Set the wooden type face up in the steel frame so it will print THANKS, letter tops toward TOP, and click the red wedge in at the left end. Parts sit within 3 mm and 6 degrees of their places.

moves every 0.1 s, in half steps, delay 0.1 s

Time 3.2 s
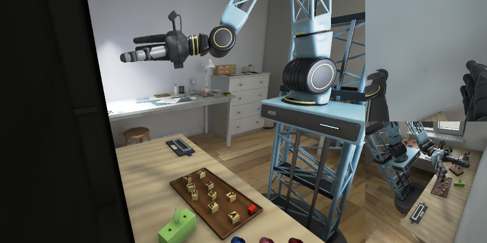C519 R457490412400507502501484599152t500408676i530590678m500590678r470590678e594395433

hold
Ri500503499r500503499
Ri500513494r500513494
Ri500520490r500520490
Ri500528483r500528483
Ri500522485r500522485
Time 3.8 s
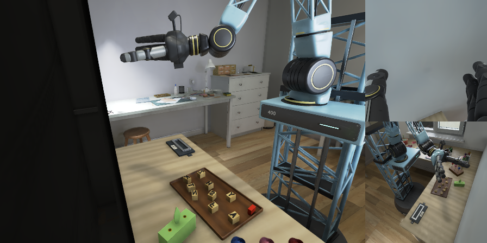C519 R457490412400507502501484599152t500408676i530605671m500590678r470605671e594395433

Ri500512490r500512490
Ri500506494r500506494
Ri500504496r500504496
Ri500505495r500505495
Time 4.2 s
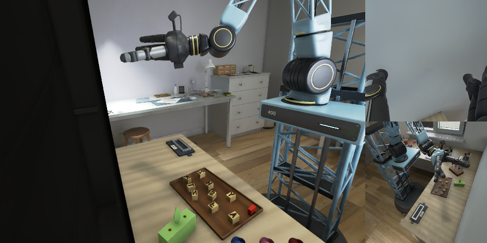C519 R457490412400507502501484599152t500407676i530619662m500590678r470619662e594395433

R502504499499498498500t500504500m500497500
R506510498499492496500t500507500m500493500
R513520497499482493500t500510500m500490500
R521530494499474488500t500511500m500490500
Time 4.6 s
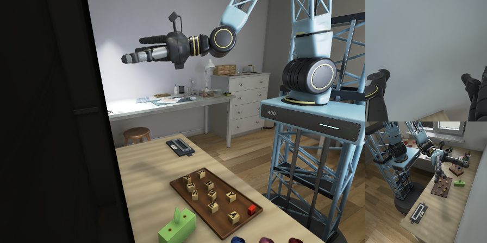C519 R458492411400509498496484599149t500413676i530619662m500585679r470619662e594395434

R524536492499468486500t500510499m500490499
R525540490501466484500t500508499m500490499
R525540493502466483500t500506499m500489499
R525544493502466483500t500506500m500489500
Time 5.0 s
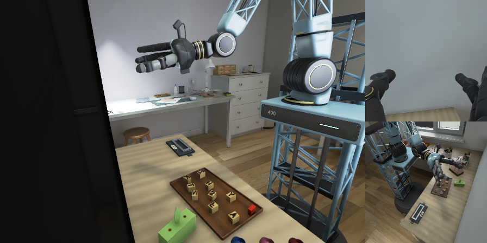C519 R463500409405519476473486595124t500424676i530619662m500571678r470619662e597395436

R524548492504466482500t500507500m500489500
R524554492505466484500t500508500m500489500
R524558492505464484500t500508500m500489500
R525564490506460482500t500509500m500494500
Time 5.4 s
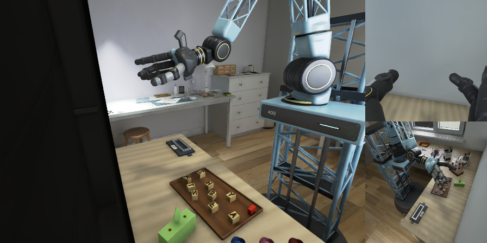C519 R469511407416530455450488585103t500431676i530619662m500558678r470619662e593395439

R525570490509458483500t500509500m500494500
R530578489511456481500t500509500
R531588488514452482500t500509500
R532594485516448482500t500499500m500497500
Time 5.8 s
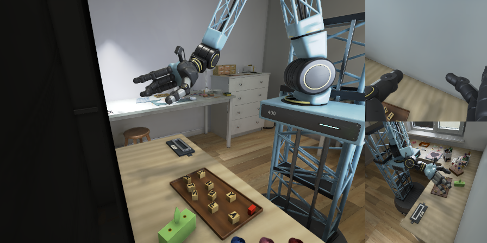C519 R475526404438544435425490565087t500441676i530619662m500551678r470619662e581398443

R532596485518448484500t500506500i500503497m500484499r500503497
R533594484521448484500t500499500i500506495m500499501r500506495
R535592483522446486500t500503500
R534588481523446490500t500504500i500504497r500504497
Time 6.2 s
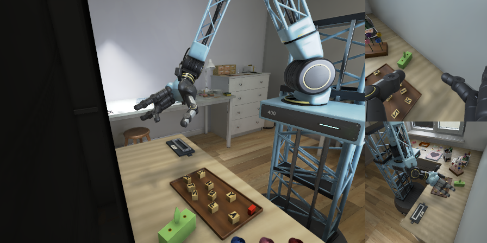C519 R482544402466557425407493536075t500444676i530619662m500543678r470619662e563406446

R532584483524448492500i500503497m500504500r500503497
R532574483523448494500
R532566483525450496500
R526556485522458498500
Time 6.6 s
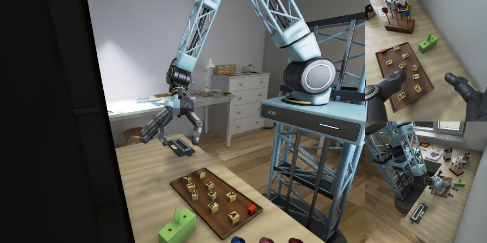C519 R490564398502572430400496493080t500447676i530624657m500550679r470624657e547415442

R521546488516468501500
R515534493510480500500
R508522497506490501500
R503510498
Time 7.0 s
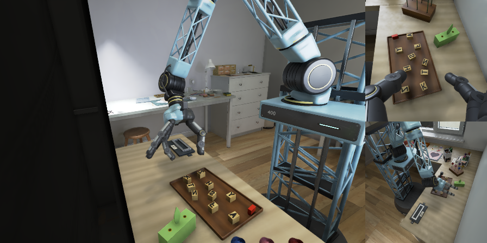C519 R494573396516578440404498473080t500447676i530625657m500550678r470625657e541419436

hold
hold
R502510496t500503500m500497500
R503522490t500506500m500494500
R506538482t500509500m500491500e471524502
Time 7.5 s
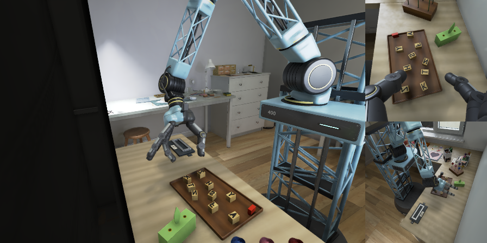C519 R495575395516579441404498471080t500447676i530625657m500550678r470625657e539420435

R508550478t500511500m500489500e464530503
R507556477500498500500t500512500m500488500e460536498
R507554477t500512500m500488500
R506542482t500512500m500489500
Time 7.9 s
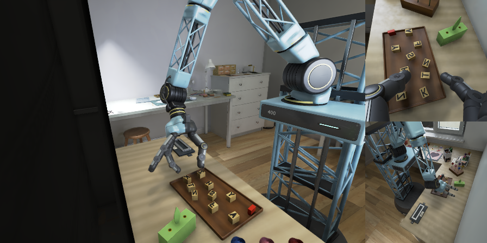C519 R496585391517579441404498471057t500458676i530625657m500539679r470625657e532426435

R506528488t500505499i500499501m500493498r500499501
R502514493500500500500t500513496i500494505m500480494r500494505
Rt500502500i500500501m500498500r500500501
Rt500505499i500499500m500495499r500499500
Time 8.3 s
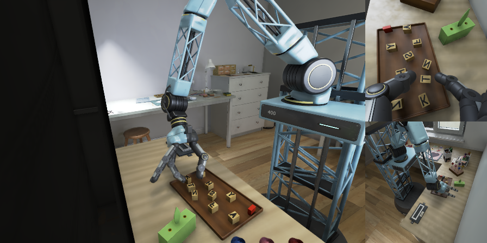C519 R497592388517579441405499470033t500469675i530623658m500525677r470623658e528431434

Rt500499502i500503497m500507503r500503497
R500502500
R500516503500502503500t500499501
R501530504499502506500
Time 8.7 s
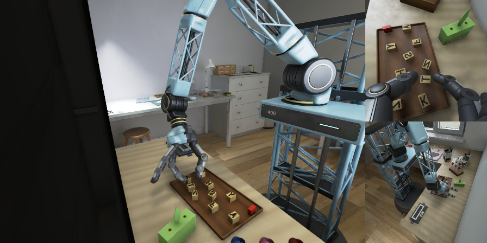C519 R497592388517579441405499470030t500471676i530624657m500525678r470624657e527431434

R501532504m500501500
R500524500
R499516498498500501500
R500510500
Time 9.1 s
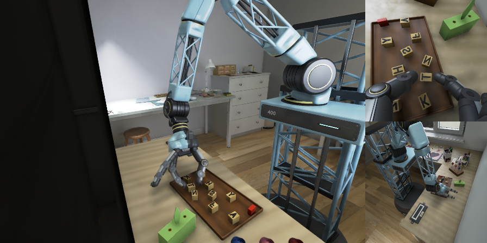C519 R497598389515579440404496471032t500471676i530624657m500527678r470624657e524435435

hold
hold
hold
R500500500
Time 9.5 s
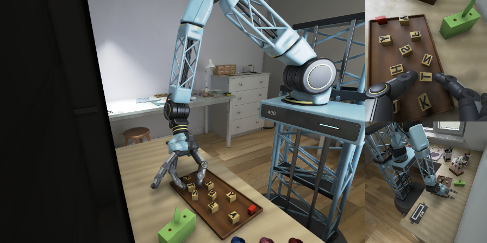C519 R497599388515578440404496471032t500471676i530624657m500527678r470624657e523436436

Rt500502500m500498500
Rt500505500m500495500
Rt500505500m500495500
Rt500501500m500499500
Rt500505499i500499502m500493498r500499502
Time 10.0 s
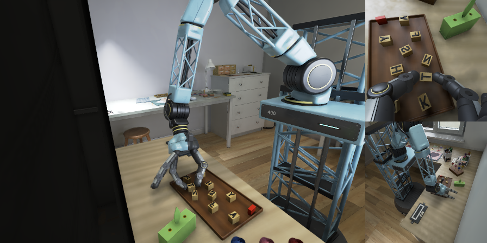C519 R497599389515578440404496471026t500474676i530624657m500523678r470624657e523436436

Rt500510497i500496504m500485495r500496504
Rt500515494i500493506m500478491r500493506
Ri500493506r500493506
R500498500t500514495i500492506m500480492r500492506
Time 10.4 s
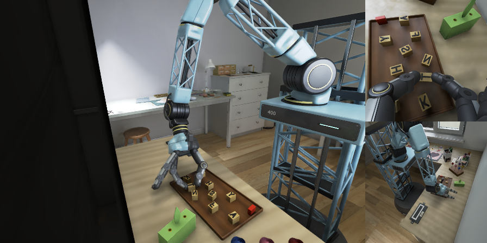C519 R497599388515578440404496471020t500477675i530620661m500521677r470620661e523436436

R500482500i500492506m500479492r500492506
R500464500i500492506r500492506e525472503
R500446503501504502500i500492505r500492505
R498438507500508500500i500492505r500492505
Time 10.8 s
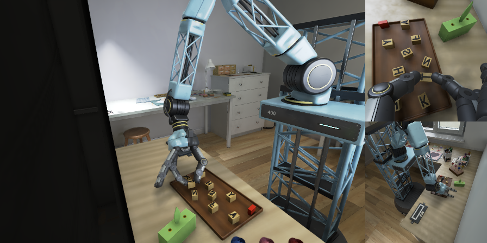C519 R497594388514579440404496471020t500477675i530611668m500521677r470611668e525433436

R496452518500516500500i500492505r500492505
R493474531500526497500i500492504r500492504
R489490544500540497500
R486496554499550498500
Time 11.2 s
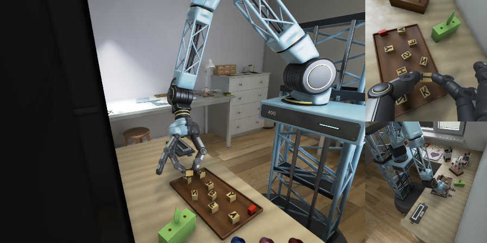C519 R496586393505579439401496487020t500477675i530601674m500521677r470601674e534425438

R487498558499554498500i500495502r500495502
R487500561500556497500e520484542
R487500561500558497500
R487500561500558500500
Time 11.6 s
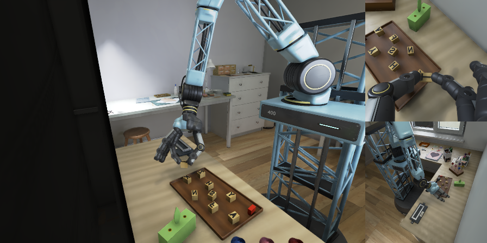C519 R493585404485579440402498522020t500477675i530596676m500521677r470596676e538422446

R488500560500556500500
R490500559500556500500
R488500560499558498500
R490500561499558498500
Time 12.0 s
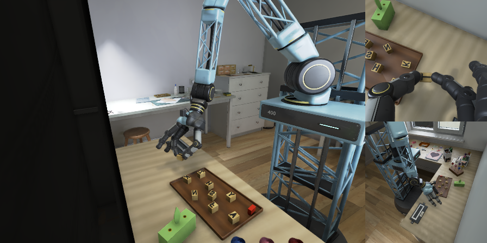C519 R490586419460578453423500564020t500477675i530595676m500521677r470595676e541419450

R488500560500558500500
R488498560500558500500
R490498559500556500500
R491500560500558500500e501498459
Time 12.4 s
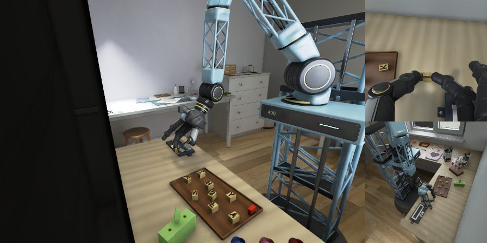C519 R487585433445578472457502590020t500477675i530595676m500521677r470595676e543418447

R491500557500558500500e499500453
R491498557500558500500e499502453
R491498560500558500500
R490500559500558500500
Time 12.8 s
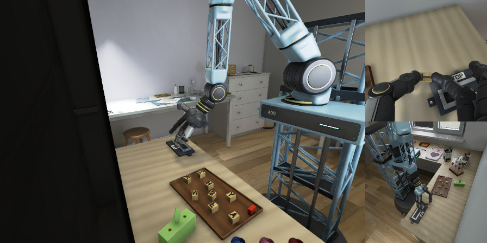C519 R486585446438578496498503600020t500477675i530595676m500521677r470595676e543418440

R490500559500558500500
R491500560501558502500
R491498560500558503500
R490498559500558503500
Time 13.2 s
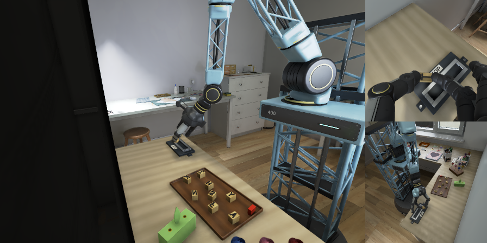C519 R485586460442579521539505592020t500477675i530595676m500521677r470595676e542418432

R491498560501558502500
R491500560501558502500
R493502559501556502500e481530421
R493504556501552502500
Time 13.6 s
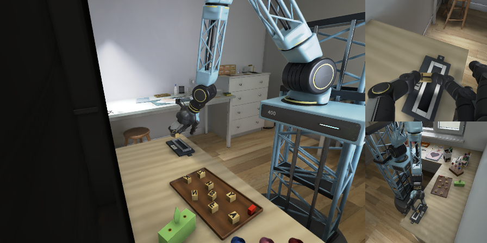C519 R484586473454579542573507568020t500477675i530595676m500521677r470595676e540421423

R493508543501542502500
R493512533501532502500
R493510521503520500500
R496508508503510500500
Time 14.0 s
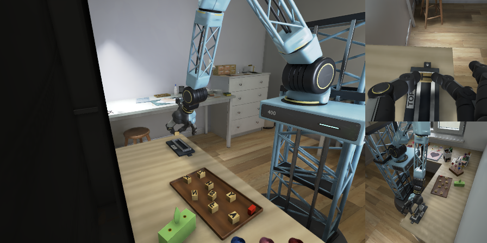C519 R483588483467579552589508544020t500477675i530595676m500521677r470595676e536428410

hold
hold
R500500500
hold
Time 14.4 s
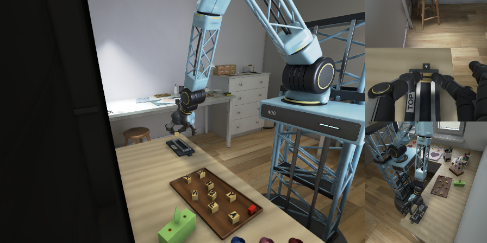C519 R483588483469578554591508542020t500477675i530595676m500521677r470595676e534431406

R500502500
R501510494500498500500
R504520489500496500500
R504524492
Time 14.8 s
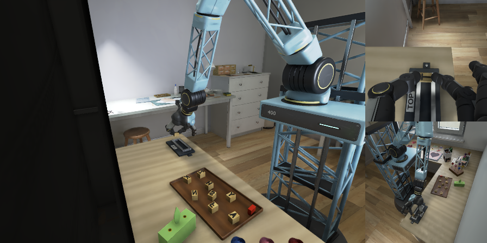C519 R483590482468578554590507543020t500477675i530595676m500521677r470595676e533431406

R500522497
R497520500
R498514501
R501510502
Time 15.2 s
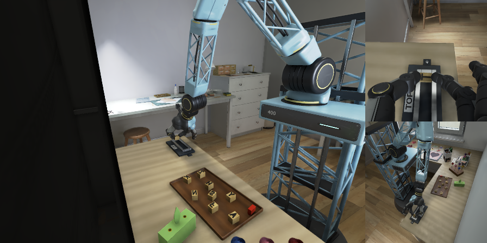C519 R483594482468578554590507543020t500477675i530595676m500521677r470595676e530434408

hold
R504502502
R504502502499500498500
hold
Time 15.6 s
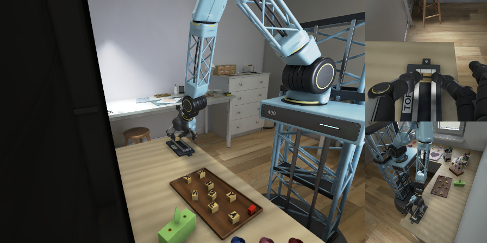C519 R484596482468578554590507543020t500477675i530595676m500521677r470595676e529435410

R500504500502500496500
R497504500504500495500
R496506501504500492500
R495508504506500488500
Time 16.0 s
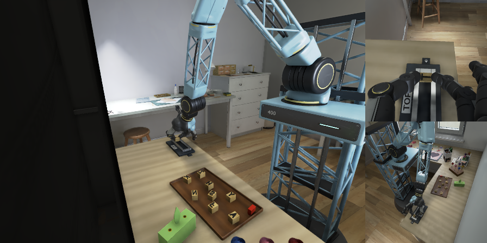C519 R483596482470578554590504544020t500477675i530595676m500520677r470595676e528436407

R494506499507500487500
hold
R497502500
hold
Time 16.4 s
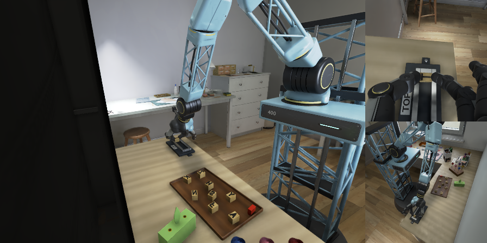C519 R483597482475579557590497544020t500477675i530595676m500520677r470595676e528444392

R500500500502500499500
hold
hold
Rt500510497m500485495
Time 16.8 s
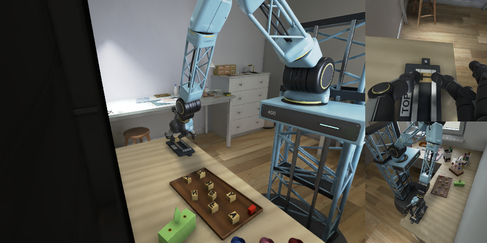C519 R482597482476578557590496544020t500477675i530595676m500520677r470595676e528445390

Rt500503499m500495498
Rt500499500m500501500
hold
Rt500499500
Rt500499500m500500499
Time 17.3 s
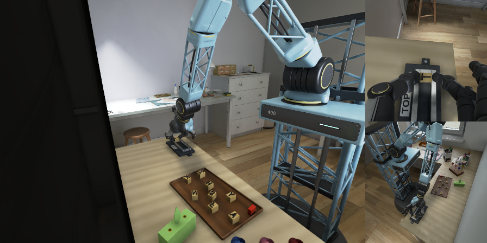C519 R482597482476578557590496544023t500476676i530595676m500522678r470595676e528445390

Rt500497500m500502500
Rt500497500m500503500
hold
Ri500513493m500502500r500513493
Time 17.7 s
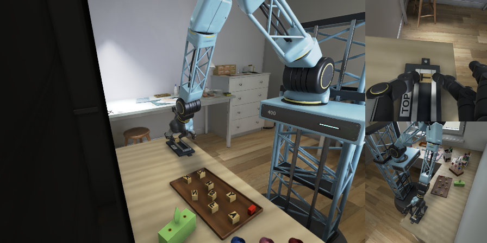C519 R482597482476578557590496544026t500474676i530595676m500523678r470595676e528445390

R500496500t500499500i500517491r500517491
R500484500i500517490m500501500r500517490
R499468498t500499500i500516489r500516489
R501454494498500501500i500514490r500514490
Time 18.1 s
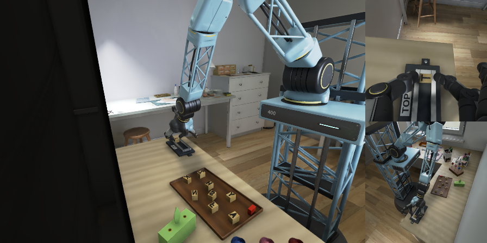C519 R482597482476578557590496544030t500472676i530608670m500526678r470608670e529445389

R502448486497500502500
R503458472492498503500i500506495r500506495
R507476451488496504500
R514490433482496504500e541438539
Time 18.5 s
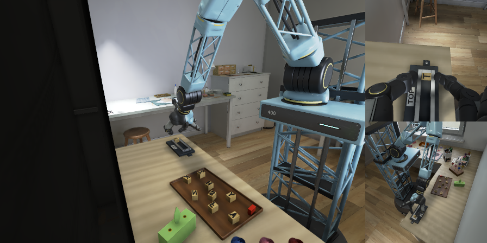C519 R483587478474580554590499544031t500471676i530623658m500526678r470623658e538439384

R516496414478494504500e541430562
R521498403478492507500e542428576
R524498400478492507500e539436576
R527500398481492505500e536452556
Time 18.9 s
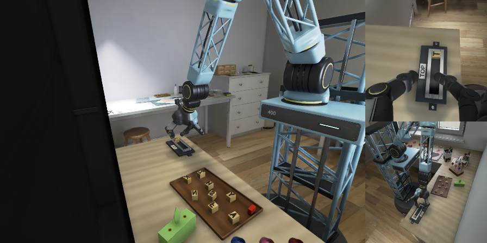C519 R486585461469585542587509548032t500471676i530625657m500526678r470625657e547425395

R527500398482492504500e533464533
R529500401487492503500e534478501
R532500401493492501500e538486478
R534500400497492500500e539492465
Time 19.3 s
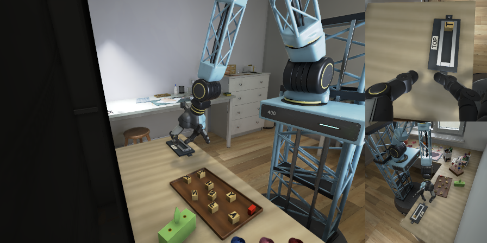C519 R492585440464588530584517551032t500471676i530625657m500526678r470625657e554417401

R536500403502494499500e534494469
R535500412506496498500e528496471
R533502419508496497500
R534502417510494497500
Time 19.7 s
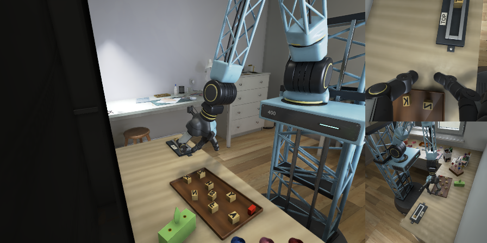C519 R499585419463588530582517555032t500471676i530625657m500526678r470625657e562415394

R538502412515494496500
R542506411519496495500
R544514413522496496500
R541524425520496497500
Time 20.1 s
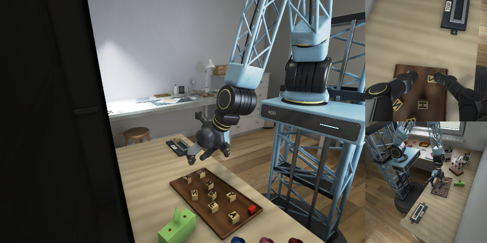C519 R507585401463585537580508559032t500471676i530625657m500526678r470625657e567417385

R533532441516496498500
R522532463512498499500
R511526479
R504516492
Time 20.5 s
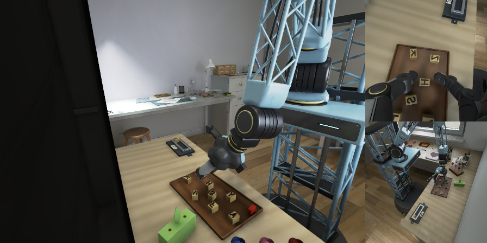C519 R514591388464581547578499562032t500471676i530625657m500526678r470625657e566425372

R499508498
hold
hold
hold
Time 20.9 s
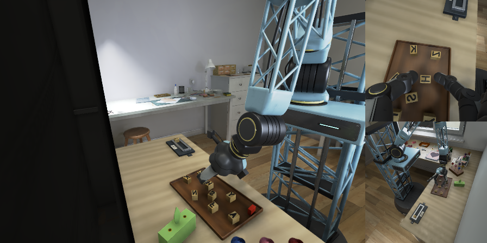C519 R515594387464580547579499562032t500471676i530625657m500526678r470625657e566427370

R502510499500498500500
R503522498
R503524498
R502520499
R500516500
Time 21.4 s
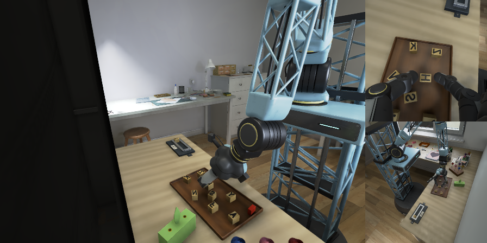C519 R515597386463580547578499563032t500471676i530625657m500526678r470625657e565430367

R500512500
hold
hold
hold
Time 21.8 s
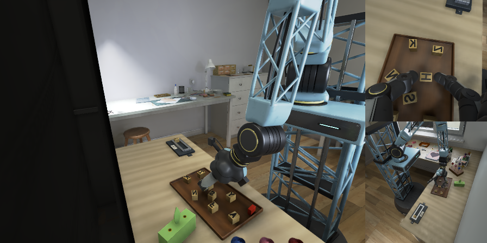C519 R515600386463580547578499563032t500471676i530625657m500526678r470625657e564432365

Rt500503500m500497500
Rt500505500m500496500
hold
Rt500501500m500500501
Rt500504499i500498502m500493498r500498502
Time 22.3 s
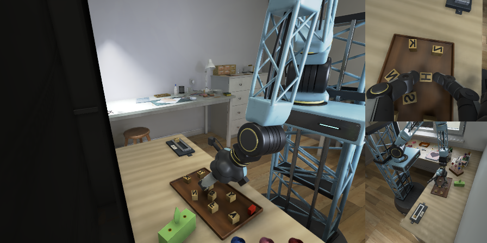C519 R515599386463580547578499563025t500475676i530625657m500523678r470625657e564432365

Rt500509497i500493506m500485495r500493506
Rt500514495m500478491
Rt500514495i500492506m500480492r500492506
R500490500t500514495i500492506r500492506
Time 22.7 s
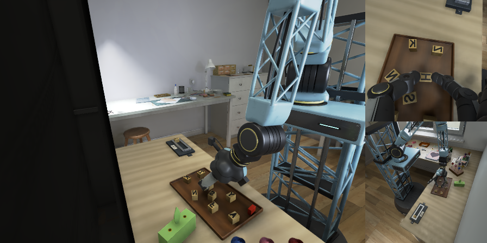C519 R515599386463580547578499563021t500476675i530620661m500520677r470620661e564432365

R500474500i500492506r500492506
R498454504i500492505r500492505
R495440506i500492505r500492505
R489442519i500492505r500492505
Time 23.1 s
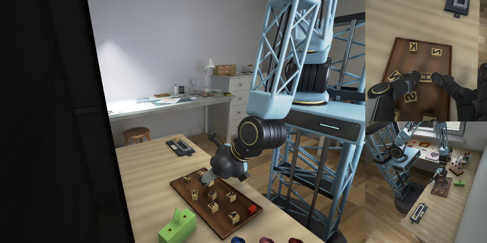C519 R515594387463580547578499563020t500477675i530611668m500520677r470611668e566428370

R481462535498504501500i500492505r500492505
R470482556i500492504r500492504
R459494575500506503500
R455498588498508504500
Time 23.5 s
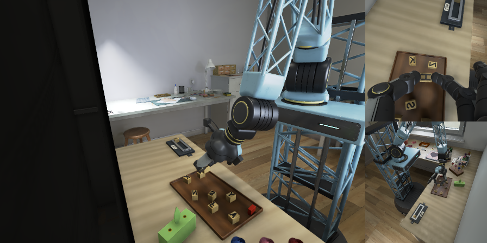C519 R511586394464581547579500561020t500477675i530601674m500520677r470601674e567421379

R455500596498508504500i500496501r500496501e478500520
R456500600498506504500e478502520
R457498602498506504500e473504521
R462498604500506503500
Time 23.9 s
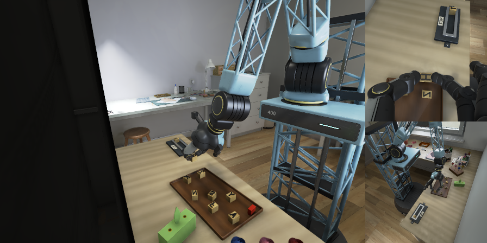C519 R502586414464580547582503557020t500477675i530595676m500520677r470595676e561421384

R464498604500508503500
R466500605498508504500
R468500609498508504500
R471500609498506504500
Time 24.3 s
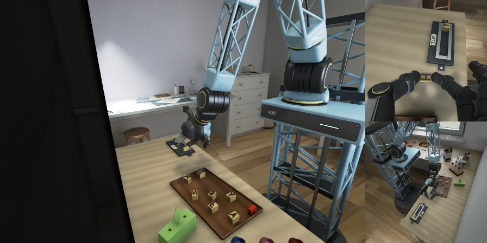C519 R495585433465580548585505553020t500477675i530594676m500520677r470594676e554422390

R472498608498506504500
R477500607498506504500
R482506603498506504500
R486514592500506503500
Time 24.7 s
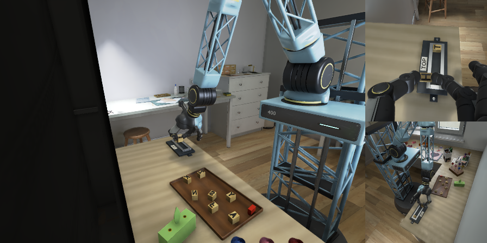C519 R488586460466580549587508548020t500477675i530594676m500520677r470594676e545423401

R489522574500506503500
R491522550
R495518526
R499512511
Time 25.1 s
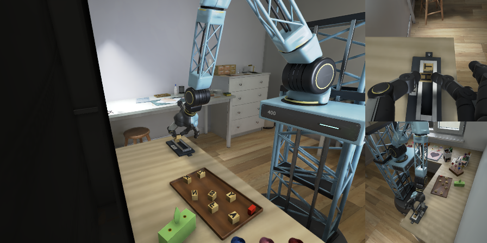C519 R485590476467580550589509544020t500477675i530594676m500520677r470594676e536426415

hold
hold
hold
R500510500
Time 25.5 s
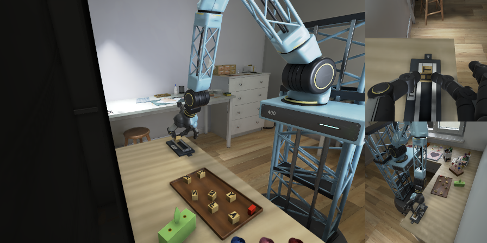C519 R485591477466580550589510545020t500477675i530594676m500520677r470594676e534427417

R501518502501502502500
R501520502
R500514500
R500510500
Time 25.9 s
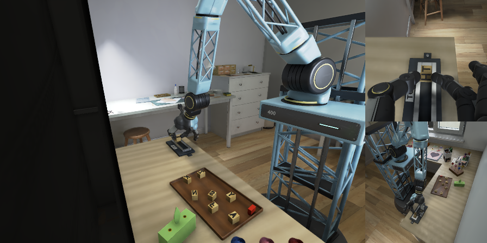C519 R485594478466579551589510544020t500477675i530594676m500520677r470594676e532429418

R501506502
R504502502
R504500502
R501502502499500498500
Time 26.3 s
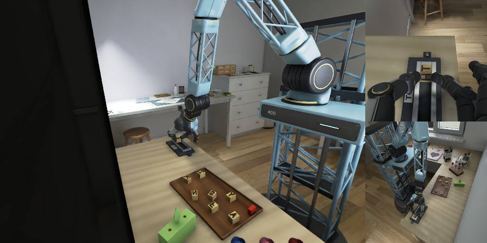C519 R486596478466579551589510544020t500477675i530594676m500520677r470594676e530431419

R500504500500500497500
R498504501504500495500
R496504501504500492500
R496506501506500488500
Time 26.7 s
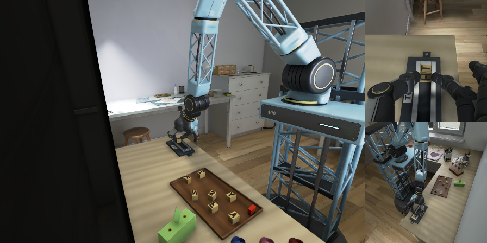C519 R486596478467580551589509544020t500477675i530594676m500520677r470594676e530431417

R494506499507500487500
R496504498505500491500t500514495m500481494
hold
hold
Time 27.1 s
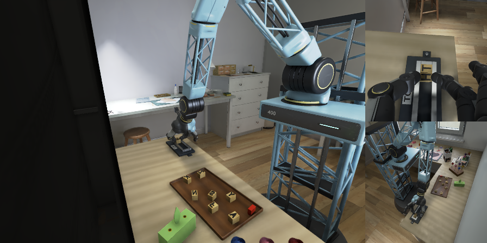C519 R484597478474580554590499544020t500477675i530594676m500520677r470594676e529436405

hold
Rt500510497m500486495
Rt500503499m500495498
Rt500499500m500500499
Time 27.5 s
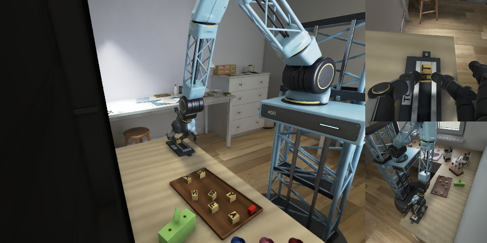C519 R485597478474580554590499544020t500477675i530594676m500521678r470594676e529437404

Rm500501500
Rt500499500
Rt500499500
Rt500497500i500502499m500503500r500502499
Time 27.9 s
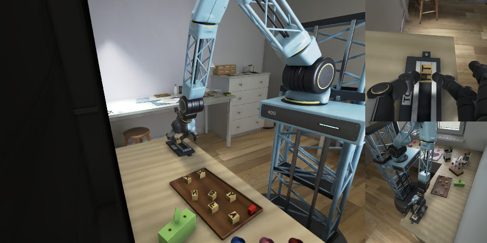C519 R485597478474580554590499544024t500475675i530594676m500523678r470594676e529437404

Rt500496500m500504500
hold
Rt500499500m500502500
R500496500t500501500
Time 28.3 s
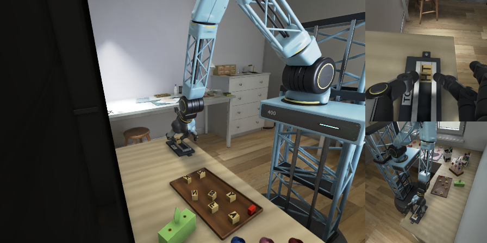C519 R484597478474580554590499544030t500472676i530596675m500526678r470596675e529437404

R500484500t500501500i500511494r500511494
R499468498t500499500i500519490r500516492e526486472
R501452494t500499500i500518490r500521487
R502448486i500517489r500514491e548476455
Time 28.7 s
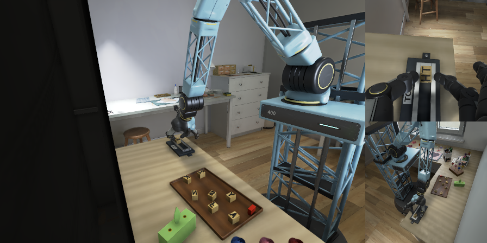C519 R484594478474580554590499544030t500472675i530605671m500526678r470604671e532435402

R501458469499500498500i500511491r500512491e545474467
R502476450498500497500i500508493r500508494
R506492427496500498500i500503497r500506495
R511498410495500496500i500503497
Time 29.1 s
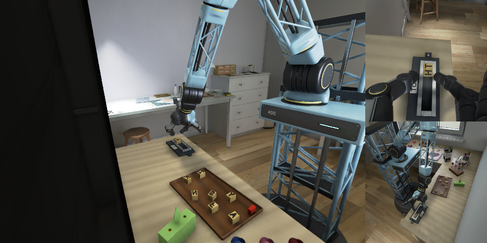C519 R485585472475581553590499545031t500472676i530620661m500526678r470621660e541429395

R515500402495500496500i500503497
R515500399492500496500
R517502395492498496500i500503497
R518500397492498496500i500503497
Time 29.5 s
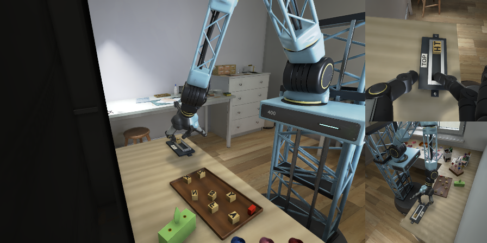C519 R487585451476584549589499545031t500472676i530618663m500526678r470624657e548423397

R521500397492500496500i500503497
R524500398492500496500
R527500398492500496500i500505496
R531500400494500495500
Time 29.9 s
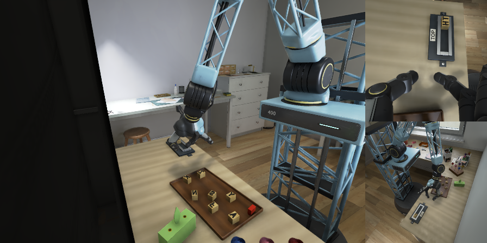C519 R492585429478587545589500546031t500472676i530616665m500526678r470624657e553420397

R532500401494498495500e519494485
R532500401492498496500i500505496
R535500402492500496500i500505496
R537500405492500496500
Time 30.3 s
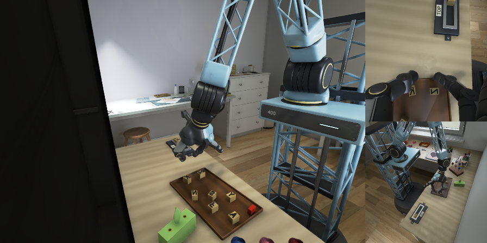C519 R498585410479589541589499546031t500472676i530620661m500526678r470624657e557418394

R540500405492500496500
R543500406492498496500i500502498
R544500407492498496500
R544500410494500495500e516502478
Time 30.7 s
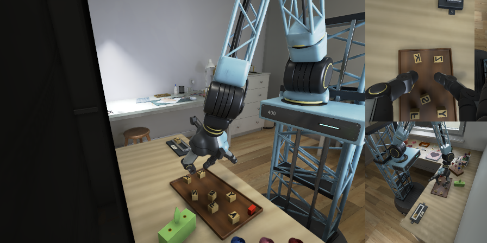C519 R507585386481591536588500547031t500472676i530623659m500526678r470624657e560418390

R547500410494500495500
R548502412492498496500
R549508419492498496500
R546516426494500495500
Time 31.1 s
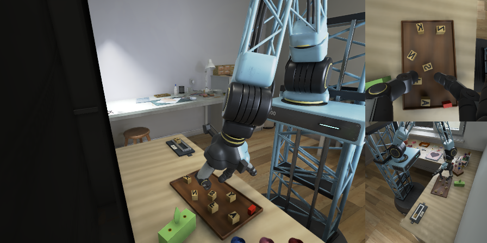C519 R518585367484594531588499547031t500472676i530623659m500526678r470624657e564419385

R539528436495500496500
R530534454496500498500
R518528474
R509520488
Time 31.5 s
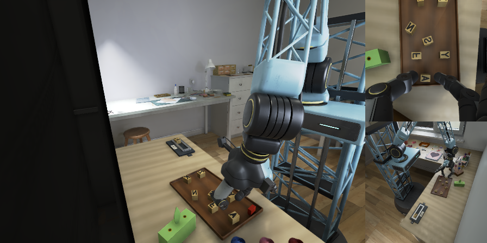C519 R525589354486595528588499547031t500472676i530623659m500526678r470624657e564423378

R503510498
R500504500
R498502501499500498500
hold
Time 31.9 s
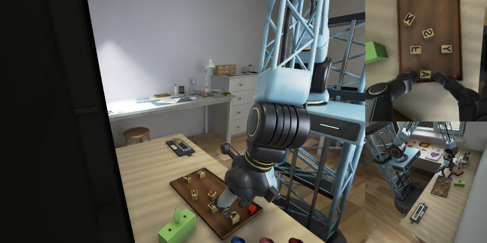C519 R527593352486595528588499547031t500472676i530623659m500526678r470624657e563424376

R501500502
hold
hold
R498510501500498500500
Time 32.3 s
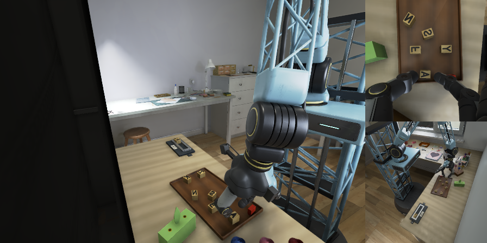C519 R527593352486595527588499547031t500472676i530623659m500526678r470624657e563424376

R498520501500496500500
R500524500
R500520500
R500516500
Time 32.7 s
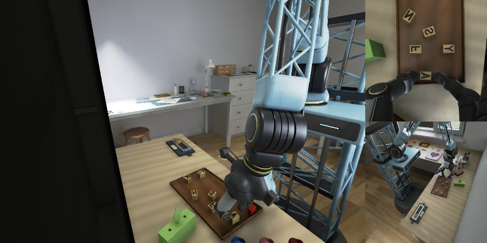C519 R527596352486595527587499549031t500472676i530623659m500526678r470624657e562427374

R500512500
hold
hold
hold
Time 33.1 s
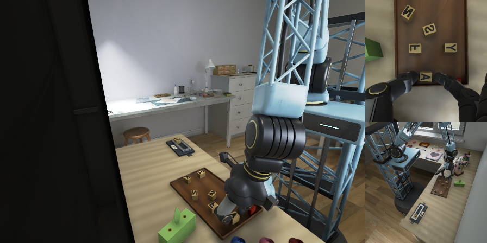C519 R527599352486595527587499549031t500472676i530623659m500526678r470624657e561428373

Rt500503500i500502498m500497500
Rt500504500m500495500
Rt500504500
Rt500501500m500499500
Rt500504499i500502498m500494498r500499501
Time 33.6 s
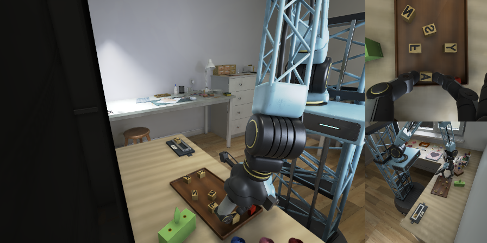C519 R527599352486595527587499549025t500475676i530622659m500523678r470624657e561428373

Rt500509497i500498501m500486495r500494505
Rt500514495i500494505m500479491r500493506
Ri500492506m500480492r500492506
R500490500t500513496i500494505r500492506
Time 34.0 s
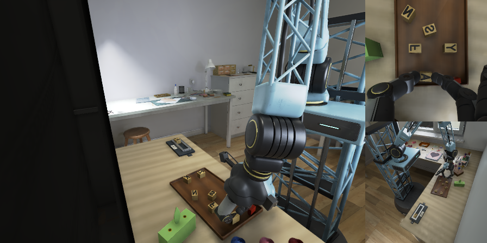C519 R527599352486595527587499549020t500476675i530616665m500520677r470619661e561428373

R500472500i500496503m500481493r500492506e514482515
R498454501i500498501r500492505e519470528
R498440504500504500500i500498501r500492505e519462541
R491444515500512500500r500492505e513466543
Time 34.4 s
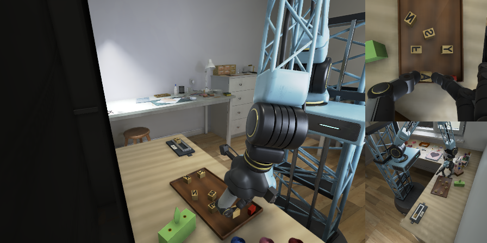C519 R527592352486595527587499549020t500477675i530609670m500520677r470609668e563425376

R481460528500524500500i500496502r500492505e495478539
R472482539500536500500i500495503r500492505e471492541
R465494550500544500500i500494503r500492504e463500537
R460500559498550501500i500495503e466504531
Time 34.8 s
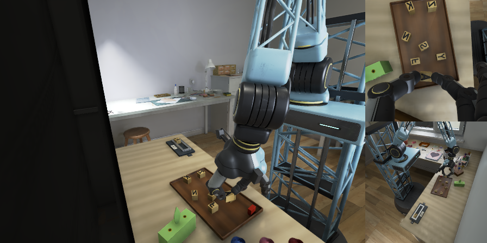C519 R524585357490595529594500534020t500477675i530605671m500520677r470601673e563419385

R458500566500554503500
R457500572501558502500i500496502r500498501
R457500574501560502500
R458500576501560502500
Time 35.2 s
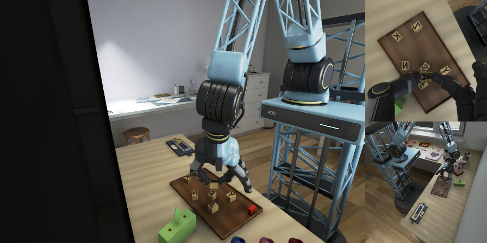C519 R515585371501595530600501495020t500477675i530600674m500520677r470596676e556420392

R463500572501556502500
R466500570501554502500i500498500r500499500e466504544
R467500569501552502500e458504560
R467500571501552502500i500498501e457506574
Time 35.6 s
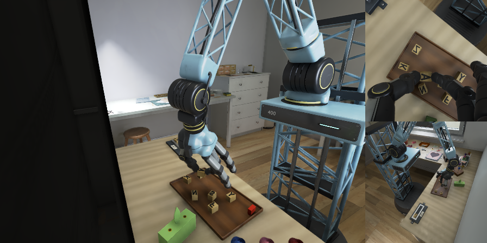C519 R506585388514595527586502449020t500477675i530597676m500520677r470594676e549421400

R468500570501552502500e459506580
R471500571501552502500e461508584
R473500572500552500500e466508587
R474500574500552500500e470510589
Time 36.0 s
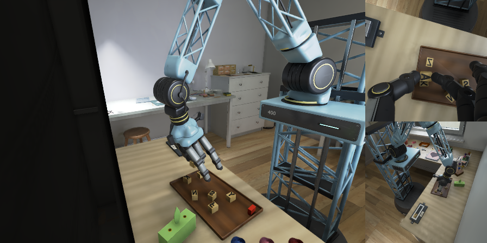C519 R501585401521595522564503423020t500477675i530596676m500520677r470594676e540422417

R474500574503552500500e474510591
R475500575503554500500e480510592
R475500575500554500500e486510592
R478500576500552500500e490510594
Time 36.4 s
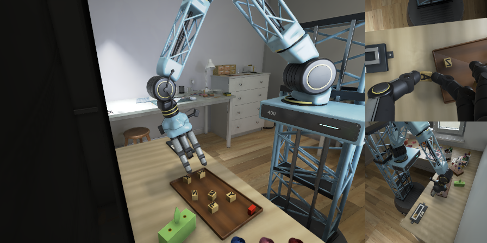C519 R495585419528595511525504403020t500477675i530596676m500520677r470594676e535424436

R480500579502554499500e494512596
R481500580502556499500e501514598
R481500583502556499500e507514601
R484500584502556499500e510514601
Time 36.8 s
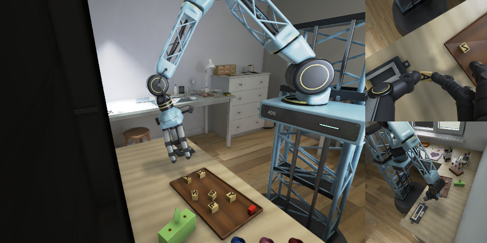C519 R491585434531595501489505401020t500477675i530595676m500520677r470594676e534427456

R485500585502558499500e517514600
R485500585502558499500e523516598
R489500587502558499500e529518596
R491502586502558499500e533518594
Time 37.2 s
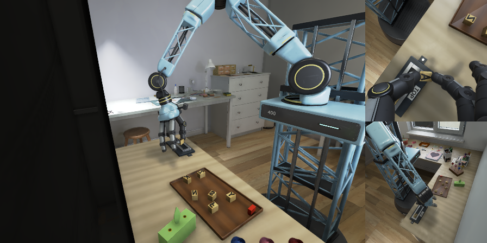C519 R487585454529595488444507417020t500477675i530595676m500520677r470594676e537430477

R492508585502558499500e533520588
R493516576502552499500e527522578
R497522561502542499500e520522561
R499524541500530500500e512520544
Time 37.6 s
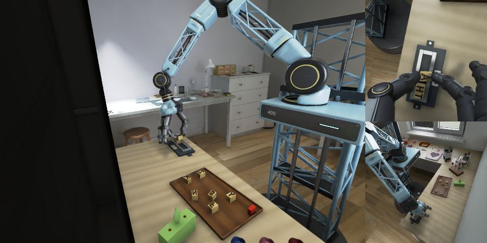C519 R485587471523595478416508446020t500477675i530595676m500520677r470594676e543435496

R500520523500516500500e506518531
R499514511500506500500e503514520
Re500508510
R500502500501500502500
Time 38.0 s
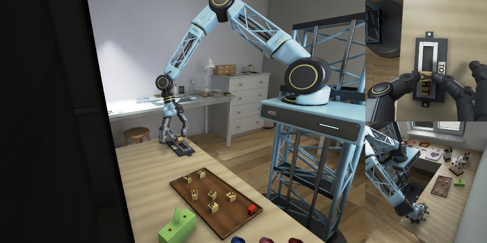C519 R485591476521594475411508456020t500477675i530595676m500520677r470594676e545439503

hold
hold
R500508500e496510508
R498516501502498499500e494518515
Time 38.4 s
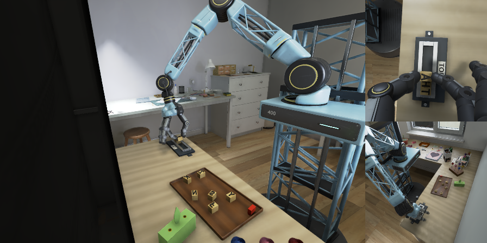C519 R485591476521595476411508456020t500477675i530595676m500520677r470594676e545439503

R498518501e495520519
R500514500e498518517
R500510500
hold
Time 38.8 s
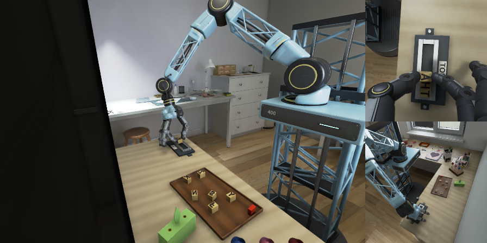C519 R485595476521595476411509455020t500477675i530595676m500520677r470594676e544442507

R496502498
R496502498
R499502498498500501500
R500504500498500504500t500513495i500499500m500481493
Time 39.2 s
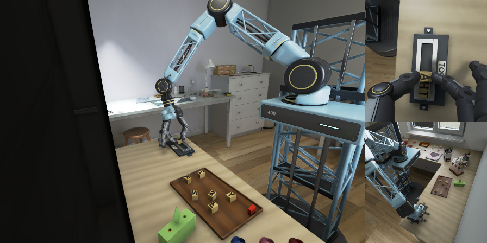C519 R484595476521595476411509455020t500477675i530595676m500520677r470594676e544443507

R502504503498500507500
R504504505496500508500
R505504504493500511500e526504530
R505504504493500513500e532508538
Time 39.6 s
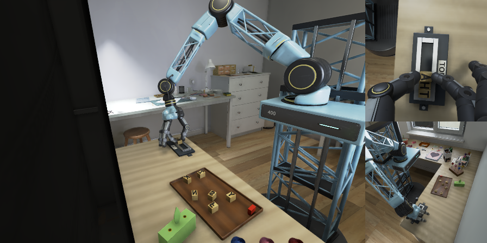C519 R485596476517595474411503455020t500477675i530594676m500520677r470594676e546443509

R502502503495500509500
hold
hold
R502500499
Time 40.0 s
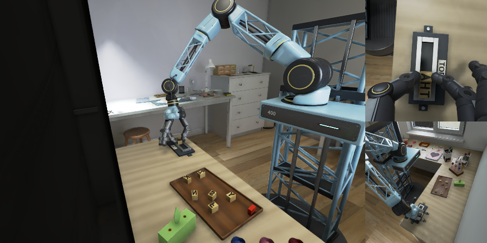C519 R485597477512595471411497455020t500477675i530594676m500520677r470594676e550444514

Rt500510496m500486495
Rt500503499m500495499
Rt500499500m500501500
hold
Rt500499500
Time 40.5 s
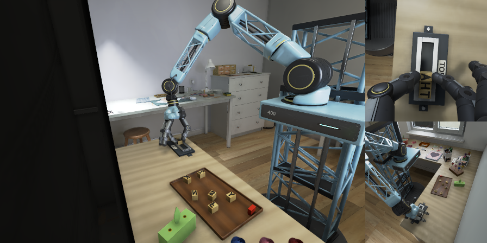C519 R485597477512595471411497455022t500476675i530594676m500522678r470594676e550444514

Rt500499500m500500499
Rt500497500m500502500
Rt500497500m500502500
Rm500502500
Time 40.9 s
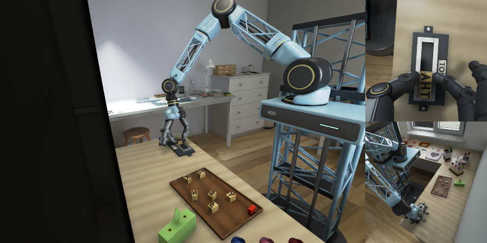C519 R485597477512595471411497455025t500474675i530594676m500523677r470594676e550444514

Ri500514493m500502500r500514493
R500498500i500520489m500502500r500520489
R500484500t500499500i500523485r500520488
R500468500i500515489r500517488
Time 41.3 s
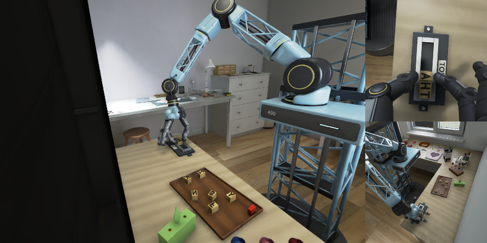C519 R485597477512595471411497455030t500472675i530601673m500525678r470601673e550444514

R500454497500498500500i500511491r500512491
R501448494500494500500i500507495r500508493
R499460486500482500500i500505496r500504496e514490502
R497476477500470500500e502510516
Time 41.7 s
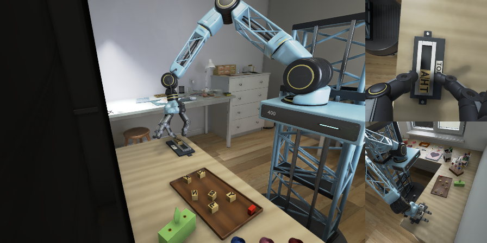C519 R485588476512595472412497453031t500471675i530622659m500526678r470622659e554439512

R496492465501458502500r500502499e485518507
R496498455501450502500e471516492
R497500447501444502500
R498500448501442502500
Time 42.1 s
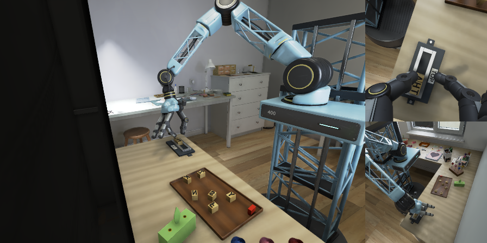C519 R485585469519595477429497430031t500471675i530624657m500526678r470626656e552441513

R499500447501440502500
R499500447498440501500
R501500449498442501500
R502500448500442503500e467514477
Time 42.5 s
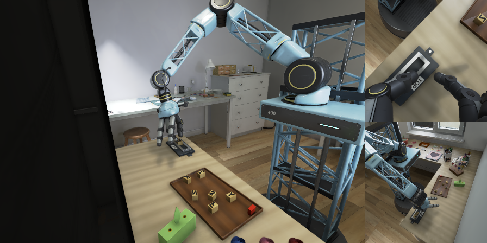C519 R485585458526596487466497406031t500471675i530625657m500526678r470625657e544443508

R504498446500440503500
R502500448498442501500
R503500449500442500500
R504500446500442503500
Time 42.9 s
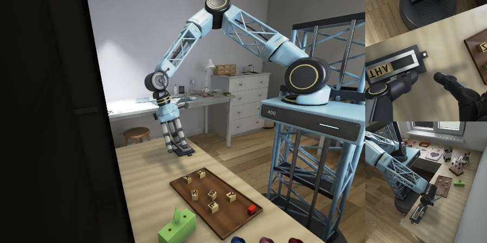C519 R485585447527596499510496401031t500471675i530625657m500526678r470625657e537446502

R507498447500440503500
R506500449498440501500e473510472
R507500447498442501500e476502463
R508500448498442501500e480494458
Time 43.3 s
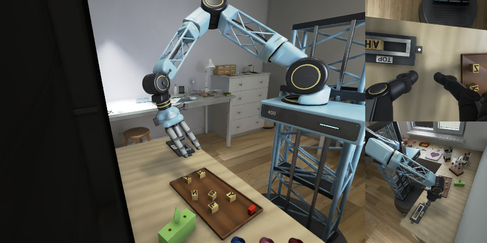C519 R486585436524596510552496415031t500471675i530625657m500526678r470625657e531447495

R508498448498442501500
R509500450497442500500
R509500450497442500500
R509498450498442501500
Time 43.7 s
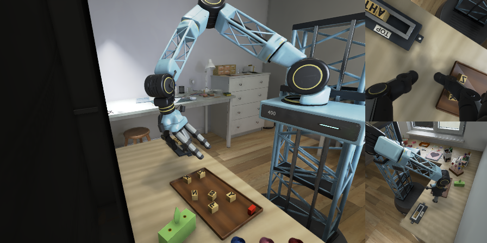C519 R488585426518597518583495445031t500471675i530625657m500526678r470625657e527447487

R512500450498440501500e484506477
R512500450497440500500e484510482
R513500452497442500500
R513500452497442500500
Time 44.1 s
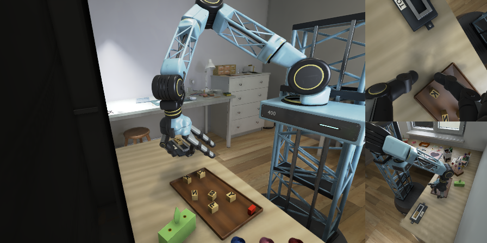C519 R490585415508597523599495486031t500471675i530625657m500526678r470625657e523448482

R513500452497442500500
R512500453499442498500e485508481
R512498453499442498500e486510483
R514500453499442498500e488508484
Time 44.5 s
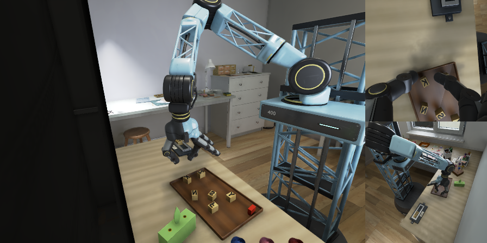C519 R492585405499597523595494530031t500471675i530625657m500526678r470625657e520449477

R516500455497442500500e491508485
R514500453497440500500e491506485
R516500455499440498500e489508486
R516498455499442498500e490510487
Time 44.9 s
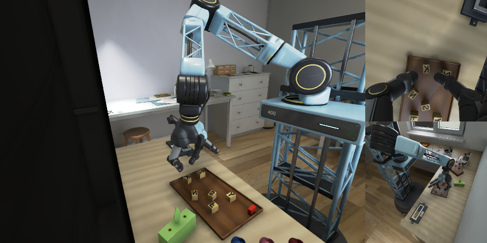C519 R494585396491597521577494564031t500471675i530625657m500526678r470625657e518451473

R516498455499442498500e490510487
R517502456499442498500e490510487
R515508458499444498500e487516487
R515516461499448498500e483522488
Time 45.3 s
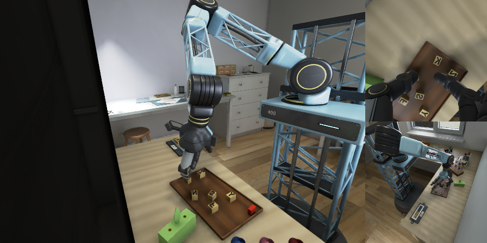C519 R498585386484598515542493591031t500471675i530625657m500526678r470625657e515453470

R513526467500456497500e480526488
R509532475500466500500
R506530485500480500500
R502520493
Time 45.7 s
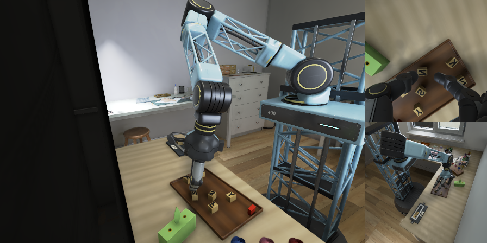C519 R500589378481598509507492599031t500471675i530625657m500526678r470625657e512458467

R500512497500498500500
R500504500
hold
hold
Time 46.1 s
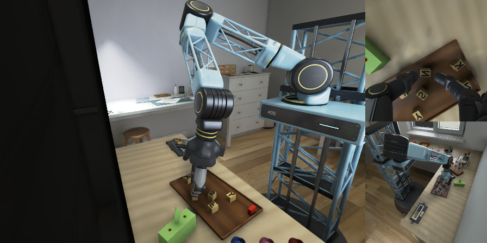C519 R501593376480598508500492600031t500471675i530625657m500526678r470625657e510460466

R501512502
R501522502497500500500
R500526500
R500522500
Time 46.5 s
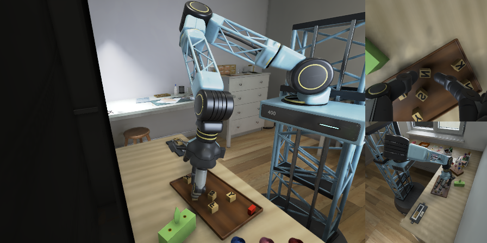C519 R501595377480598508500492600031t500471675i530625657m500526678r470625657e509461466

R500516500
R500510500
hold
hold
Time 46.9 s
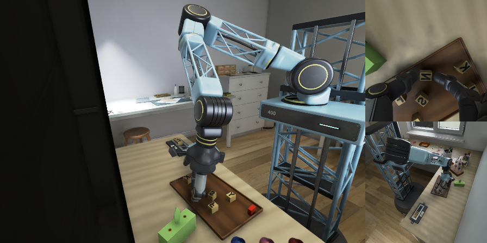C519 R501599377481598507500493600031t500471675i530625657m500526678r470625657e508464465

hold
Rt500501500m500499500
Rt500504500m500496500
hold
Rt500504500m500496500
Rt500499500m500500501
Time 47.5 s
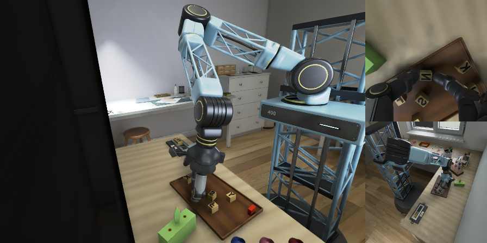C519 R501599377481598507500493600028t500473675i530625657m500524678r470625657e508464465

Rt500503499i500498502m500494498r500499501
Rt500509497i500493506m500486495r500495504
Rt500514495m500478491r500491507
R500498500i500492506m500481493r500492507
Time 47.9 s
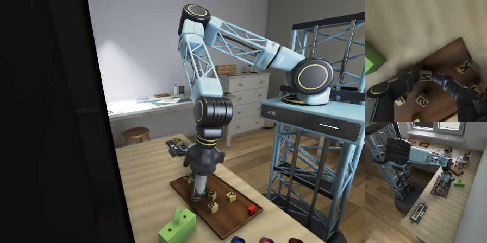C519 R501599377481598507500493600021t500476675i530621660m500520677r470622660e508464465

R500482500t500513496i500492506m500481493r500492506e505494506
R501464502i500492506r500492506e513480510
R499446506500502500500i500492505r500492505e524464514
R497438512500506500500i500492505r500492505e532456521
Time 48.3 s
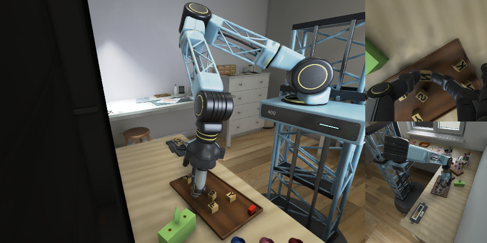C519 R501594377481598507500493600020t500477675i530612667m500520677r470612667e509462467

R491452530500510500500i500492505r500492505e531464534
R484472551499518498500i500492505r500492505e530476548
R477490574497526500500i500492504r500493504e532484564
R474496591496532501500e538486572
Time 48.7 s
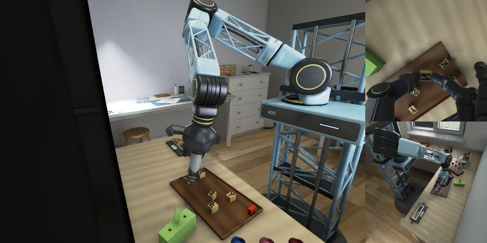C519 R499585385481598508511494599020t500477675i530602673m500520677r470602673e516454474

R476500602496534501500e543486575
R477500607497536500500i500496502e546486576
R478500608498536501500e551486572
R478500608497536502500e553486568
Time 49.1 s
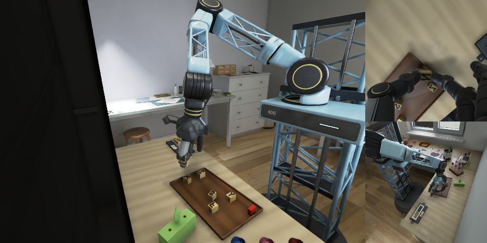C519 R493585407483598510536497593020t500477675i530596676m500520677r470599675e525451490

R482500608497536502500e556486565
R485500611498538501500e556486563
R488500608500538503500e558488559
R491500609498536504500e560486554
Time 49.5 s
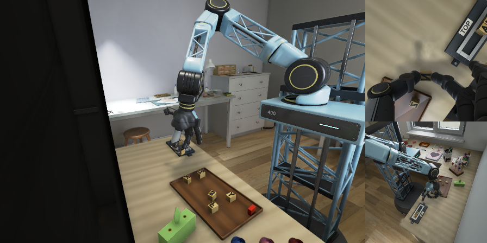C519 R490585427485598511557500582020t500477675i530595677m500520677r470599675e537448505

R494500609498536504500e562486550
R495500611500536503500e560488547
R498506605500536503500
R501512598500534503500
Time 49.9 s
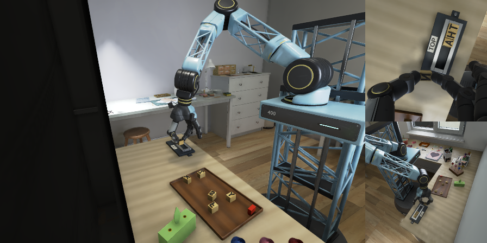C519 R489585454486598514579503561020t500477675i530594677m500520677r470599675e550446516

R500518581500526503500
R501522560500520503500
R501520534498512501500
R501514514500506500500
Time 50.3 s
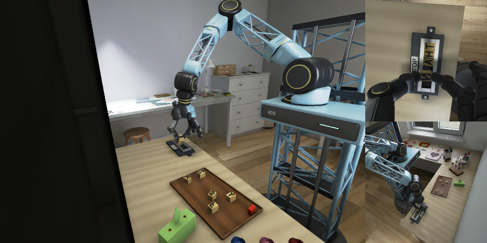C519 R489589470487598515589505546020t500477675i530594677m500520677r470599675e558446522

R499508506
hold
hold
hold
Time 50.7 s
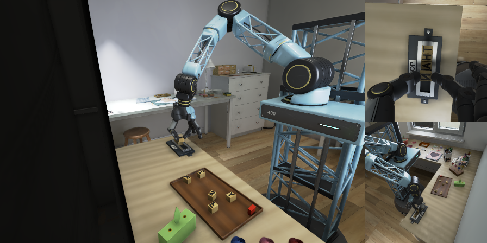C519 R489591471487598515590505544020t500477675i530594677m500520677r470599675e558447523

R502508499e496512508
R503518498e492518509
R502520499e489516506
R499514498e492510503
R499508498e494506502
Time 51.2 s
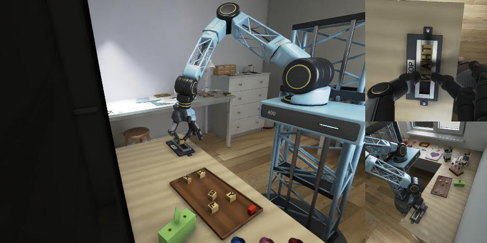C519 R489594471487598515590505544020t500477675i530594677m500520677r470599675e556450524

R500506500e497506502
R503502500e501500502
R505502504e504498502
R502502503499500498500e499500498
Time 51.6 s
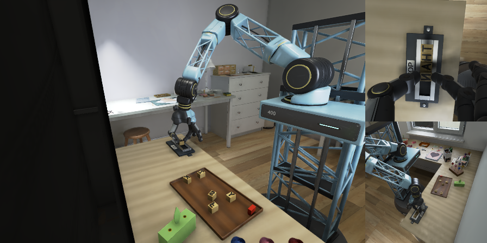C519 R489595471487598515589505544020t500477675i530594677m500520677r470599675e555451525

R500504500500500497500e492504496
R497504500504500495500
R494504502504500492500
R492506503506500488500
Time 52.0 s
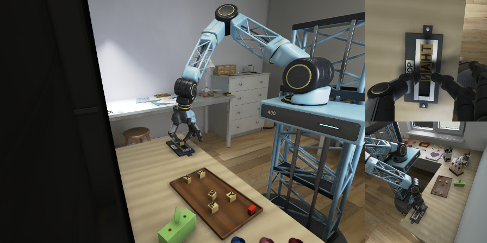C519 R489596471489598516589503545020t500476675i530594677m500520677r470599675e554451524

R494508499507500487500
R496504498505500491500
hold
hold
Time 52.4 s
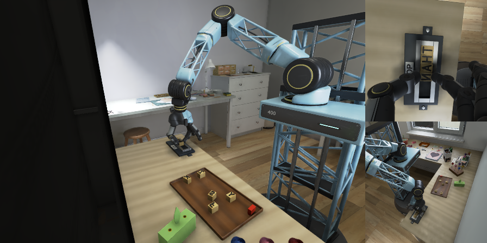C519 R488596471496598520589494544020t500477675i530594677m500521677r470599675e549453521

Rt500509497m500485495r500499500
Rt500503499m500495499
Rt500499500m500501500r500501500
Rr500501500
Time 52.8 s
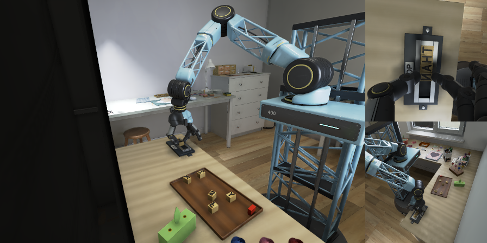C519 R488596471496598520589494544021t500477675i530594677m500521678r470598675e549453521

Rt500498500
Rm500499499
Rt500496500m500501499
Rt500495501
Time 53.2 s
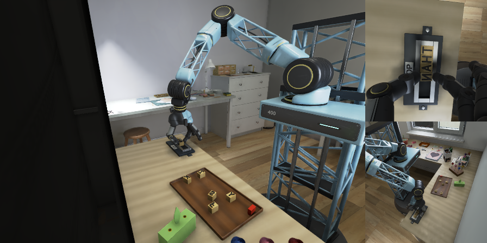C519 R488597471497598520589494544024t500476674i530594677m500524678r470599675e549453521

R500500500t500495501
R500488500t500495502
R499470498t500498501i500511494m500502500r500509494
R499452496500498500500i500517491m500502501r500514491
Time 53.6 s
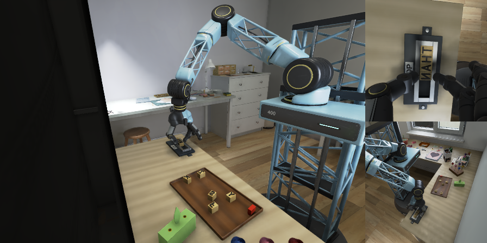C519 R488595471497598520589494544029t500472675i530595677m500524677r470599675e549453521

R500448490501494502500i500517490r500516490e524468492
R500460477504484502500t500499501i500516489r500516489
R502478463505474504500i500514489r500512491
R501490446506460505500i500511491
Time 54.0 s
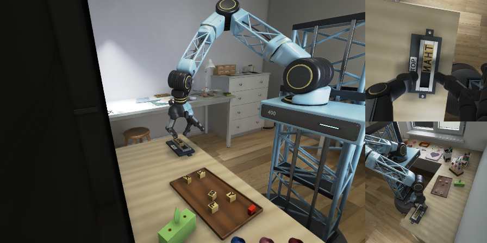C519 R488586468494598521585494552032t500471676i530615665m500527678r470619662e553446519

R502496435508452507500i500507494r500504496
R505500425507446509500r500503497e475494471
R505502422506444511500r500503497e476498476
R508502425504444512500r500505496e479498476
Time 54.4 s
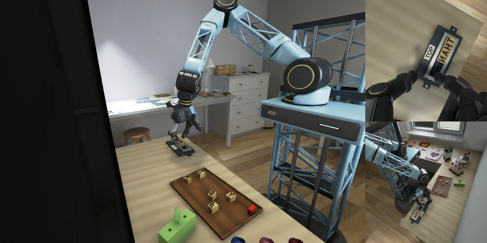C519 R488585453480596522562495578032t500471676i530624657m500526678r470621660e549443512

R508500425504444512500e481498479
R508500425503444513500r500503497e483502485
R509500427501446514500i500501500e485506491
R510500429500446513500e488510497
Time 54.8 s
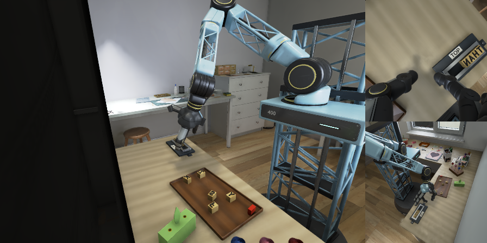C519 R489585437464592514525495597032t500471676i530624657m500526678r470625657e544443508

R512502427498444514500e490514503
R512502430497444512500e490518510
R513502432494444512500
R513500432494444512500
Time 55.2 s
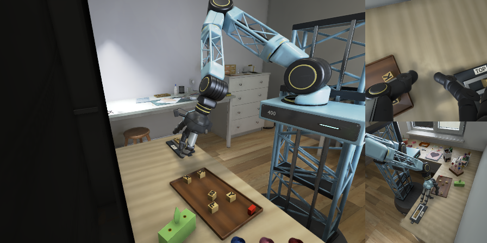C519 R492586422454589496484496599032t500471676i530625657m500526678r470625657e541446507

R514502433494446512500
R514510433493448511500e487540525
R512518440492450509500
R510528451491458507500
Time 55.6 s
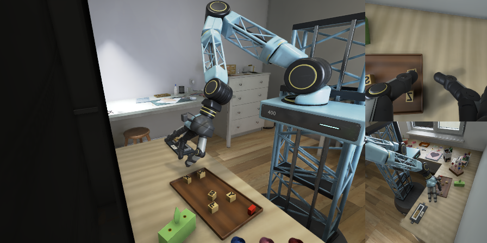C519 R495587406453584474447496585032t500471676i530625657m500526678r470625657e539451509

R507532464491468505500
R504530479494482502500
R500524490498492501500
hold
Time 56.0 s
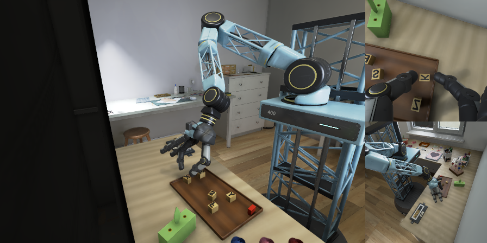C519 R496593399457581461431498572032t500471676i530625657m500526678r470625657e535461514

R500504500
hold
hold
R500512500
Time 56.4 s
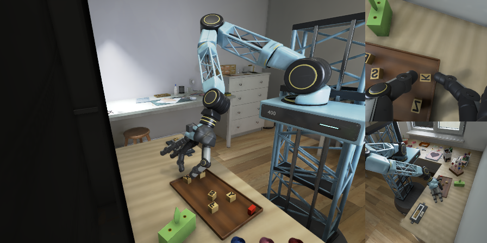C519 R496594399457581461431498572032t500471676i530625657m500526678r470625657e533463514

R500522500497500500500
R500526500e489540516
R500522503500500500500e490532510
R500516500e492522506
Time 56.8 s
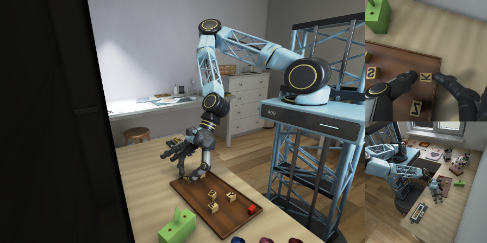C519 R496598399457581460431499572032t500471676i530625657m500526678r470625657e532468516

R500510500
R500504500
hold
hold
Rt500504500m500496500
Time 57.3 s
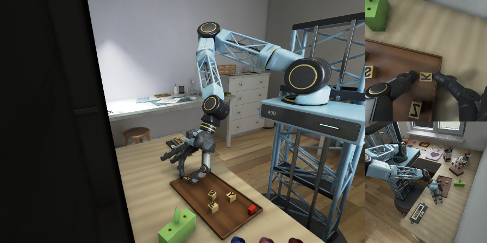C519 R496600399457581461431498572032t500471676i530625657m500526678r470625657e531472517

Rt500506500m500495500
Rm500495500
Rt500503499m500496499r500499501
Rt500507497i500497503m500489496r500495504
Rt500512496i500493506m500481493r500493506
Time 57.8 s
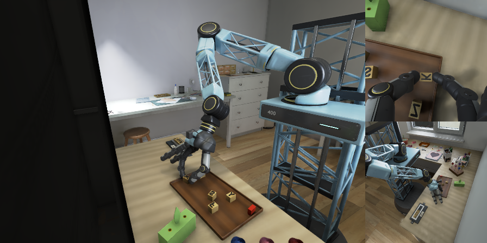C519 R496600399457581461431498572024t500475676i530625657m500522678r470625657e531472517

R500490500t500514495i500492507m500479492r500493506
R500474500i500492506r500492506
R500454503500498500500t500514495i500492506r500492506
R498440507500496500500t500513495i500492506r500492506
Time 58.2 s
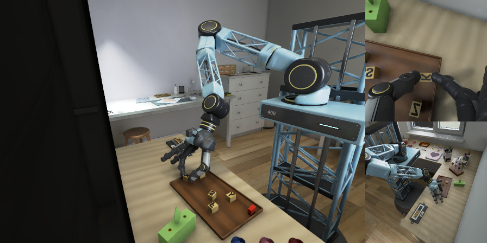C519 R496597399457581461431498572020t500477675i530617664m500520677r470617663e532469516

R496442521499488498500i500492505r500492505
R492462542499478498500i500493505r500492505
R487482558499470498500t500512496i500496502r500492505e565432502
R484496571498464497500i500496502r500492505e554436491
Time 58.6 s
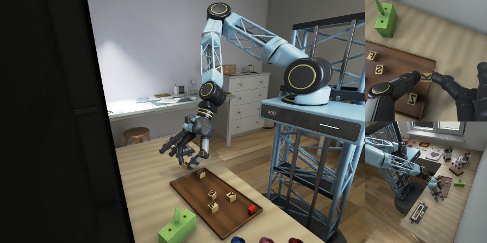C519 R495587404461581457425499566020t500477675i530607670m500520677r470607670e543450513

R485500575496462495500i500500499
R485500578498460497500
R483500579498458497500
R485500585499454496500e500474467
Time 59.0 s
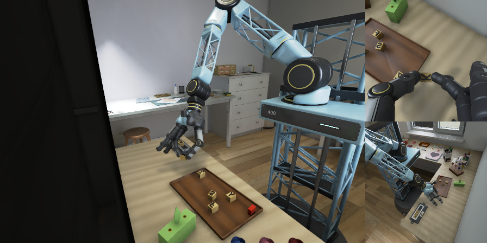C519 R493586419476581446410501543020t500477675i530601675m500520677r470599675e552437509

R487500594501450494500e492492481
R487500604501446494500e483506491
R488502605501444494500e474518500
R491506606502444493500e470530503
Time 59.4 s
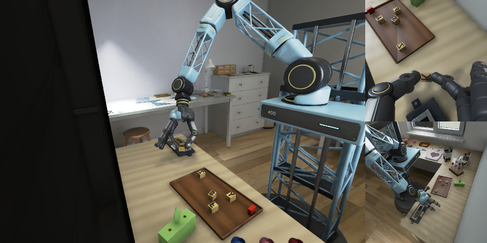C519 R490585438499581441400504508020t500477675i530601674m500520677r470599675e551435505

R495510601502446493500e465538507
R496516589504450495500e465542510
R497522571504460495500e466540509
R498526550502470496500e469536506
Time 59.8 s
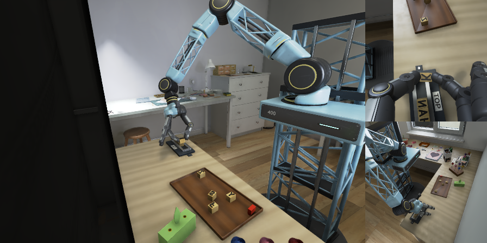C519 R490586460524581446405508470020t500477675i530601674m500520677r470599675e546442508

R499524528502482499500
R499518511503492500500
hold
hold
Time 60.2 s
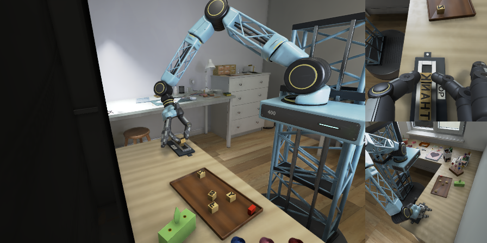C519 R490591468533581451411510456020t500477675i530601674m500520677r470599675e541448509

hold
R501510502
R501518502
R501520502
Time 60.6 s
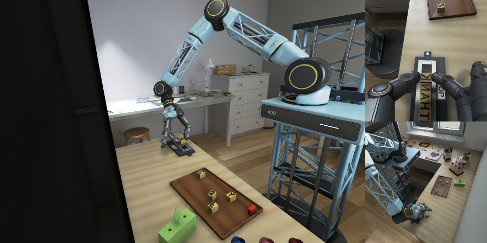C519 R490592468533581452411510456020t500477675i530601674m500520677r470599675e541448509

R500514500
R500508500
R499506498
R498502497
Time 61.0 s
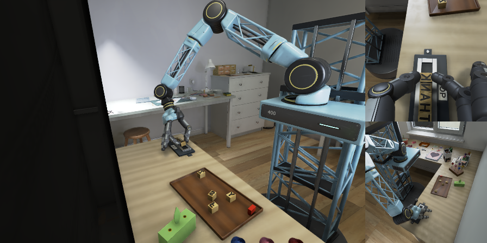C519 R490595468533581452411510456020t500477675i530601674m500520677r470599675e539450510

R496502498
R497502500500500503500
R501504502498500504500
R502502503496500505500
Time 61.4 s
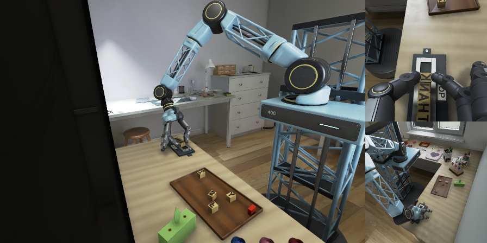C519 R489596468532581451411509456020t500477675i530601674m500520677r470599675e539451510

R504504505496500505500
R505504504495500509500
R505506504493500513500m500481493
R502504503496500511500
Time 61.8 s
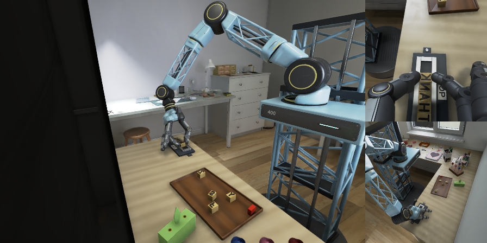C519 R490597468529581449410504456020t500477675i530601674m500520677r470599675e541451513

R502502503
hold
hold
Rt500506498i500503498m500490497
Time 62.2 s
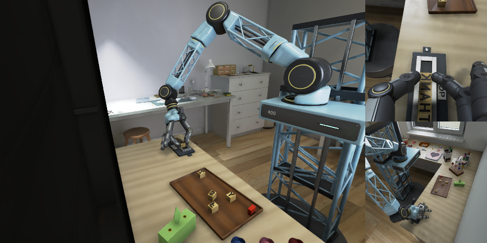C519 R490597469525581447410498456020t500477675i530601674m500521677r470599675e544451515

Rt500499500i500501500m500499500
Rm500501500
hold
Rt500499500m500501500
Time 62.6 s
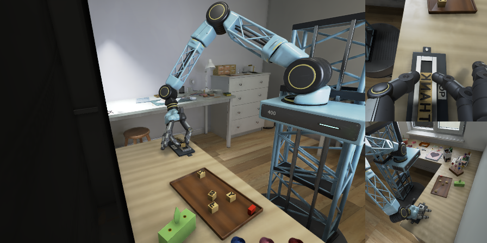C519 R490597469525581447410498456023t500475676i530601674m500522677r470599675e544451515

Rm500502500r500502499
Rt500496500i500504498m500504500r500505497
Rm500505501
Rt500498500m500505501r500503498
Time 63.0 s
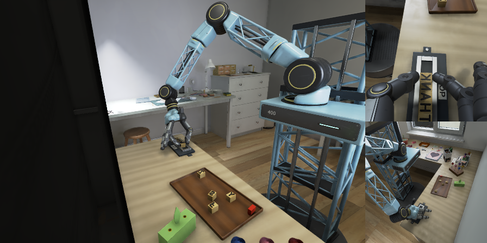C519 R490597469525581447410499456027t500473676i530604673m500523677r470602674e544451515

hold
R499492498m500504501
R499478498m500504501
R500462497500502500500i500508494m500501500r500507496
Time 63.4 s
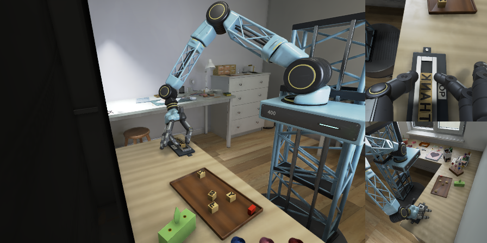C519 R490597469525581448410499456031t500472676i530604673m500526678r470603672e544451515

R502448496501504502500i500507495m500499500r500514491
R503450488504510502500t500499500i500514490r500515490
R505466474508520504500r500512491
R507484457514534505500i500517486r500508493
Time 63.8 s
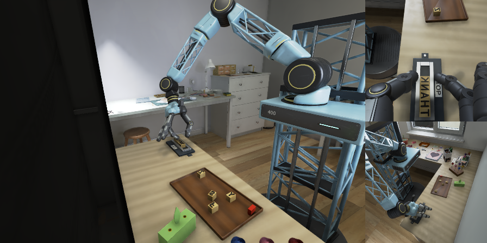C519 R490587467521583448408499461032t500472676i530610669m500527678r470617664e549443512

R510492444519544505500i500510491r500506495
R513496432524552504500i500508493r500504496
R513496429524554502500i500508493r500505496
R514498433521552501500i500505496
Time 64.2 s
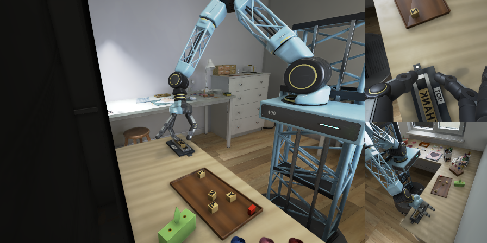C519 R492585454502590457400499494032t500471676i530620661m500527678r470622660e553429500

R512498440517546499500i500504497
R511498449514540499500i500501499r500501499e497466421
R509498453512536499500e496472427
R510498454510532497500e495476425
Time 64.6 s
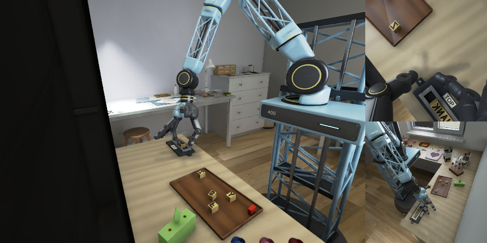C519 R494585444491595469403499524032t500471676i530624657m500526678r470625657e553419481

R508498458508532497500e495480422
R508500458508532497500e494482421
R509500460506530498500
R509500460506530498500
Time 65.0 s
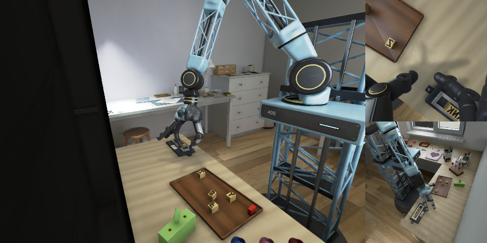C519 R495585435486596477412498547032t500471676i530623658m500526678r470625657e552415465

R509498460505530496500
R510498457503532498500
R512500457503534498500
R512500457502534499500
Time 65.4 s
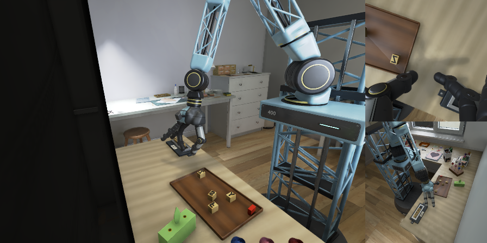C519 R498585425483597484427499569032t500471676i530623658m500526678r470625657e552412450

R513500455500534500500
R514500453501538502500
R515500451500540503500
R519500442498544504500
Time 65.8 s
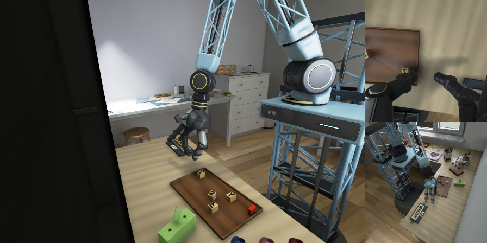C519 R500585416480597489448499586032t500471676i530623658m500526678r470625657e553411435

R522500440498550507500
R524500436499552511500
R527502433498554514500e519502437
R527502433499554518500e513506442
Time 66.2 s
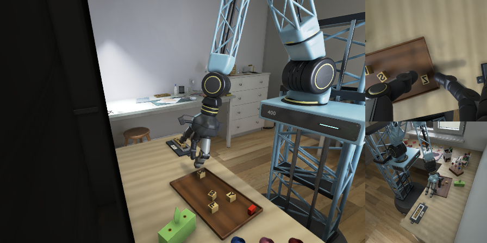C519 R504585404473596495478499598032t500471676i530623658m500526678r470625657e558410419

R525502435500554520500
R527502431502554522500e509516430
R528502432506554523500e504522424
R529508437508552524500
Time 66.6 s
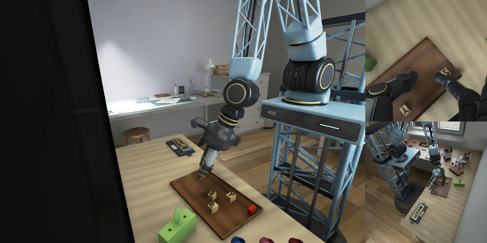C519 R510585388459590511524499597032t500471676i530623658m500526678r470625657e560412405

R529516437510550523500
R525528445509544518500
R518534458508534514500
R510532474507522509500
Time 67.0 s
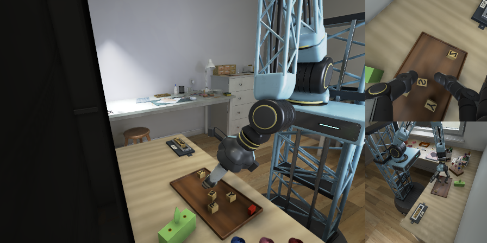C519 R515589377454582532557499583032t500471676i530623658m500526678r470625657e559421386

R506526488504510505500
R502516496501504502500
hold
hold
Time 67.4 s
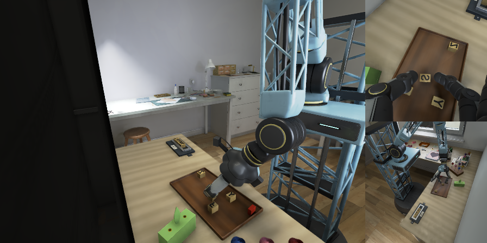C519 R516594374454580538563499578032t500471676i530623658m500526678r470625657e556428377

hold
R498508501
R498520501
R500524500
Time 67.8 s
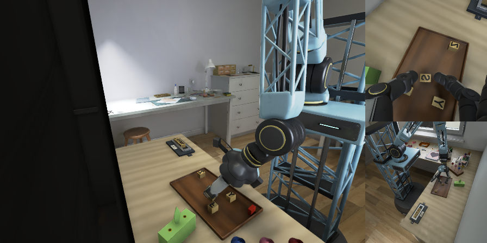C519 R516595374454580538563499578032t500471676i530623658m500526678r470625657e556429377

R500520500
R500516500
R500510500
R501506502
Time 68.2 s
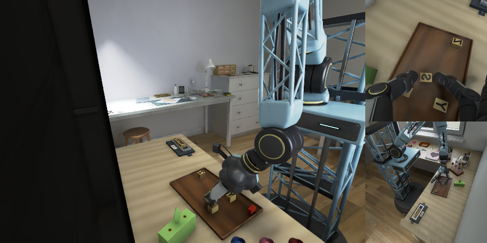C519 R516599374454580538563499578032t500471676i530623658m500526678r470625657e554432374

R501502502
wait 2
Rt500503500m500497500
Rt500505500m500496500
Rm500496500
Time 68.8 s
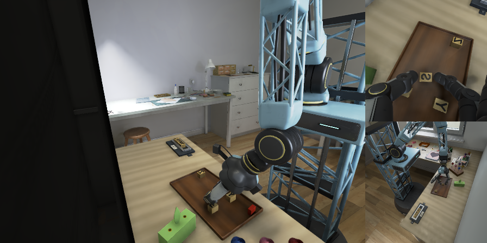C519 R516600374454580538563499578031t500471676i530623658m500526678r470625657e554433373

Rt500501500m500499500
Rt500503499i500501499m500494498r500498502
Rt500509497i500497502m500486495r500495505
Rt500514495i500493505m500479492r500493506
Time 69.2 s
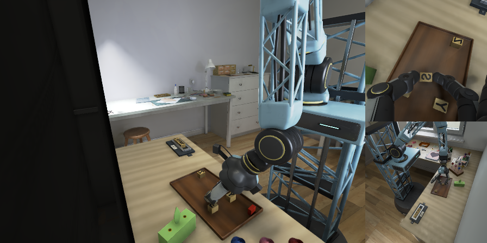C519 R516600374454580538563499578025t500475676i530623658m500523678r470625657e554433374

Rt500514495i500491507r500492507
R500490500i500494505m500481493r500492506
R500472500i500497502r500492506
R500452503i500499501r500492506
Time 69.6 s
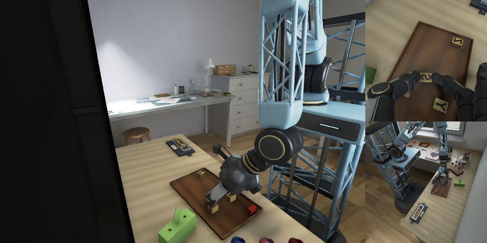C519 R516599374454580538563499578020t500477675i530610669m500520677r470616664e554432374

R498438507r500492505
R489444519500504500500i500497502
R481462535498506501500
R473482557498508501500i500498501r500496502
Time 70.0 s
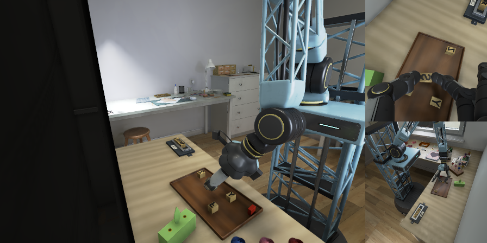C519 R515588376454580538563500577020t500477675i530609670m500520677r470606671e559423382

R468494576498512501500r500494503
R465498588497514502500i500499501r500494503
R464500594498514504500i500497502r500495502
R467500597498514504500r500495502
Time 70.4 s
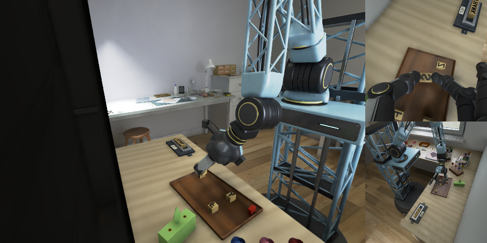C519 R510586388456580540568501573020t500477675i530606671m500520677r470602673e557420390

R467500597498514504500i500500499r500496502
R469500600497514502500
R472500601498514501500i500499500r500498501
R475498601500514503500i500494503
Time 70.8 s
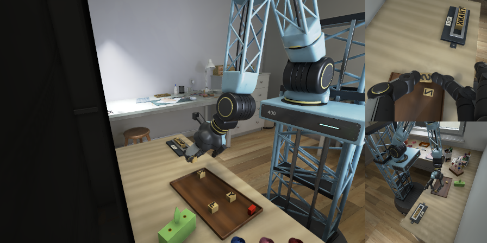C519 R502586412459580543576505564020t500477675i530604672m500520677r470596676e553419398

R476498600498514504500
R479498603498514504500i500494503
R480500604498516504500i500496502
R483504602498514504500
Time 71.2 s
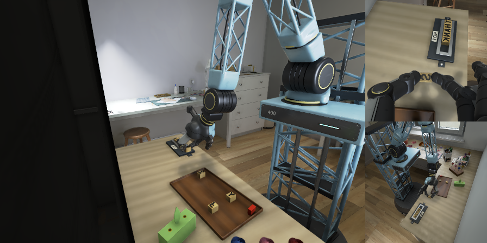C519 R497586434462580546583507556020t500477675i530599675m500520677r470595676e549418407

R487508597500514503500i500497501
R491514586500512503500
R493522566500510503500
R497522545500506503500
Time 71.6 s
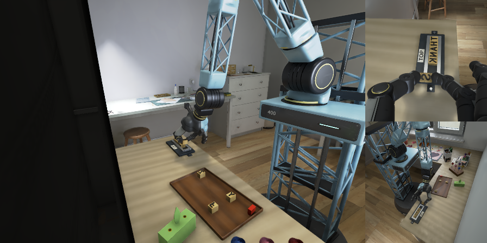C519 R494587454465580549588510547020t500477675i530595676m500520677r470594676e543420416

R498518524
R499512508
hold
hold
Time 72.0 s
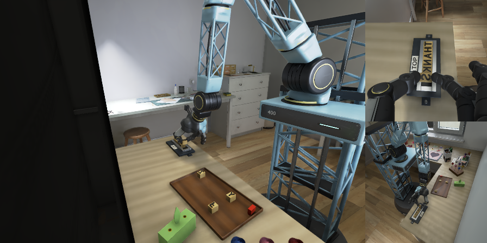C519 R493592461465580550589511545020t500477675i530595676m500520677r470594676e538424420

hold
R501508502500502500500
R501518502
R501520502500502500500
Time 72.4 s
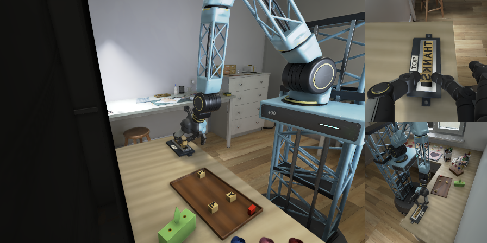C519 R493593461466580550589511544020t500477675i530595676m500520677r470594676e537424419

R500514500
R500508500
R501506502
R504504502
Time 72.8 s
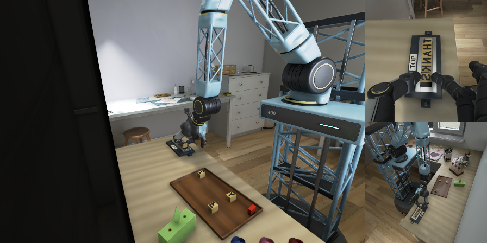C519 R493596461466580550589511544020t500477675i530595676m500520677r470594676e534427419

R505502504
R503502500500500497500
R500504500502500496500
R497504500504500495500
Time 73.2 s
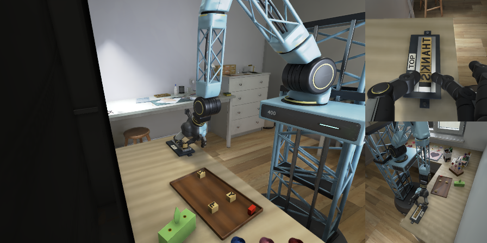C519 R494596461467580550589510544020t500477675i530595676m500520677r470594676e533427419

R494502499502500493500
R493504501504500489500
R494504499507500487500
R496504498505500491500
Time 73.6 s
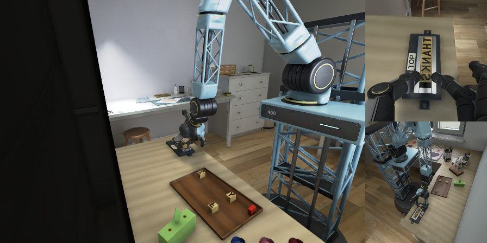C519 R493597461471580552590504544020t500477675i530595676m500520677r470594676e533429416

hold
hold
R500500500
Rt500510497m500485495
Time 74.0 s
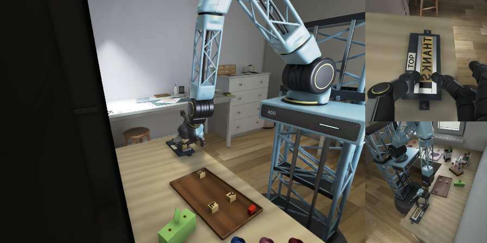C519 R493597461474580554590499544020t500477675i530595676m500520677r470594676e532430414

Rt500503499m500495499
Rt500499500m500501500
hold
Rt500499500
Rt500499500m500500499
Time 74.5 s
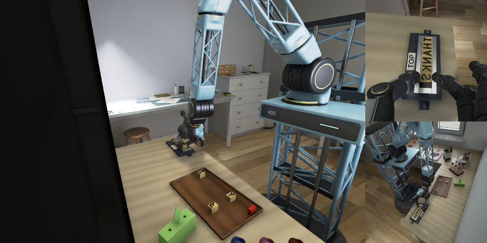C519 R493597461474580554590500544024t500475675i530595676m500522678r470594676e532430414

Rt500498500m500501500
Rm500502500
R500498500
R500484500
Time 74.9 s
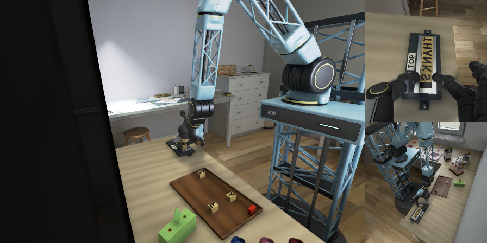C519 R493597461474580554590500544026t500474675i530595676m500523677r470594676e532430414

R500468500i500510495m500501500r500510495
R502454496t500499500i500517491m500501500r500519490
R503448488i500517490m500502500r500523486
R505460468500498500500i500516489m500502501r500518487
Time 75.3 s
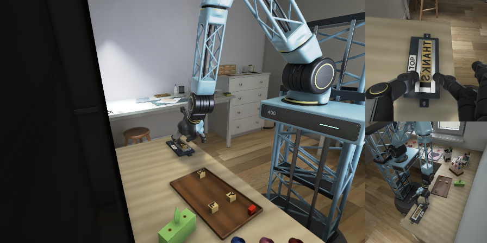C519 R493592461474580554590500544028t500473675i530603672m500524677r470604672e538425414

R511476449i500514489r500511491
R518492425502496499500t500499500i500511492
R524498408502494499500i500507495r500507494
R530500398500494500500
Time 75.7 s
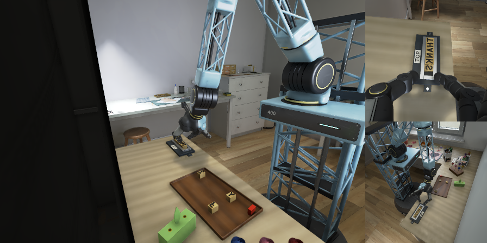C519 R495586450473580553589500546031t500472675i530621659m500527678r470620662e545420411

R533500396500494500500i500501499r500504496
R536500396499494498500
R536502396499492498500
R538500399500492500500r500504496
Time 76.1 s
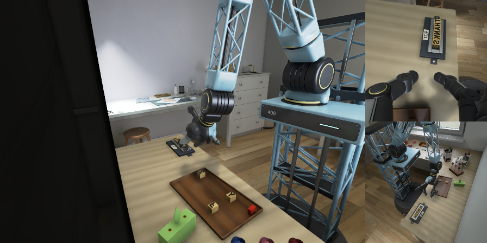C519 R501585431471580552587499549032t500472675i530624657m500527678r470622659e550419402

R544500400500494500500
R547500400499494498500
R546502403499494498500
R549502406499494498500
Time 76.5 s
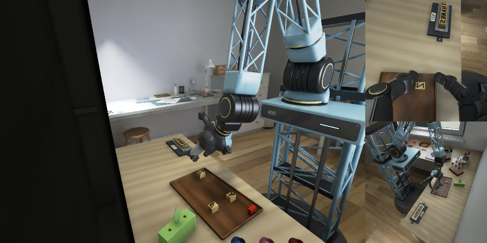C519 R510585409468580551584499554032t500472675i530625657m500527678r470621660e556419393

R551500407499494498500
R556500409499494498500
R557500410499494498500
R557500410500492500500
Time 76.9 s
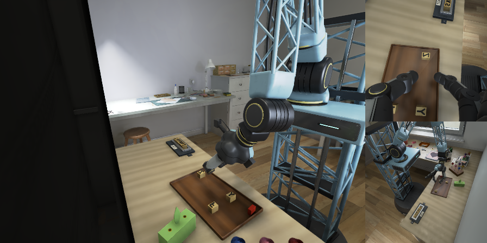C519 R522585387466581549581499558032t500472675i530625657m500527678r470621660e561421385

R558502415500492500500
R559510419499494498500
R556518426499494498500
R547526440
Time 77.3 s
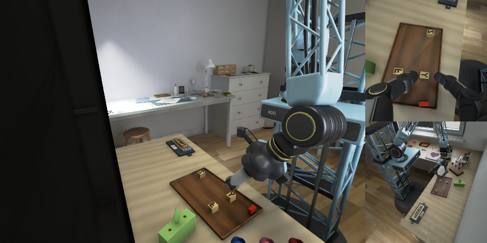C519 R534586368464581547578499562032t500472675i530625657m500527678r470621660e566423376

R535532457500496500500
R522528476
R511522489
hold
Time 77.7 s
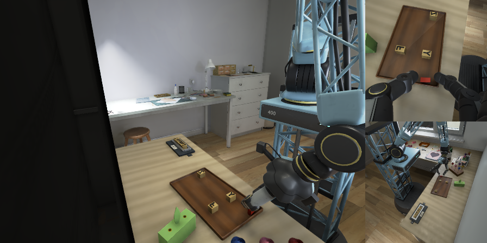C519 R542592358462580546576499564032t500472675i530625657m500527678r470621660e567429367

hold
hold
hold
R498512501499498498500
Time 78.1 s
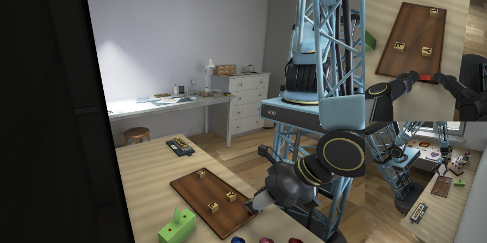C519 R543593357463581546576499564032t500472675i530625657m500527678r470621660e567430366

R498522501499496498500
R498526501
R500522500
R500516500
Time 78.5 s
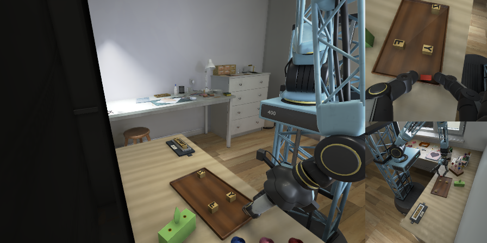C519 R543597357462581545575499566032t500472675i530625657m500527678r470621660e566432364

R500510500498500501500
R500504500
hold
hold
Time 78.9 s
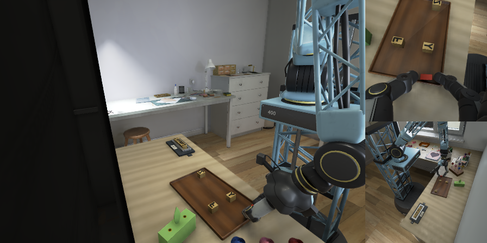C519 R543600357462581544575499566032t500472675i530625657m500527678r470621660e565434362

Rt500503500m500496500r500503497
Rt500504500m500495500
Rm500495500
Rt500504501m500496500
Rt500502500i500499501m500496499
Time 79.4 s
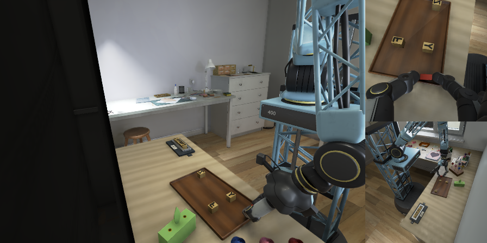C519 R543600357462581544575499566025t500475675i530625657m500523678r470621661e565434362

Rt500507498i500495504m500488496r500501499
Rt500511495i500493506m500481492r500497502
Rt500512495i500493506m500481492r500494505
R500490500t500512496i500492506m500481493r500493505
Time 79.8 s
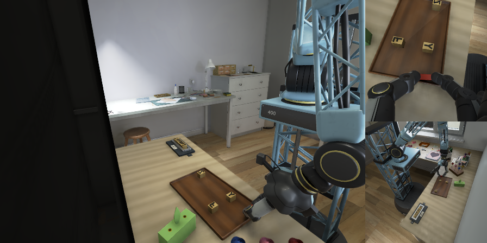C519 R543600357462581544575499566020t500476676i530621660m500520678r470618663e565434362

R500474500t500513495i500492506m500480492r500495503
R500454503i500492506m500479492r500496503
R496440508i500492505r500494504
R487442515500502500500i500492505r500493504
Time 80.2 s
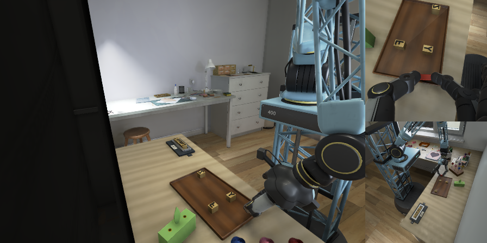C519 R543595358462581544575500566019t500477675i530612667m500520677r470610669e567430366

R475462530i500493504r500497502
R463482547500504500500i500493504r500498501
R451494564500506503500i500494503r500497501
R444498574498506504500i500495502r500498501
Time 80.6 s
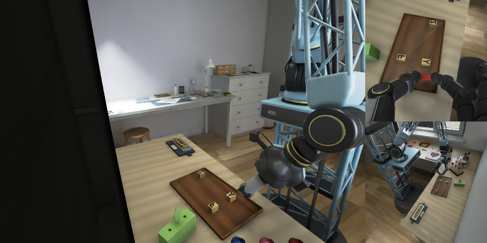C519 R538586364463581544576500565019t500477675i530603673m500520678r470605672e567423375

R443500583500506503500i500496502r500497501
R445500586500508503500i500496502r500496502
R446500587497508502500
R446498587497506502500i500497501r500496502
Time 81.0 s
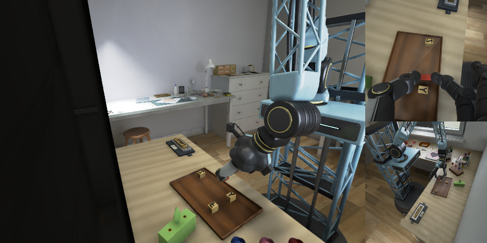C519 R526586381463581546579502561019t500477675i530597675m500520678r470601674e563421382

R449498591498506504500
R452500591500506503500
R454500594500506503500r500498501
R455498596498508504500
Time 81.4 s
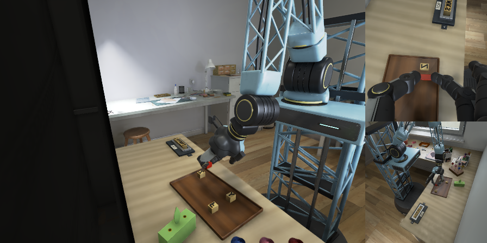C519 R515586400464581546582504557019t500477675i530594676m500520678r470597676e559419391

R458498596498508504500
R461500596500506503500
R464500597500506503500
R465500598498506504500
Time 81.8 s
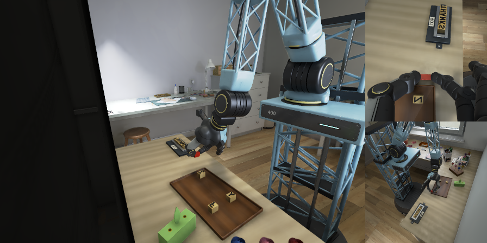C519 R507586418465581547585506553019t500477675i530594676m500520678r470596676e554418399

R469498600498506504500
R472502601500506503500
R474508597500506503500
R478514583500506503500
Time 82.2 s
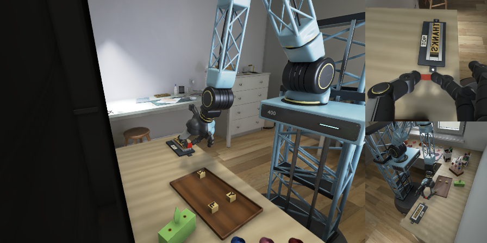C519 R499586442466581547587509548019t500477675i530594676m500520678r470596676e549418408

R485520565500506503500
R492522545
R494518525
R497512510
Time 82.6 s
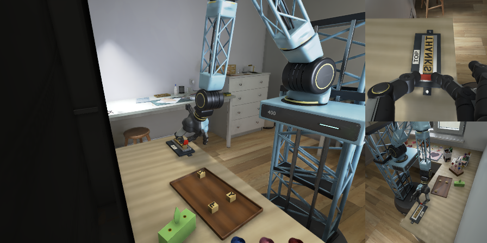C519 R496590456466581548589510545019t500477675i530594676m500520678r470596676e541422414

hold
hold
hold
R502506499
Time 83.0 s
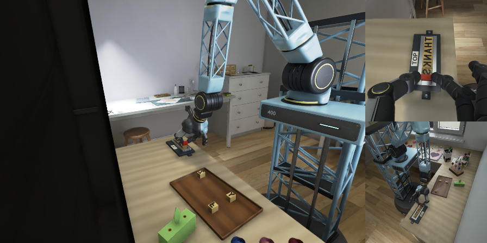C519 R495592458466581549589510545019t500477675i530594676m500520678r470596676e539423415

R503514500
R501518502
R500516503
R498510501
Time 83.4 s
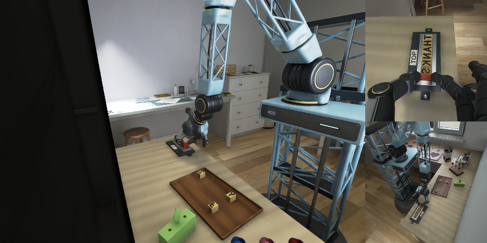C519 R495595458466581549589510545019t500477675i530594676m500520678r470596676e537425415

R500506500
R503502500
R504502502
R501502502
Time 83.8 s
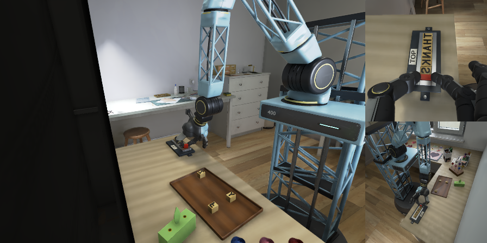C519 R495596458466581549589510545019t500477675i530594676m500520678r470596676e535427415

R498506501502500496500
R496508498506502488500
R494508495509502483500
R494506495507500487500
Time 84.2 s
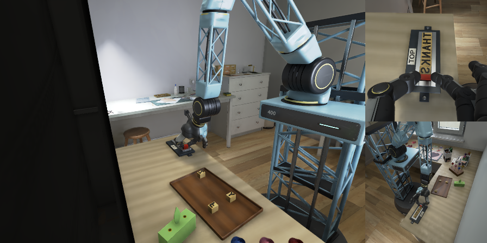C519 R495597458469581550589506545019t500477675i530594676m500519678r470596676e535428413

hold
hold
R500500500
Rt500510497m500484494
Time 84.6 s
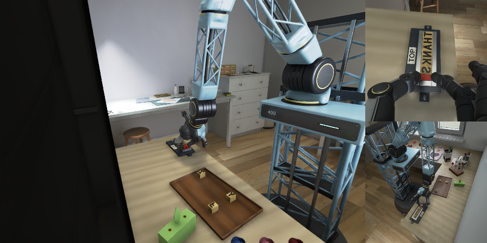C519 R494597458474581553589499545019t500477675i530594676m500520678r470596676e535430408

Rt500503499m500494498
Rt500499500m500501500
hold
Rt500499500
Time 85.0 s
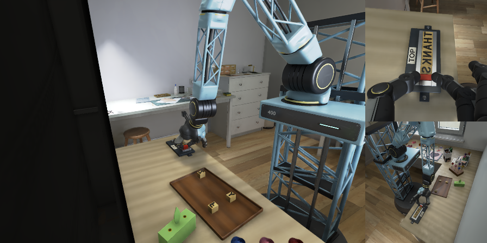C519 R494597458474581553589499545021t500476675i530594676m500521678r470596676e535429408

Rm500501500
Rt500497500m500503500
Rm500504500
Rt500497500
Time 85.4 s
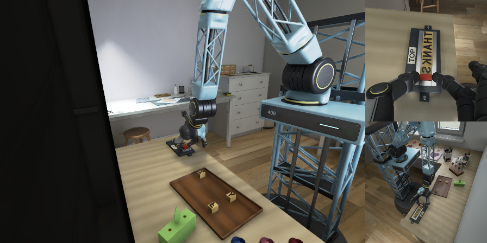C519 R494597458474581553589500545024t500474675i530594676m500522678r470596676e535429408

Rt500499500m500503500
Rt500501499
R500492500
R500482500
R506474501498500501500t500500501i500511494m500501500r500511494
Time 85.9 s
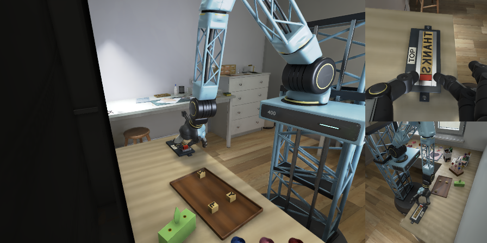C519 R494597458474581553589500545029t500473675i530594676m500525678r470596676e535429408

R512474506498500504500t500499501i500519489r500517490
R525482513496500508500t500498501i500520488r500520487
R534492517495500509500i500518488r500516489
R535504516495500509500i500513491r500513490
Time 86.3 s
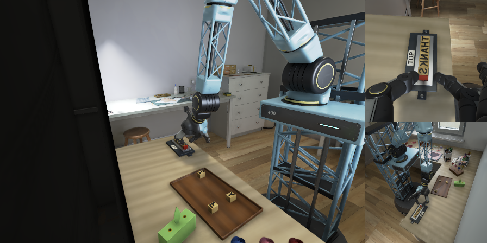C519 R497592459472581551589503545030t500473675i530610668m500526678r470611668e540424411

R527510512496500508500i500508494
R515512506496500505500i500505496r500505496
R504512502
R500514500i500503497r500501499
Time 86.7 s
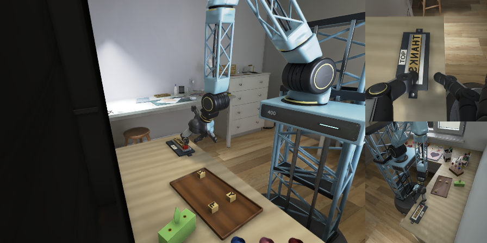C519 R503593461467581549589510544031t500472675i530622659m500526678r470623658e538424417

R500514500i500501498
R502512499i500501499
R500518500t500498501i500503497r500503497
R500520500i500503497
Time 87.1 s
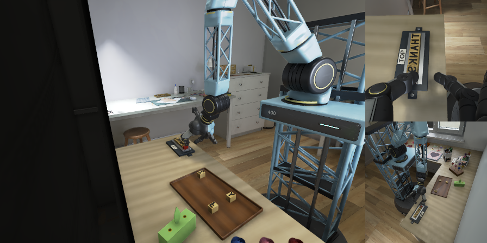C519 R503595461466581549589511544030t500473675i530621660m500526678r470622660e536425418

R501524502t500497502i500504496
R501528502
R503530500t500496503i500503497
Rt500495503
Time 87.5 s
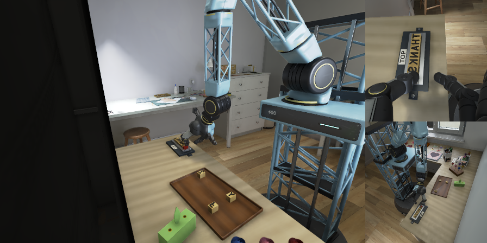C519 R502596461464580548589513544029t500474674i530621660m500526678r470622659e535426419

R501530502t500495504
Rt500494504
Ri500503497
R501528502t500493504
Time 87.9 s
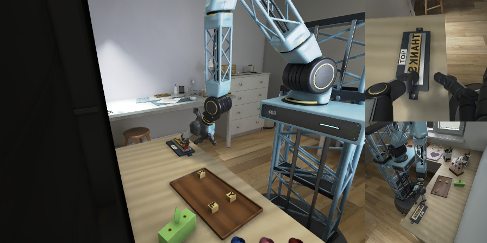C519 R503596461463579548589515544029t500474674i530620661m500526678r470622659e534426420

R501512502t500493504
R500494500t500493504i500503497
R497472500e538474473
R497450502t500497501i500503497
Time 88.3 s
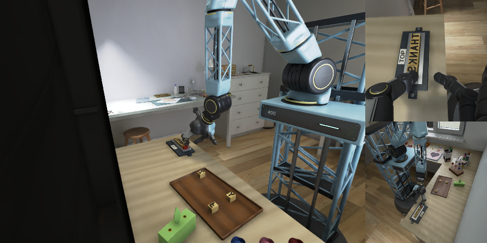C519 R503595461465580548589513544033t500470677i530619662m500526678r470622659e536425419

R491434507t500502498i500503497
R479430516t500504498i500503497
R464434523
R457444526t500502499i500505496
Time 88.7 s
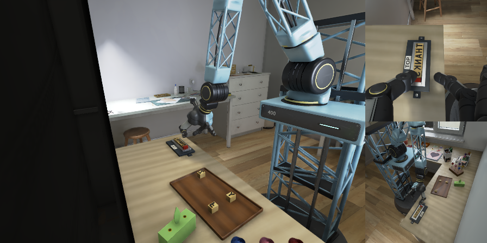C519 R501582463467581548589510545034t500469677i530616664m500526678r470622659e550415417

R461460525
R472476519
R485488509i500505496
Ri500505496
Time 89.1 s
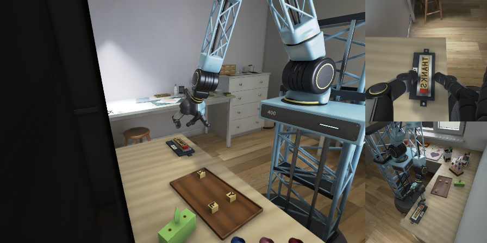C519 R493573468467581548589510545032t500471676i530620661m500526678r470622659e556411419

hold
hold
hold
Ri500502498
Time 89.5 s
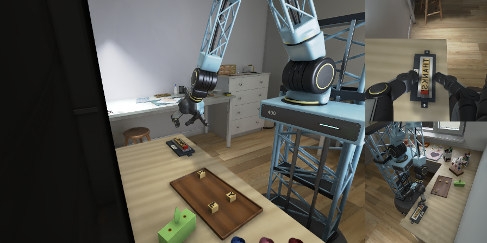C519 R492573468467581548589510544032t500471676i530623658m500526678r470622659e556411419

hold
hold
hold
Ri500503497
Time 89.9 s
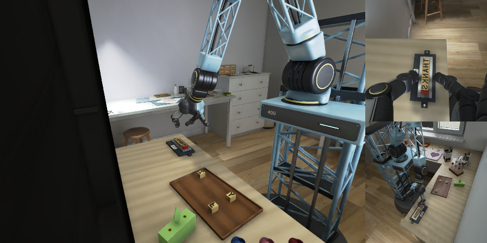C519 R492573468467581548589510545032t500471676i530623659m500526678r470622659e556411419

done
